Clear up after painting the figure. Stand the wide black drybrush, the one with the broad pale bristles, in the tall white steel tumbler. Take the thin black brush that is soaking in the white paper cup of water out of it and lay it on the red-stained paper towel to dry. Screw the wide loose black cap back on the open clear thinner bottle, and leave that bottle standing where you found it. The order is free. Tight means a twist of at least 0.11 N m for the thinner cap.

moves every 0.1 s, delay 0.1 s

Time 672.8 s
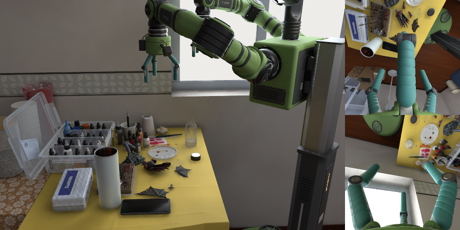C520 R531558606500600500432500427102e590514641 L486564523500600500568500573102e524522466

hold
R499503501500501500500 L500500501
R497507502500503500460 L501500502500500500460
R493515505500507500460 L502499504500500501460
R489524509500512500460 L503499507500501501460
R485534513500517500460 L505499509500501501472
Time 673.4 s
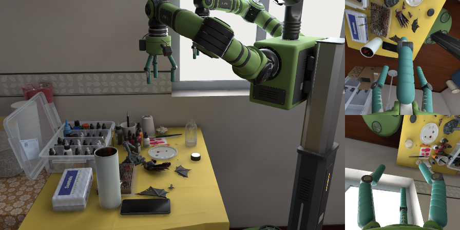C520 R530561607500600500429500430056e590516641 L487564523500600500568500573062e524521466

R481542515500521500471 L506499512501501501500
R479547517500524500500 L506498513501501502500
R478550518500525500500 L506498514501502502500
R478552518500525500500 L507498513
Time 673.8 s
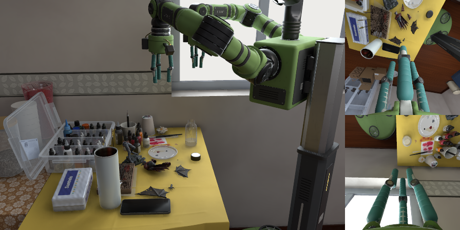C520 R524573612500600500415500447023e586522642 L489563527498600500569501572042e524520468

R478555518500525500500 L507498514501501502500
R478559518500525501500 L507498514
R479562517500525501500e485530497 L507498514500501502500
R479565517501525501500 L506498514
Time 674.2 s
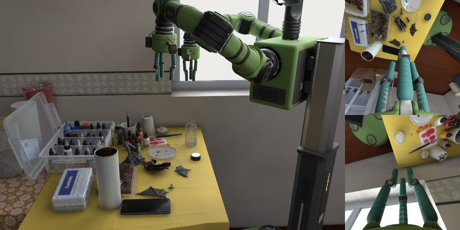C520 R517591618501600499404500472023e582531643 L491563531496600501570502572042e524517469

R479567517501525501500 L507498514501502501500
R479568517501524501500 L507498513501502501500
R480568517500524501500 L507498513501502502500
R483567514500522500500 L507498513
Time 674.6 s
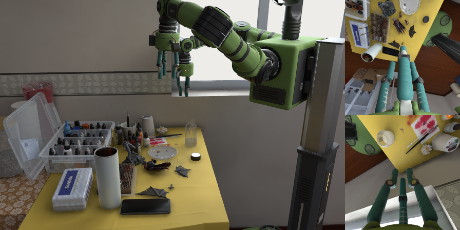C520 R511611623500600500400500499023e577543640 L493562535495600501571503570042e524515471

R486566512500520500500 L507498514501501502500
R490562508500516501500 L506498513
R494556505501513501500 L506499512501501501500
R497545502501509501500 L505499510
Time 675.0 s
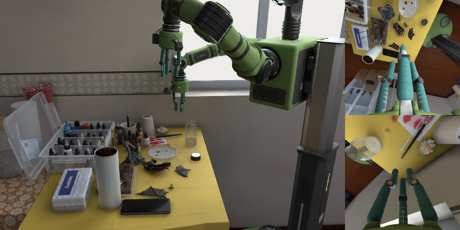C520 R507632627501600499402501520023e573557635 L495561539493600502572504570042e524512473

R499533500501506501500 L504499507500501501500
R500521501 L502499505
R500511500500502500500
R500505500
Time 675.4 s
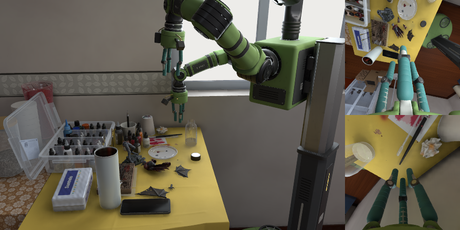C520 R506642627500600500403500526023e572563632 L496561542492600502572504569042e524510475

hold
hold
hold
R500501500
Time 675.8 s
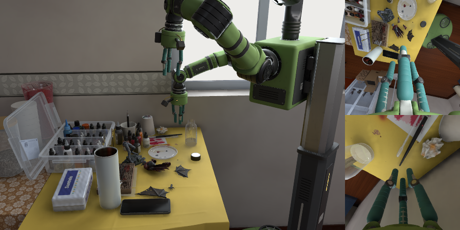C520 R506643627500600500404500527023e572563632 L496561542492600502572504569042e524510475

R499507500
R499515501500499500500
R499527501
R499536501
R499538500500499500500
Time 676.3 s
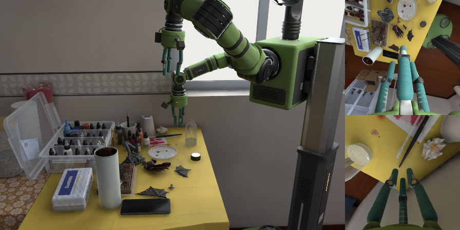C520 R506648627501600500404501526023e571569628 L496561542492600502572504569042e524510475

R499534500
R500525500
R500516500
R500509500
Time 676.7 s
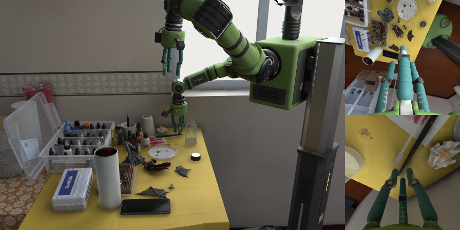C520 R506658627501600500403501526023e570577620 L496561542492600502572504569042e524510475

R500504500
hold
R500501501500500501477
hold
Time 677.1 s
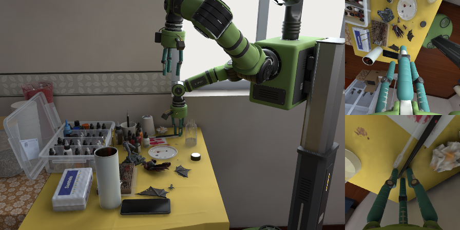C520 R506660627500600500403500526023e570578618 L496561542492600502572504569042e524510475

R500500501
R500500500500500500500
hold
hold
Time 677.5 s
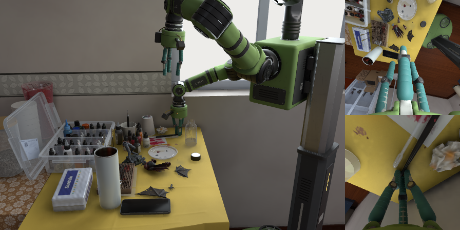C520 R506660628500600500403500526011e571577620 L496561542492600502572504569042e524510475

R500500499
hold
hold
R499497500
R499493499500500501500
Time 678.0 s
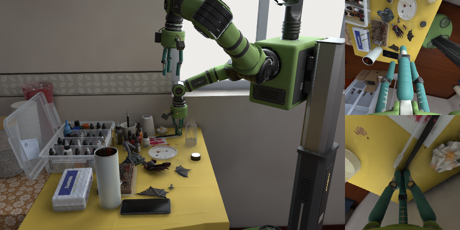C520 R506660627500600500403500526011e571577619 L496561542492600502572504569042e524510475

R498485495498499503500
R498477491496498507500
R497468484493496511500 L501500501
R497462477491495515500
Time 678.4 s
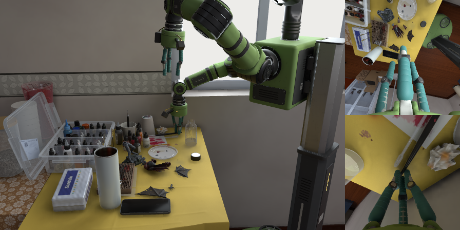C520 R505655626496600499403496525011e573570630 L496561542492600502572504569042e524510475

R496457472489494517500e519462546
R496455468488494519500 L501500501
R496457466487493520500
R496460464486493521500
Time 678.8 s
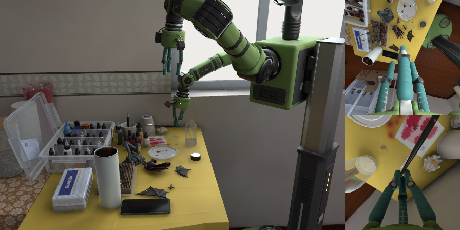C520 R503642618478597488404480520011e579559644 L496561542492600502572504569042e524510475

R495466461486493521500
R494472458487493521500
R493478456487493521500
R493482454487493521500 L500500500
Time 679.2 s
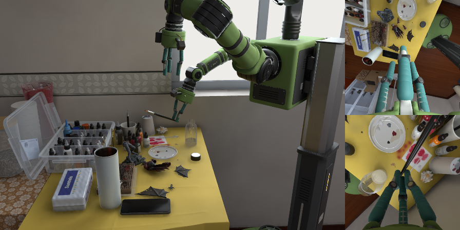C520 R501632606458587473409461517011e584556650 L497561542492600502572504569042e524510475

R493485454487493521500
R494485453487493521500
R495486453487493521500
R495486452487493521500
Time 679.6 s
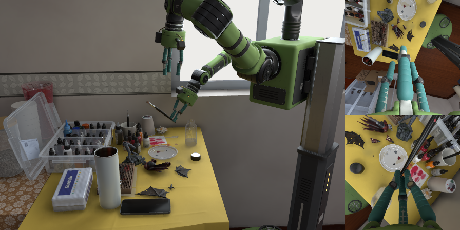C520 R499627591442571459419444517011e585561651 L497561542492600502572504569042e524510475

R495486452487493521500
R495485453487493521500
R495485454488494521500
R495485455488494521500
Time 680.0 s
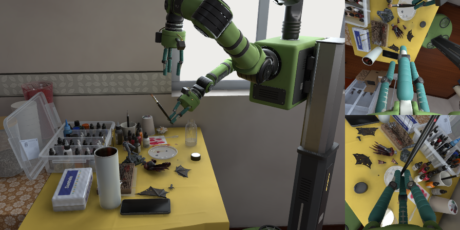C520 R497623577433550446432429519011e588576649 L497561542492600502572504569042e524510475

R494485455488494522500
R494486455488494522500
R495486454487494521500
R496486455487494521500
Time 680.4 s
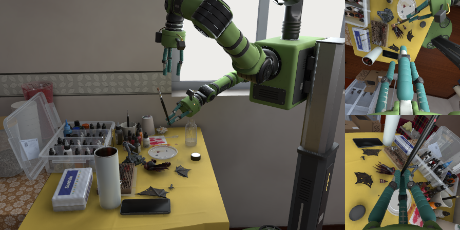C520 R495618562428527436448418525011e590591641 L497561542492600502572504569042e524510475

R497486458488494519500
R497488463490495518500e494518468
R498491471493496514500e493510475
R498494480495497510500
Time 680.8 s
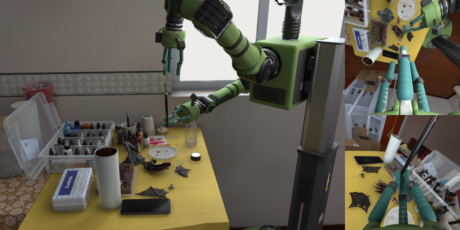C520 R493614549429503430464412532011e588598631 L497561542492600502572504569042e524510475

R498496489
hold
R500499498499500501500
hold
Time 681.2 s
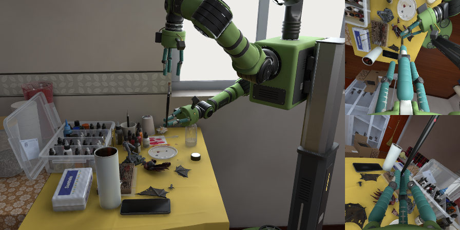C520 R493613546430497428469411534011e587599628 L497561542492600502572504569042e524510475

hold
hold
L500505500
L499511501
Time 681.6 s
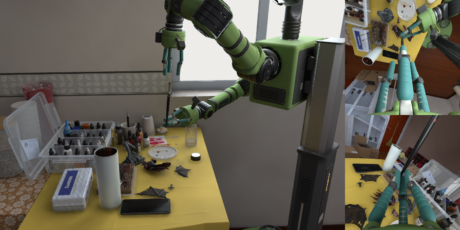C520 R493613545430496429470411535011e587599628 L497561542492600502572504569042e524510475

L498521501
L497529501
L497534500
L497533501
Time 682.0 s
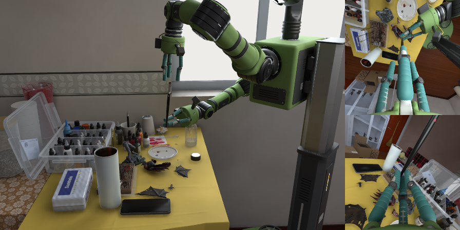C520 R493613545430496429470411535011e587599628 L496569543492600502572504569042e522513475

L498528500
L499520501
L500512500
L500506500
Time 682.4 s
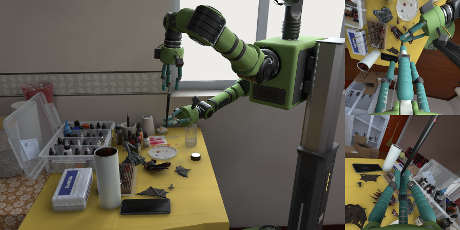C520 R493613545430496429470411535011e587599628 L495576543492600502572504569042e520515475

hold
L500501500501500500460
L500500500500500500460
L500500500500500500460
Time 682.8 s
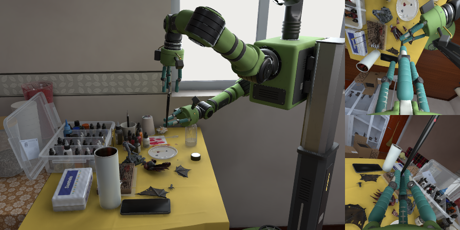C520 R493613545430496429470411535011e587599628 L495577543492600503572504569025e520516474

hold
hold
hold
R500500499500500500525
hold
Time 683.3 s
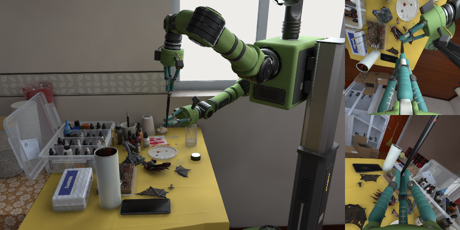C520 R493613545430496429470411535011e587599628 L495577543492600502572504569007e520516474

hold
R500500500
hold
hold
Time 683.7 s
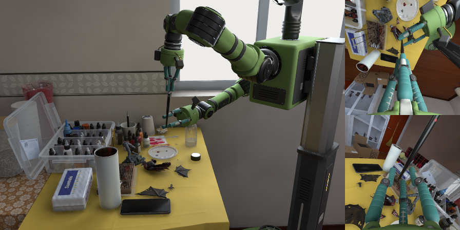C520 R493613545430496429470411535036e587599628 L495577543492600502572504569006e520516474

R500500501 L500496500
R501500501 L500492499
R502500503 L498485496500501500500
R504500504500500500540 L495481491500502500500
R507500507499500499540 L489478481500504501500
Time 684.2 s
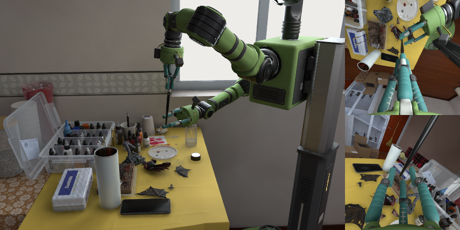C520 R493613546430496429470411535040e587599629 L495573542492600503573504568006e521515474

R509500509498501499540 L481479471500506501500
R510501513497502497531 L472483459500508501500
R512501515495502495500 L466488451499509501500e507529477
R512501517493504492500 L462492446499510501500e508526480
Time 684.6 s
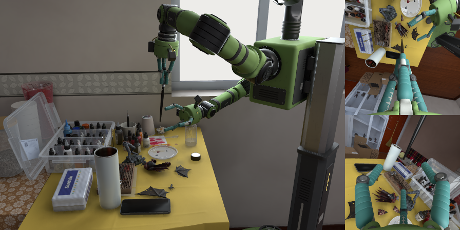C520 R496613549429496430468413538090e591601632 L487567531491600504578504563006e523523467

R513500518490505490500 L460494443499511501500e510520483
R513499520487507488500 L460495442499512501500e510513487
R513499521486508487500 L460497441499512501500
R513499521485508486500 L459499441498512502500
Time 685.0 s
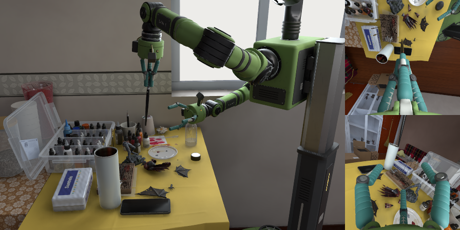C520 R501613555424496435461423550090e600608634 L475565514491599506585504553007e525528462

R513499522484508485500 L459501440498512502500
R513499522484509485500 L458502441499512502500
R513500522484509485500 L459502442499511502500
R514500522484509485500 L462502445499510502500
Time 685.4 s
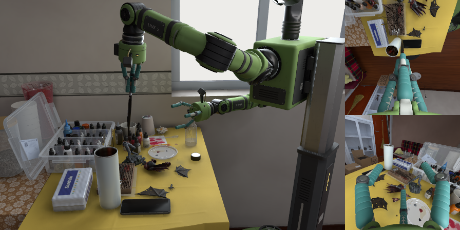C520 R505612562418498443455440566090e612616630 L461566497491599507591506541007e525531461

R513500522484509485500 L466502451499509501500
R513500522484509485500 L474502463499507501500
R512500521485508486500 L482502474499505501500
R510500517487507488500 L489501485
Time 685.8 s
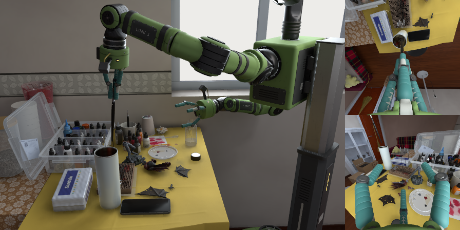C520 R509612568413503451454460579090e623623622 L452566484490599508594507534007e521533463

R508500513491505491500 L494500491499502501500
R505500508494504494500
R502500504497502497500
hold
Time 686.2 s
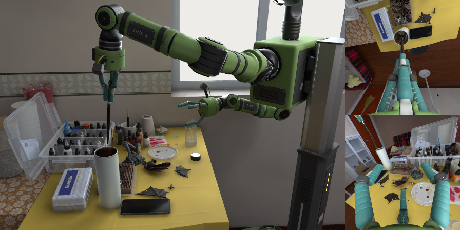C520 R511612572411506454455470584090e627626617 L451566482490599507594508532007e521534464

hold
hold
R502500502498501499500 L500503501
R503500505496502497500 L500508501
R506500510493504493500 L499517502
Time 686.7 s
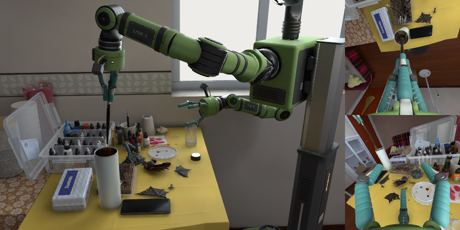C520 R511612572411506455455472585091e628626616 L451567482490599507594508532007e521534463

R509500514489506489500 L498526503
R511499518487507487500 L497536503
R513500520485508485500 L496542503
R513500521485509485500 L496546503
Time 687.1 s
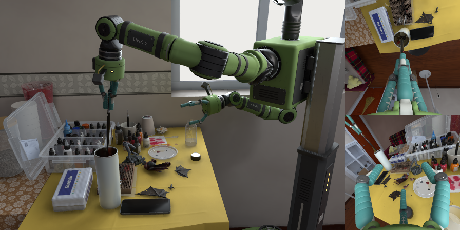C520 R515612577409511460459489590090e632628610 L450577483490599507594508532007e522536462

R513500522484509485500 L495548504
R514501522484509484500 L495548503
R514501522484509484500 L495548503
R514501522484509484500 L495548503
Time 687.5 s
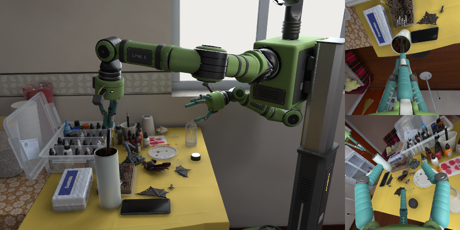C520 R519612584408520466467511594090e636629603 L448592484490599507594507532007e521538462

R514500521484509484500 L496547503
R513500521484509485500 L496544503
R514500521484509484500 L496540503
R514501521484509484500 L496535503
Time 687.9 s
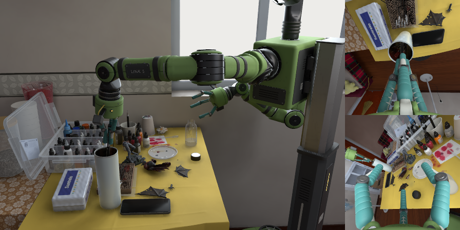C520 R523612590409529470480533592090e636629598 L447606485490599507594507532007e520541462

R514501521484509484500 L497530502
R513502520485509485500 L497526501
R512503518485508486500 L498524501
R510504515488507488500 L498519501
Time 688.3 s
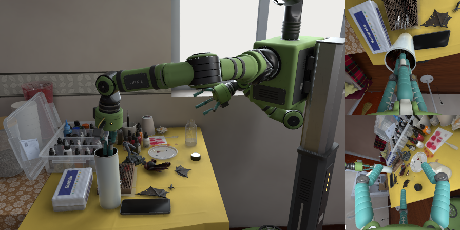C520 R528613597412539473495550586090e634629596 L446615486490599507594507532007e518544463

R507503511491505491500 L499514501500500500510
L499508501500500500507
R502501503
hold
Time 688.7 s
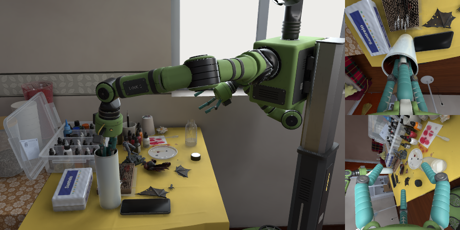C520 R530613599414543473503557582090e633629595 L446618486490599507594507532014e517545464

hold
hold
R501503501498501498500 L501496499
R502505503497502497500 L501490499
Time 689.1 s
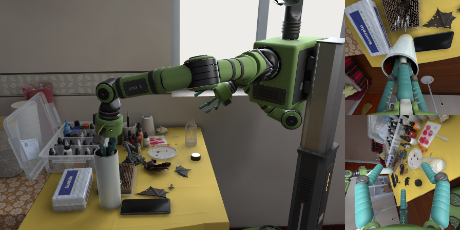C520 R530614599414544473503557582090e633629595 L446618486490599507594507532014e517545464

R504511505493504494500 L502479498
R505516507491505491500 L503470499
R507521509487507488500 L505463501499501501500
R508524511485508485500 L506461505499502503522
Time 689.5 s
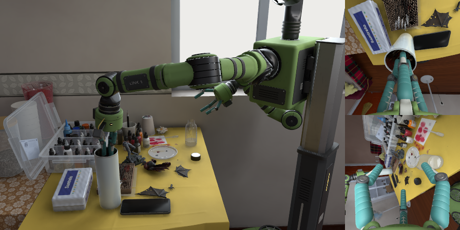C520 R531618601417548473512564576090e633629594 L446610485489599507594508532014e519542463

R509526512484509484500 L509465516498504506500
R510527513483509483500 L510472528497507510500
R510528513483509484500 L513483542496510514500
R510528513483509483500 L514491552495512517500
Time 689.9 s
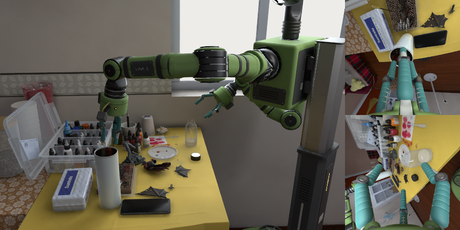C520 R534626605423557471530573561090e632628593 L449601492481598505595517526036e523537460

R509528513483509484500e496500504 L515496559494514519500
R509527513484509483500e498500511 L516498562494514520500
R509526512485509484500e499501512 L516499564494515520500
R508523511486508486500e498500509 L516498564495515520500
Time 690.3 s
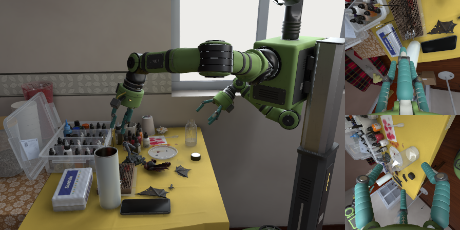C520 R537635609430564467548576544090e631628595 L454600510461592502592538510036e525535460

R507518508489506489500e497500505 L517498564495515520500
R505513506492504492500 L516498564495515520500
L516498564495515521500
L515498564495515521500
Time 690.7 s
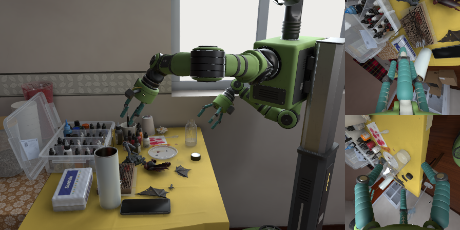C520 R539639611435567464558574533090e630628596 L460600530443582505582557493036e518541463

L514500565495515521500
L513502565495514521500
L509508566495514521500
L505513566495514521500
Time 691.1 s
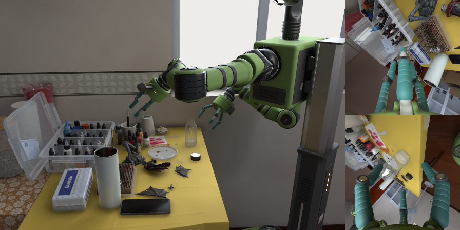C520 R539640611435567464559574533090e630628596 L464600550427568511564573477036e507560474

L502519567494514521500
L500523567494514521500
L499525568494514521500
L498526569494514521500e497546552
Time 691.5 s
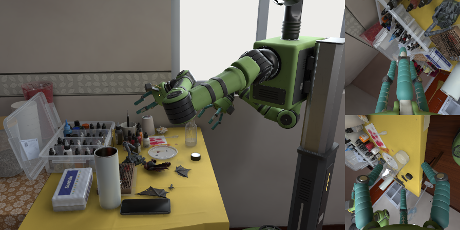C520 R539640611435567464559574533090e630628596 L465607571417552520543583464036e503581491

L498527569494515521500
L497527569494515521500
L497528565494515521500
L496529559494514520500
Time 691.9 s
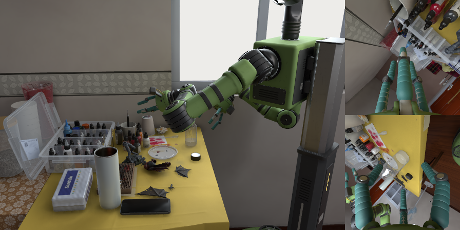C520 R539640611435567464559574533090e630628596 L464615592411534530518587455036e504593506

L494530547494513517500
L493529535495511515500
L493524521496509511500
L494518511
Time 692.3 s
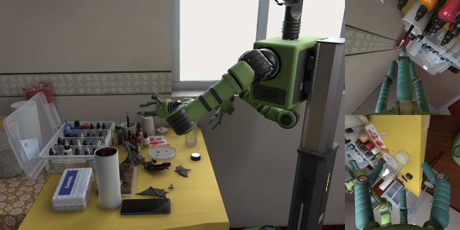C520 R539640611435567464559574533090e630628596 L463624605410520539497586449036e506599515

L495512504
L496507502499502502500
hold
hold
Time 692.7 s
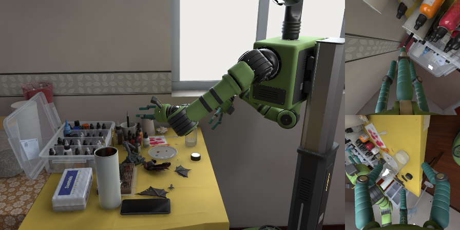C520 R539640611435567464559574533090e630628596 L462627607411517542492585448036e507599515

hold
L500500499
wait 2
L495503502
L488508505
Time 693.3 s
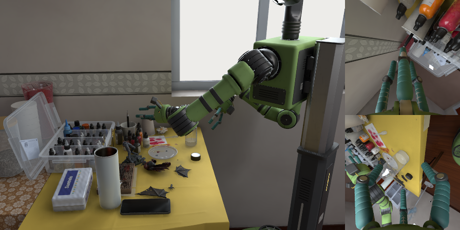C520 R539640611435567464559574533090e630628596 L462627606411517542492585448036e507599515

L479513510
L472516513
L470515514
L471512513
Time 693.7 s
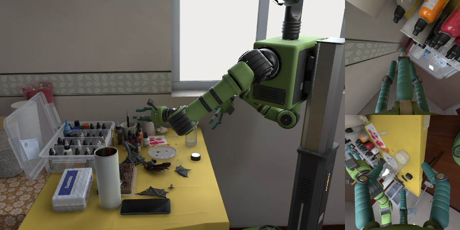C520 R539640611435567464559574533090e630628596 L455631610411517542492585448036e507600520

L477508510500500499500
L483505507
L490503504
hold
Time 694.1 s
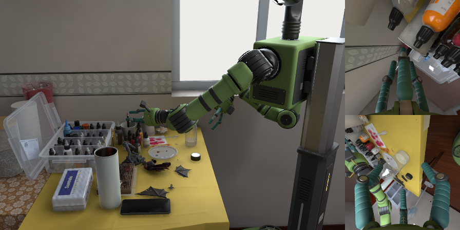C520 R539640611435567464559574533090e630628596 L448633613411517542492585448036e507600524

L498500501
L499500501500500500464
hold
hold
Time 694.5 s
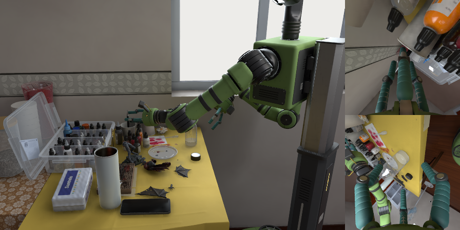C520 R539640611435567464559574533090e630628596 L447634613411518542492585448027e507600524

hold
hold
hold
L500494500
L500486500
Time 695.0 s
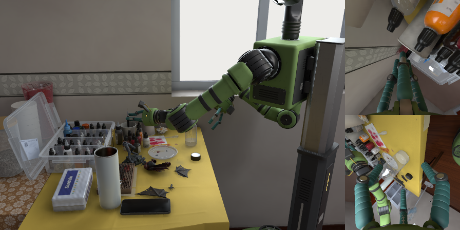C520 R539640611435567464559574533090e630628596 L447634613411517542492585448015e507600524

L500471499e490487493
L500459500
L500449500500500499500
L501446500500500498500
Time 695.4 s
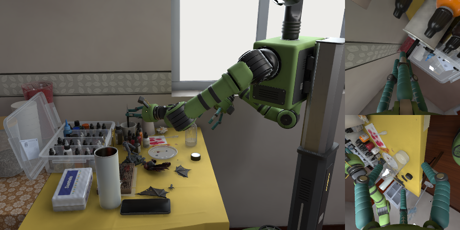C520 R539640611435567464559574533090e630628596 L447625613411518542493585448015e504596522

L504453499500498495500
L507467499499497491500
L511485498498495486500
L514500498497495481500
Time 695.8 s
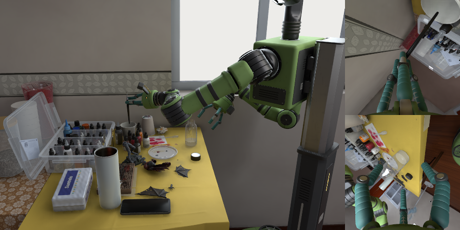C520 R539640611435567464558574533090e630628596 L449611613411523540499585448015e501591521

L517510499497494478500
L518514498497493477500
L519516498497493477500
L519517498496493477500
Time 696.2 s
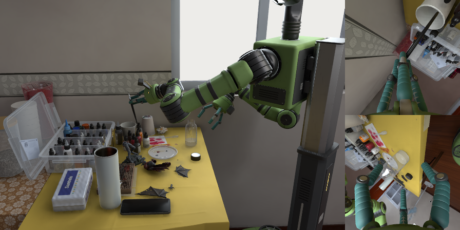C520 R539640611435567464559574533090e630628596 L453614612416544533521581445015e500590524

L519517498496493476500
L519517498496493476500
L520516498497493476500
L520516498497493476500e500497514
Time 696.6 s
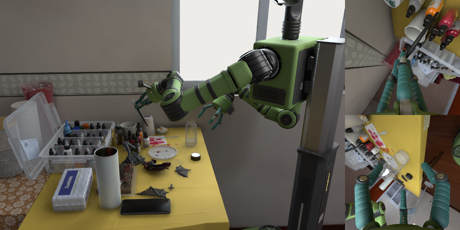C520 R539640611435567464559574533090e630628596 L459619611428565524545570445015e501590528

L520518498497493476500e500497514
L519519498496493476500
L518522498496493476500
L518523498497493477500
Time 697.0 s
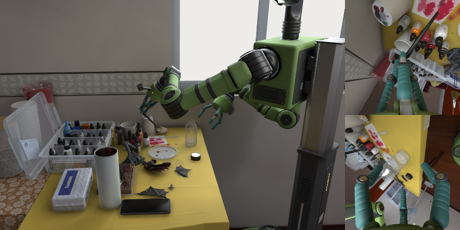C520 R539640611435567464559574533090e630628596 L465625611445582517565554446015e501589533

L518525498497493477500
L518527498497493477500
L517527498497493476500
L517527498497493476500
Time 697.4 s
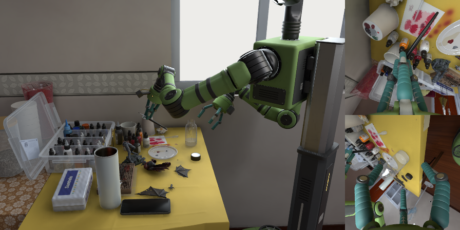C520 R539640611435567464559574533090e630628596 L471632610466594510580534450015e503590537

L517527498497493476500
L517527498497493477500
L517525499497494478500
L515523499497494480500
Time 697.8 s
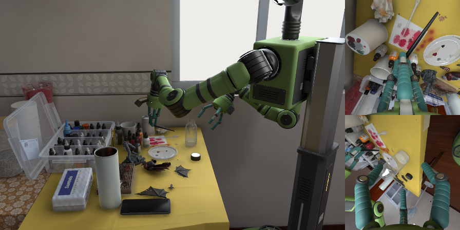C520 R539640611435567464559574533090e630628596 L476641609491599504589510456015e505591542

L513517499498495484500
L509512499498496488500
L506507499
R500500500
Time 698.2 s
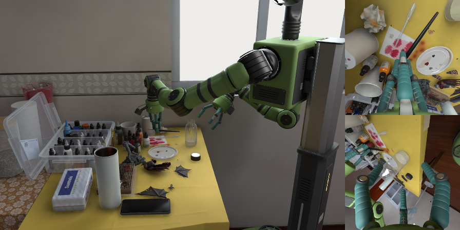C520 R539640611435567464559574533090e630628596 L480646609508600501592493460015e506591545

hold
hold
hold
L500508500
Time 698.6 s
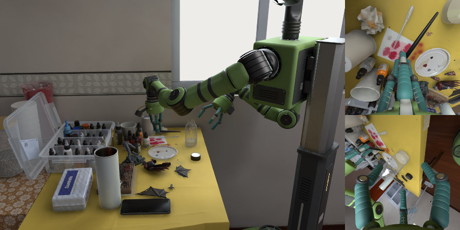C520 R539640611435567464559574533090e630628596 L480647609510600501592491461015e506591546

L500516501
L500526501
L500530501
L500527500
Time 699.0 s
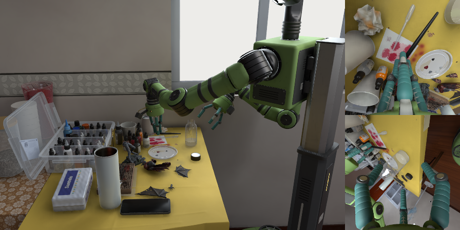C520 R539640611435567464559574533090e630628596 L480652609510600501592491461015e508593547

L500520500500500500511
hold
hold
hold
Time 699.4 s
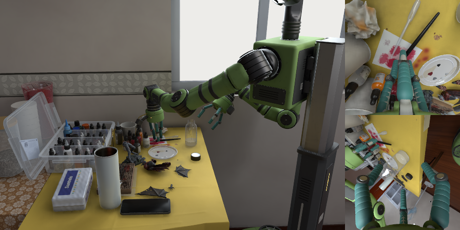C520 R539640611435567464559574533090e630628596 L480658609510599500592491461026e509594548

hold
hold
L500496500
L500491500
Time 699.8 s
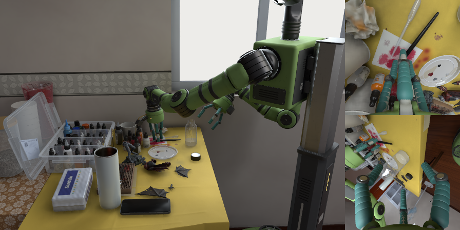C520 R539640611435567464559574533090e630628596 L480658609510600500592491461026e509594548

L501482498
L503473496500499501536
L510467489500496501500
L519464481500492501500
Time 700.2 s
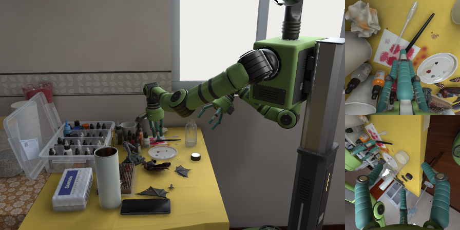C520 R539640611435567464559574533090e630628596 L481652608509600501592492461036e507594545

L529466470499488501500
L537467462499485502500e495509450
L544472456499482502500e492501444
L547476453498481502500e488490441
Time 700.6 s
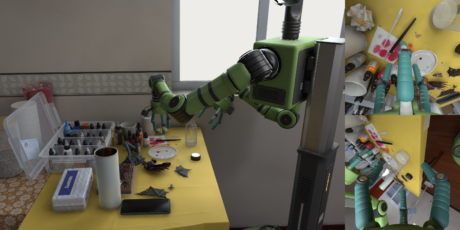C520 R539640611435567464558574533090e630628596 L489642599507600502596494473062e505596530

L551484450498480502500e490486442
L552492449498480501500e492483444
L553502448498480501500e499488447
L552510449498480501500
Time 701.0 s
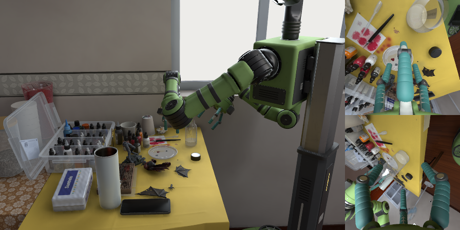C520 R539640611435567464558574533090e630628596 L504636584503600502600498494062e502592512

L549514452498481501500
L544514457498483501500
L534511467499487501500
L524508477499491500500
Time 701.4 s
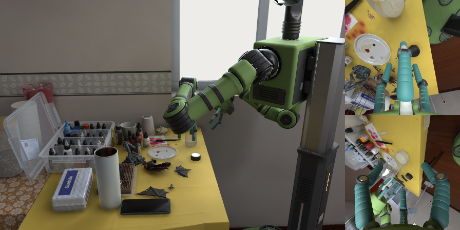C520 R539640611435567464558574533090e630628596 L518640569500600501599500514062e505592500

L514505487499494500500
L508503493
hold
hold
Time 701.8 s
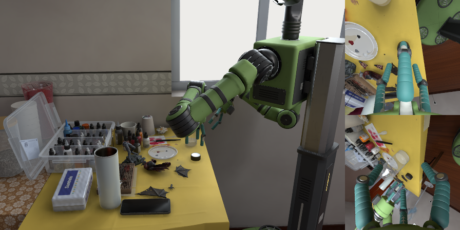C520 R539640611435567464559574533090e630628596 L523642565500600500598500521062e506592497

hold
hold
L500505500500497500500
L499512500500493500500
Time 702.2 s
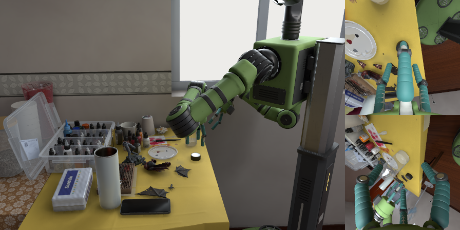C520 R539640611435567464559574533090e630628596 L523642564500600500598500521062e506592497

L499523500500488500500
L499531500500484500500
L500535500500485500500
L500534501501488500500
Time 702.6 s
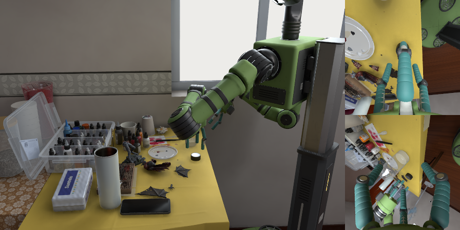C520 R539640611435567464559574533090e630628596 L523649564500600500594500533062e509595496

L500528500
L500521500
L500512500
hold
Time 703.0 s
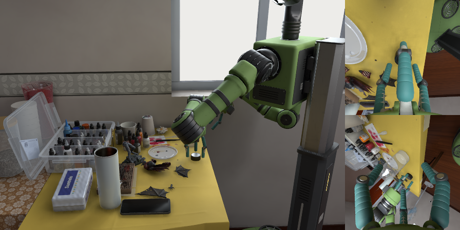C520 R539640611435567464559574533090e630628596 L523657565500600500591500541062e511598496

hold
L500501500500500500471
L500500500
hold
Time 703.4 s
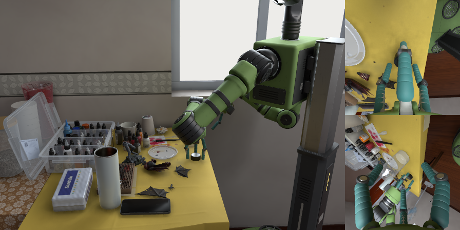C520 R539640611435567464559574533090e630628596 L523658565500600500591500541051e511598496

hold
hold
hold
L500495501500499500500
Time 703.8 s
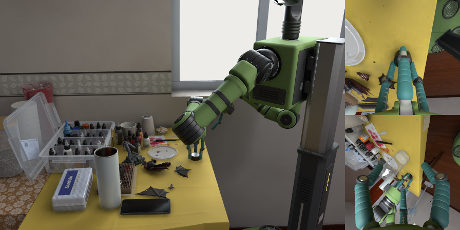C520 R539640611435567464559574533090e630628596 L523658565500600500591500541039e511598496

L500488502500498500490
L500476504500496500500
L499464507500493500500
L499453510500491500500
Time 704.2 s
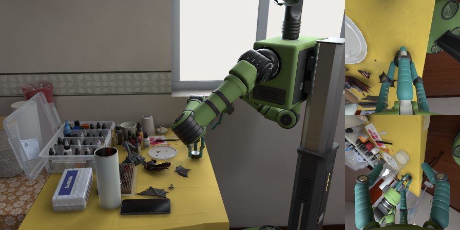C520 R539640611435567464559574533090e630628596 L523654565500600500590500543040e510597497

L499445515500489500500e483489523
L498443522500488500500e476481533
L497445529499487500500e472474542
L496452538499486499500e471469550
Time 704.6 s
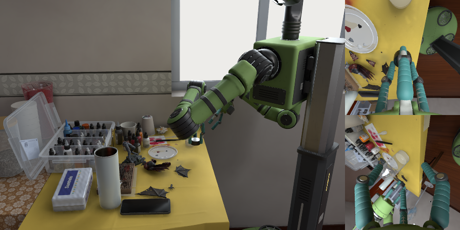C520 R539640611435567464559574533090e630628596 L522638570500600501584500553041e504593505

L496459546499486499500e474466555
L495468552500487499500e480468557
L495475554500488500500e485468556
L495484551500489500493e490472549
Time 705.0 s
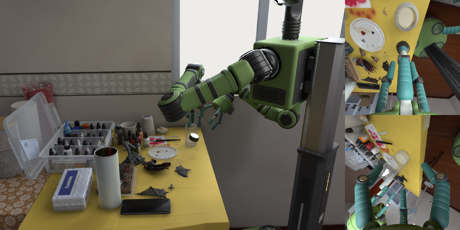C520 R539640611435567464559574533090e630628596 L521625584500600500576500565033e497583523

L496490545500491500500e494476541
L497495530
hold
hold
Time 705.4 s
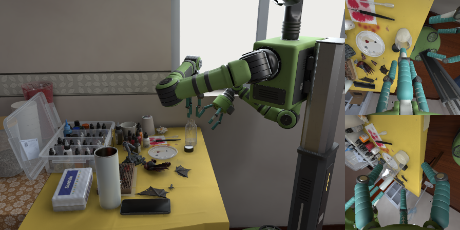C520 R539640611435567464559574533090e630628596 L520622597500600499569500572033e496577534

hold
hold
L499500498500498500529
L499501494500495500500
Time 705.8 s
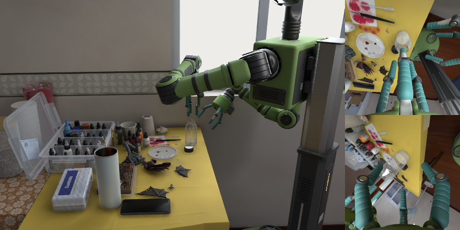C520 R539640611435567464559574533090e630628596 L520622598500600499569500572033e496577534

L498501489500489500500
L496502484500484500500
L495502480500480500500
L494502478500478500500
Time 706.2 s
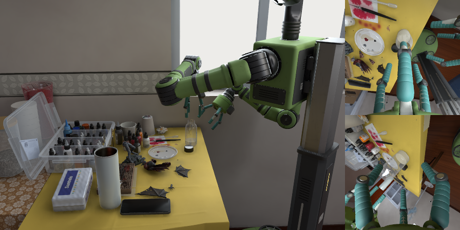C520 R539640611435567464558574533090e630628596 L519622595500600500560500580062e495577529

L494502476500477500500
L494502476500477500500
L495504477500478500500
L495509479500479500500
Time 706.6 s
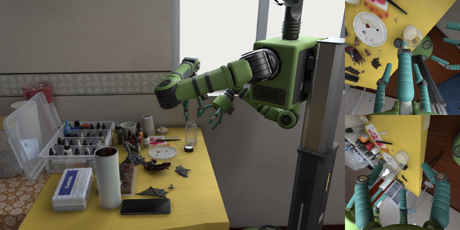C520 R539640611435567464558574533090e630628596 L517623588500600500539500592062e495578521

L496518484500483500500
L497529490500488500500
L499539495
L500544499
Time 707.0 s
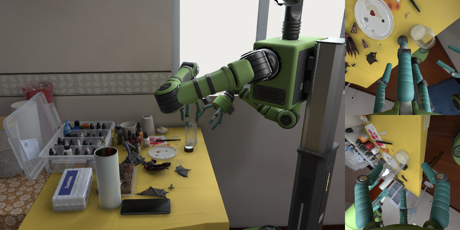C520 R539640611435567464559574533090e630628596 L516629583500600500522500598062e496581516

L500539500
L500529501
L500518501
hold
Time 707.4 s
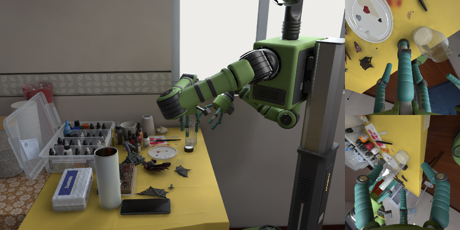C520 R539640611435567464559574533090e630628596 L516640583500600500521500598062e498585515

hold
hold
hold
L500506500500499500500
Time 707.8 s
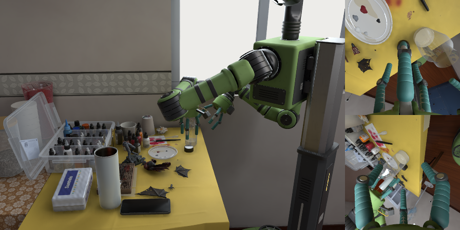C520 R539640611435567464559574533090e630628596 L516642583500600500521500598062e498585515

L501513500
L501524500
L501533500e505510500
L500536500e505510500
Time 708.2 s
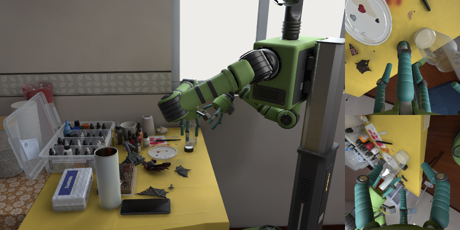C520 R539640611435567464559574533090e630628596 L516646583500600500520500598062e499588515

L500534499
L500527499
L500519500
L500512500
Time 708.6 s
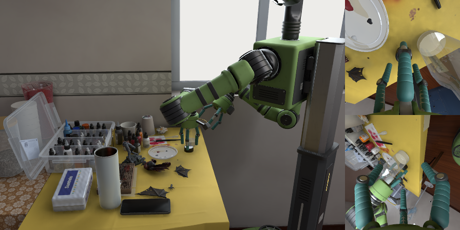C520 R539640611435567464559574533090e630629596 L516656583500600500520500598062e501590515

hold
hold
L500500500500500500471
hold
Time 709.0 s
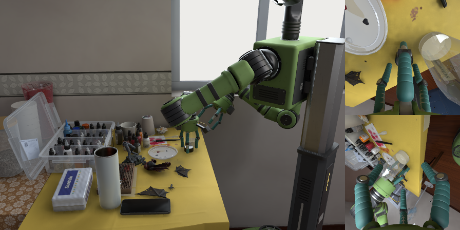C520 R539640611435567464559574533090e630629596 L516658583500600500520500598062e501591515

hold
hold
hold
hold
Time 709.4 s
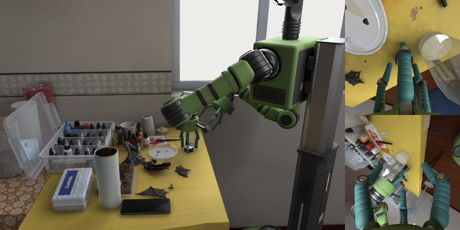C520 R539640611435567464559574533090e630629596 L516658583500600500520500598044e501591515

hold
hold
hold
hold
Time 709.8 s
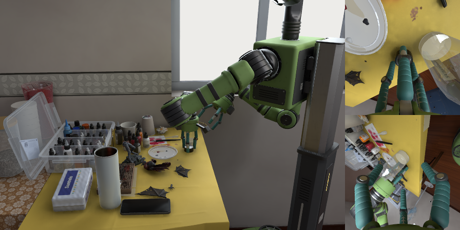C520 R539640611435567464559574533090e630629596 L516658583500600500520500598042e501591515

hold
hold
hold
hold
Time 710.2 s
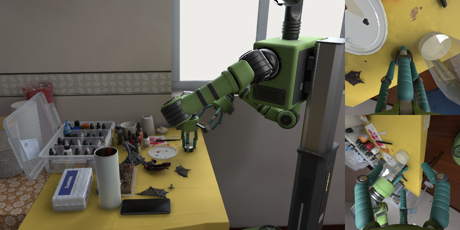C520 R539640611435567464559574533090e630629596 L516658583500600500520500598042e501591515

hold
hold
hold
hold
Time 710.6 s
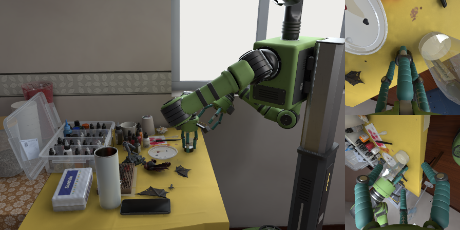C520 R539640611435567464559574533090e630629596 L516658583500600500520500598042e501591515

hold
hold
hold
hold
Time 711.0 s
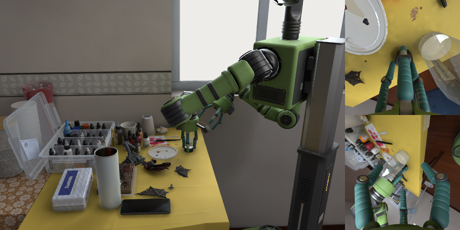C520 R539640611435567464559574533090e630629596 L516658583500600500520500598042e501591515

hold
hold
hold
hold
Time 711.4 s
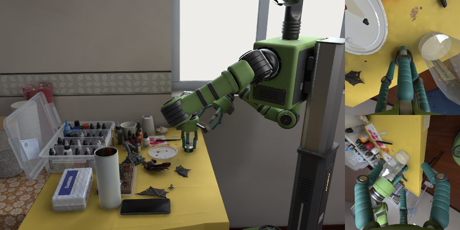C520 R539640611435567464559574533090e630629596 L516658583500600500520500598042e501591515

hold
hold
hold
hold
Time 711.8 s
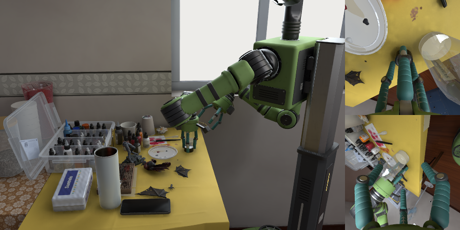C520 R539640611435567464559574533090e630629596 L516658583500600500520500598042e501591515

hold
hold
hold
hold
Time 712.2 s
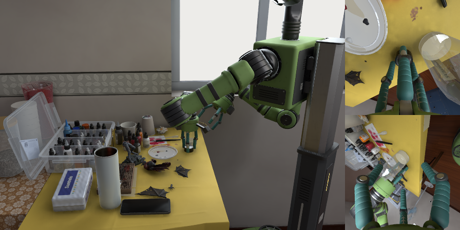C520 R539640611435567464559574533090e630629596 L516658583500600500520500598042e501591515

hold
hold
hold
hold
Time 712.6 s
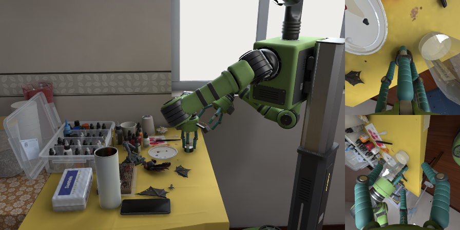C520 R539640611435567464559574533090e630629596 L516658583500600500520500598042e501591515

hold
hold
hold
hold
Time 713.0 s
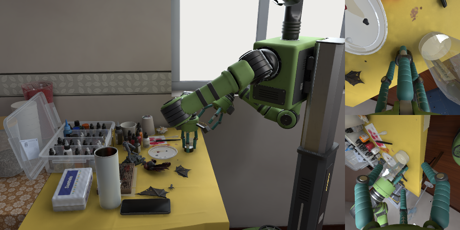C520 R539640611435567464559574533090e630629596 L516658583500600500520500598042e501591515

hold
hold
hold
hold
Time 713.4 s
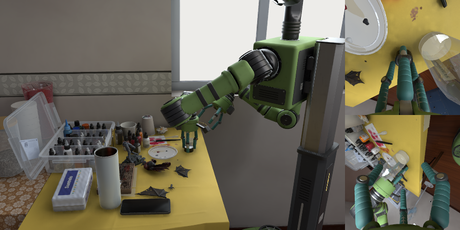C520 R539640611435567464559574533090e630629596 L516658583500600500520500598042e501591515

hold
hold
hold
hold
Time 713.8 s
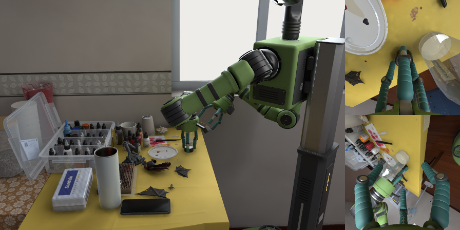C520 R539640611435567464559574533090e630629596 L516658583500600500520500598042e501591515

hold
hold
L500494500
L500487500
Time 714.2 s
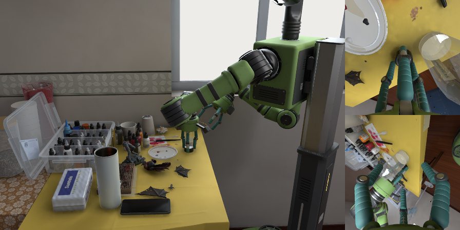C520 R539640611435567464559574533090e630629596 L516658583500600500520500598042e501591515

L499473499
L500460498
L500446498
L500437499
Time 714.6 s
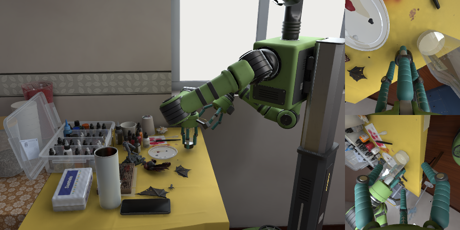C520 R539640611435567464559574533090e630629596 L516650583500600500520500598042e499587515

L501436503
L502441509
L504452520e492483528
L506464531
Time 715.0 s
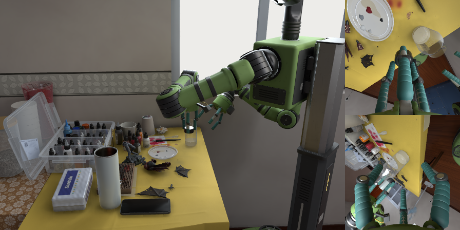C520 R539640611435567464558574533090e630628596 L516631584500600500520500598042e496581518

L507476539e497489544
L508485541e498486543
L506491534e499487535
L505495525
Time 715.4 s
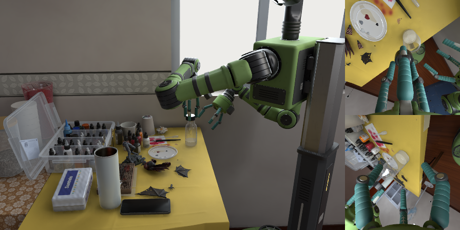C520 R539640611435567464559574533090e630628596 L519623595500600499520500598042e495577532

hold
L501499508
hold
L500500502
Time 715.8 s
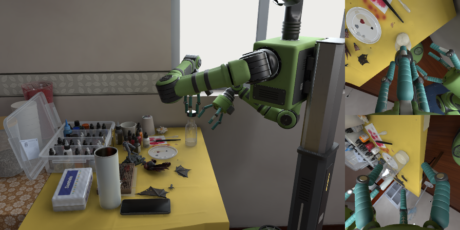C520 R539640611435567464559574533090e630629596 L520622600500600500520500598042e496576536

hold
hold
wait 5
R497503498
R493506495
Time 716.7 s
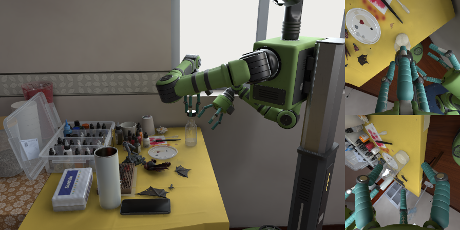C520 R539640611435567464559574533090e630629596 L520622600500600500520500598042e496576536

R485512490
R479516487e494498499
R475518484e494499504
R474517484e492498504
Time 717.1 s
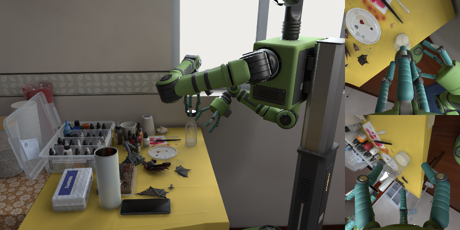C520 R533644608435567464559574533090e628628596 L520622600500600500520500598042e496576536

R475514485e489498502
R476510485e489498504
R480506488e491499507
R485504491e494499509
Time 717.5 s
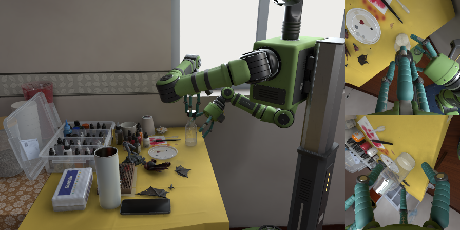C520 R526648603435567464558574533090e625628598 L520622600500600500520500598042e496576536

hold
hold
hold
R499500500500500500472
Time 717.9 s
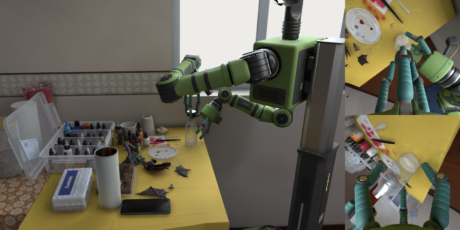C520 R524648602435567464559574533091e624627599 L520622600500600500520500598042e496576536

hold
R500500500
hold
hold
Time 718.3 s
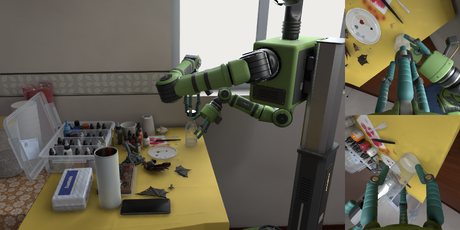C520 R523648602435567464558574533065e624627599 L520622600500600500520500598042e496576536

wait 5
L500503499
L500507498
L499513497
L499516497
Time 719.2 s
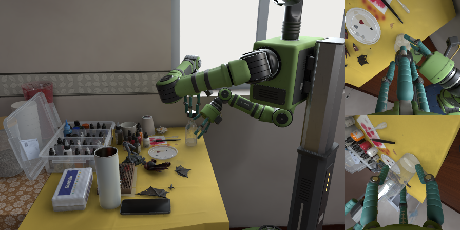C520 R523648602435567464558574533065e624627599 L520624600500600500520500598042e496577535

L499516497
L499514498
L499511499
L500508500
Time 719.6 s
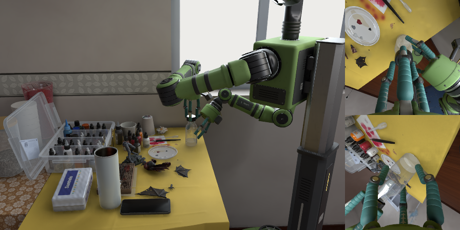C520 R523648602435567464558574533065e624627599 L519628599500600500520500598042e496579534

hold
L500504500
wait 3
L500503500
L499502501
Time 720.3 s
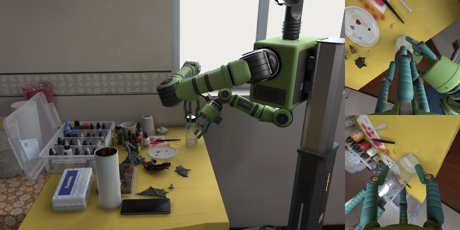C520 R524648602435567464558574533065e624627599 L519629599500600500520500598041e496579534

L499502500
hold
L500502499
hold
L501502499
L501502500
hold
L501502501
L500502501
L499503501
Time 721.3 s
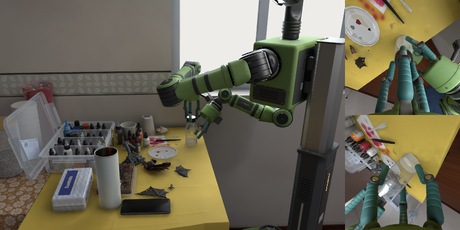C520 R524648602435567464558574533065e624627599 L519629599500600500520500598041e497579534

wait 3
L499502501
L498502501
L498502500
L498502499
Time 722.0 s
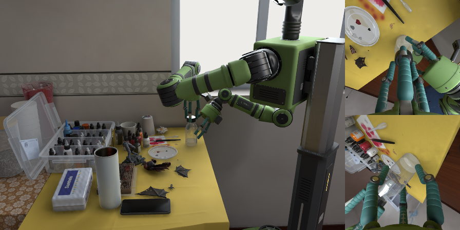C520 R524648602435567464559574533065e624627599 L519629600501600500520500598041e497579534

L499502498
hold
L501503497
L502503498
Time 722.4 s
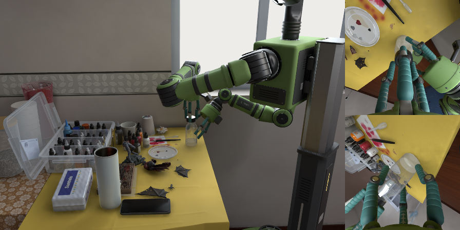C520 R523648602435567464558574533065e624627599 L519628599500600500520500598041e496579533

L503503498
L503503500
hold
L502502502
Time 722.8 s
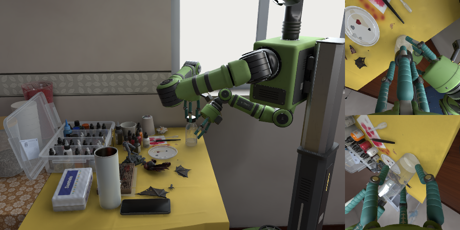C520 R524648602435567464558574533065e624628599 L520629599500600500520500598041e497579534

L500502502
L499502502
L498502501
L497502501
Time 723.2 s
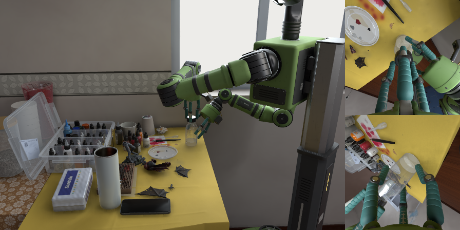C520 R524648602435567464559574533065e624627599 L520629600500600500520500598041e497579534

hold
hold
hold
hold
hold
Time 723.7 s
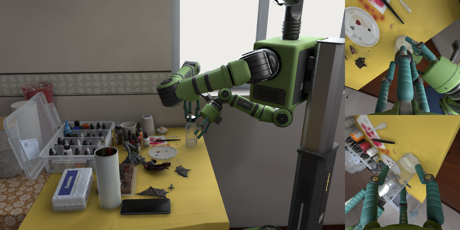C520 R524648602435567464559574533065e624627599 L519629600500600500520500598041e497579534

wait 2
L498502499
hold
L498502497
L499502497
L500502496
L501502496
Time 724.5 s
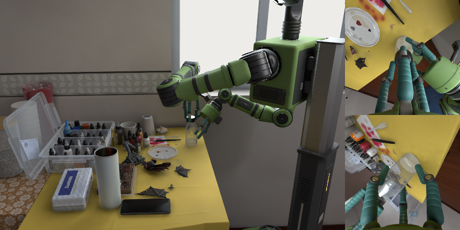C520 R523648602435567464558574533065e624627599 L519629600500600500520499598041e496579533

L502503496
L503503497
L504503499
hold
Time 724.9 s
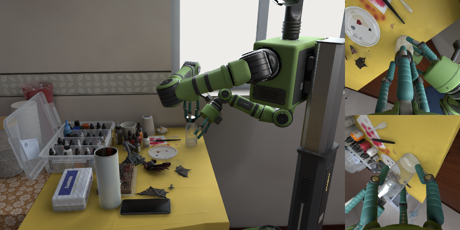C520 R524648602435567464558574533065e624627599 L519629599500600501520499598041e496579533

L504502501
L504503502
L503503502
L501503503
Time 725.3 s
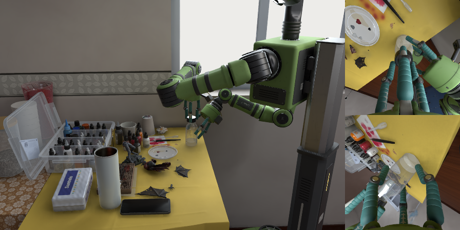C520 R524648602435567464558574533065e624628599 L520628599500600500520500598041e497579534

L500503503
L498500503
L498499502
L497499502
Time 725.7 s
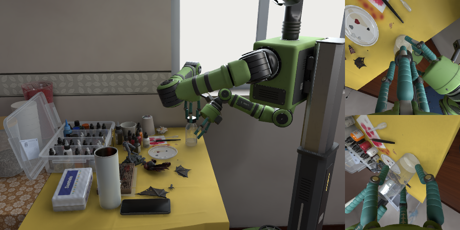C520 R524648602435567464559574533065e624628599 L520629600500600499520500598041e497579534

L496499501
hold
hold
hold
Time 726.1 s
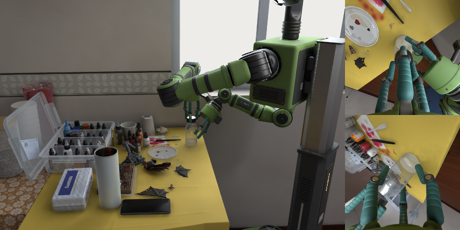C520 R523648602435567464559574532065e624627599 L519629600501600499520500598041e497579534

hold
L498500500
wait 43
L500504501
L501508501501503501500
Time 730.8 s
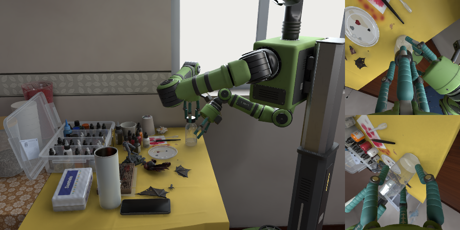C520 R523648602435567464559574532065e624627599 L519629600501600499520500598041e497579534

L501508501501521501500
L500506501501542501500
L499503502500560500500
L498502502500568500500e496488502
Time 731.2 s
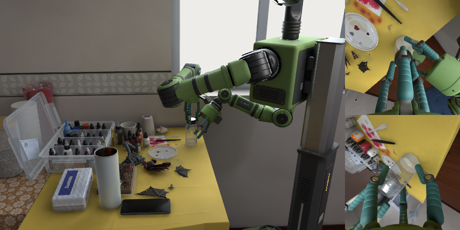C520 R523648602435567464559574532065e624627599 L520631600500600500544500590041e497579534

L498502502500571500500
L498502502500572501500
L499502502500573501500
L499502503501573501500
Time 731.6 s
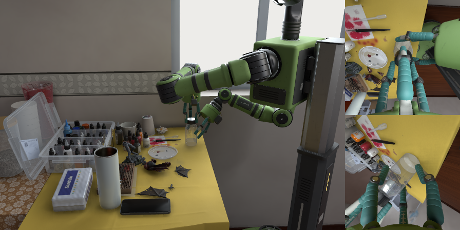C520 R523648602435567464559574532065e624628599 L519631600501600500593500536041e496575535

L500502503501573501500
L500502503501573501500
L500502503501573501500e498490503
L500502502501573501500
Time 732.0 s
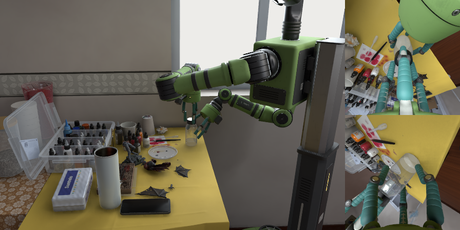C520 R523648602435567464559574532065e624628599 L520631601500600499592500460041e495573535

L501502502501573500500
L501502502501573500500
L501502501501574500500
L501502501501574501500
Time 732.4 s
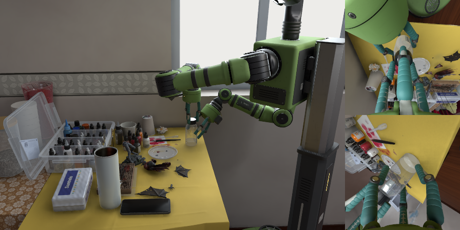C520 R523648602435567464559574532065e624627599 L520631601500600499538499407041e494570536

L501502501501574501500
L501502500501573501500e499491503
L501502500501573501500
L501502500501573501500
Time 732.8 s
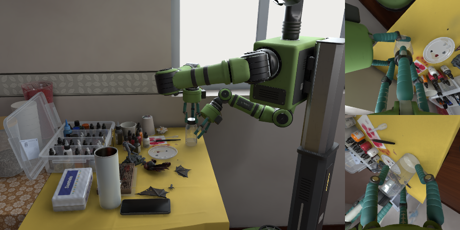C520 R524648602435567464559574533065e624627599 L520631601500600499461500408041e494568536

L500502499501573501500
L500502499501573501500
L500502499501573501500
L499502499501570500500
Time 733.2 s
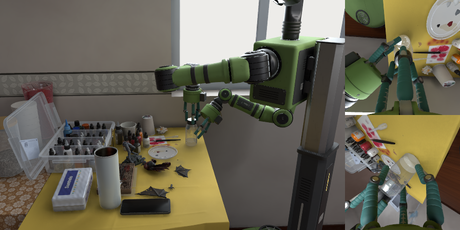C520 R523648602435567465558574533065e624628599 L521631600500600499408500461041e494566537

L500502500501552500500
L500502500501531500500
hold
L500502501
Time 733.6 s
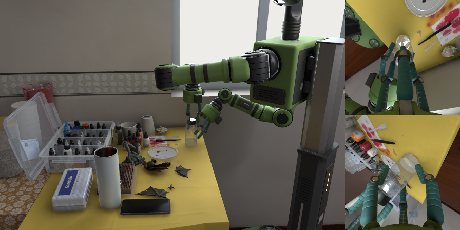C520 R523648602435567465558574533065e624627599 L520632600500600499401500513041e493565537

hold
hold
hold
hold
hold
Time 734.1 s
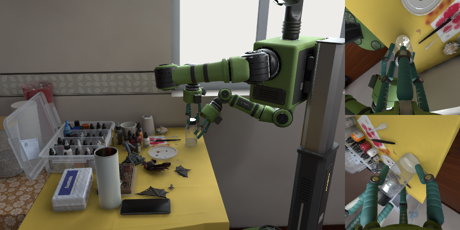C520 R523648602435567465558574533065e624627599 L520632600500600499401500516041e493565537

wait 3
L500502501501500500510
L500502501501500500509
L500501500
hold
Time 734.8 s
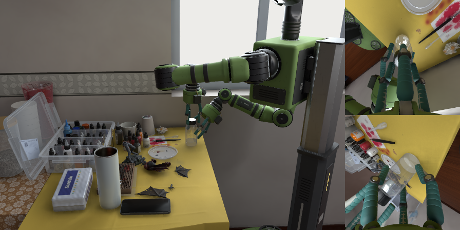C520 R523648602435567464558574533065e624628599 L520632600500600500401500516050e493565537

hold
L500500500501485500500e499497498
L499500500500465500500
L499500500500446500500
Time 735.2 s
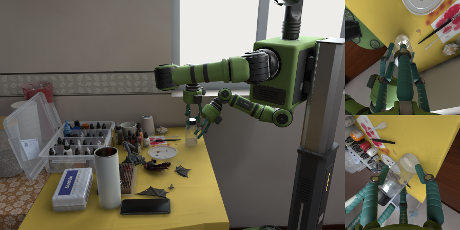C520 R524648602435567464558574533065e624627599 L520632600500600500400500503050e493565536

L499500500500436499500
L499500501500432499500
L499500500500430500500
L499500500500429500500
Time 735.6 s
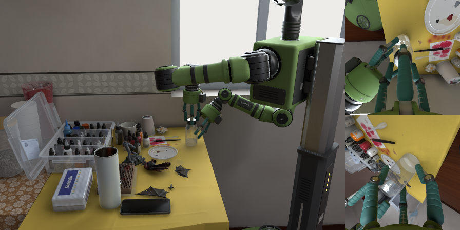C520 R523648602435567464558574533065e624627599 L520632600500600500421500438050e494567536

L500500500500429500500
L500500500500430500500e501506499
L499500500500430500500
L500500500500430500500
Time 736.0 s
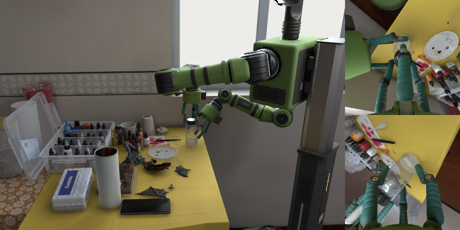C520 R524648602435567464558574533065e624627599 L520632600500600500485500401050e494569535

L500501500500430500500
L500500500500444500500
L500500500500465500500
hold
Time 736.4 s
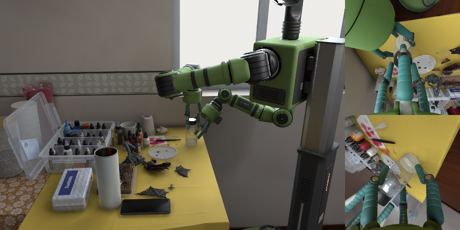C520 R524648602435567464558574533065e624627599 L520632600500600500547500412050e495572535

L500500500500494500483
hold
hold
hold
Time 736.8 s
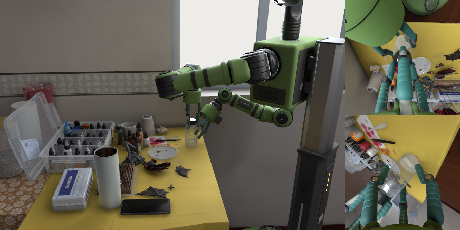C520 R524648602435567464559574533065e624627599 L520632600500600500551500414040e495572535

hold
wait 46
L500501501500515500500
L500501501500535500500e498493500
L500501501500553500490
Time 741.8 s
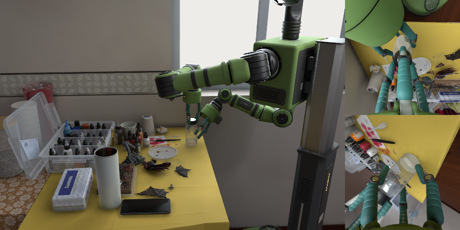C520 R524648602435567464559574533065e624628599 L520632600500600500545500411039e494571535

L500501500500563500500
L500501500500566500500
L499501500500568500500
L499501500500569500500
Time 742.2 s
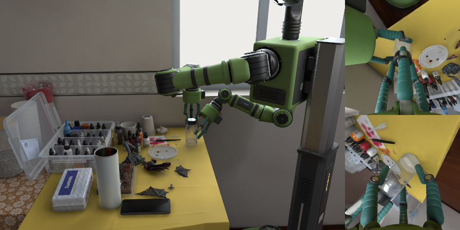C520 R524648602435567464559574533065e624628599 L520632600500600500482500402039e494569536

L499501500500569501500
L499501500501569501500e499491502
L499501501501568501500
L499501501501555501500
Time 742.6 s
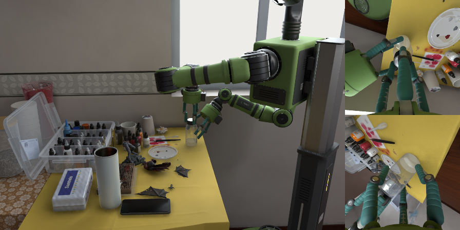C520 R523648602435567464559574533065e624628599 L520632600500600500421500439039e494566536

hold
R500500500500499500506
L500500500500508500500
hold
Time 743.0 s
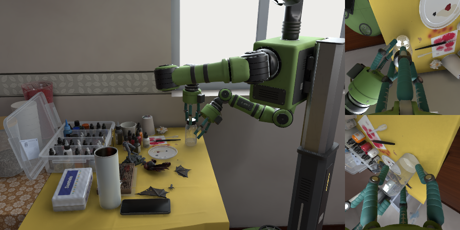C520 R523648602434567465559574532065e624628599 L520632600500600500404500471039e493566536

L500500500
R500500499500498500500
hold
hold
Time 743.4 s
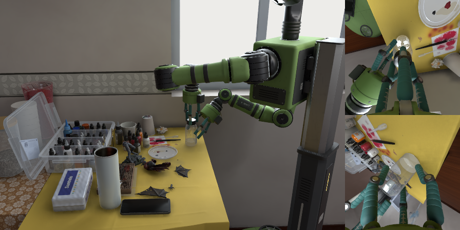C520 R523648602435567465559574532065e624628599 L520632600500600500404500473039e493566536

R500500499500498500527 L500500501500501500521
hold
hold
L500500500500501500500
hold
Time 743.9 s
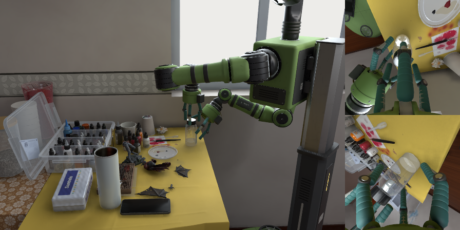C520 R523648602435567464558574533092e624627599 L520632600500600500403500474060e493566536

hold
R501500501 L500499499
R504500503 L500494499
R509498505 L500486499
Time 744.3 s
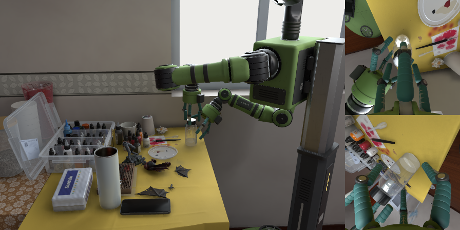C520 R524648602435567464558574533092e624628599 L520632600500600500403500475060e493565536

R517496510 L500473500
R526492514 L501462500
R534487520 L501454501
R540481523 L501454500
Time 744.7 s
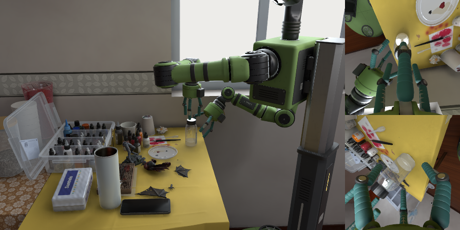C520 R530646606435567464558574533092e629628601 L520622600500600500403500474060e493561536

R541478524 L500461500
R537477521500500500500 L500472499
R529480516
R520485511
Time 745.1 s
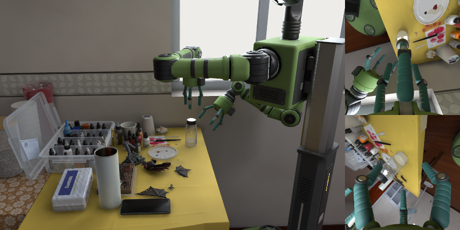C520 R542640612435567464558574533092e637629605 L520612600500600500403500474060e492556536

R511491507
hold
hold
hold
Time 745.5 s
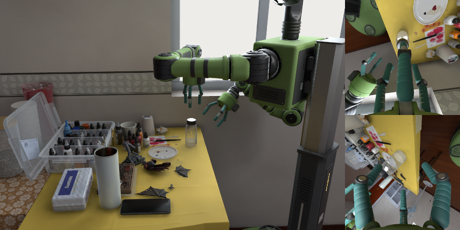C520 R545637614435567464559574533092e639629606 L520611600500600500403500474060e492556536

hold
R500500500
hold
hold
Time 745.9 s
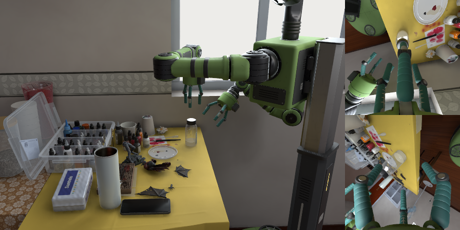C520 R545637614435567464558574533092e639629606 L520611600500600500403500474060e492556536

hold
hold
hold
hold
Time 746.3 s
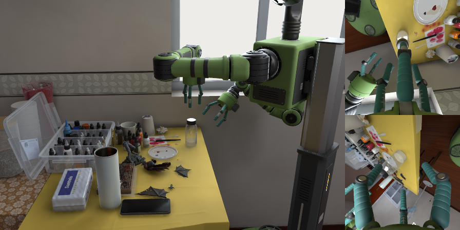C520 R545637614435567464558574533092e639629606 L520611600500600500403500474060e492556536

done
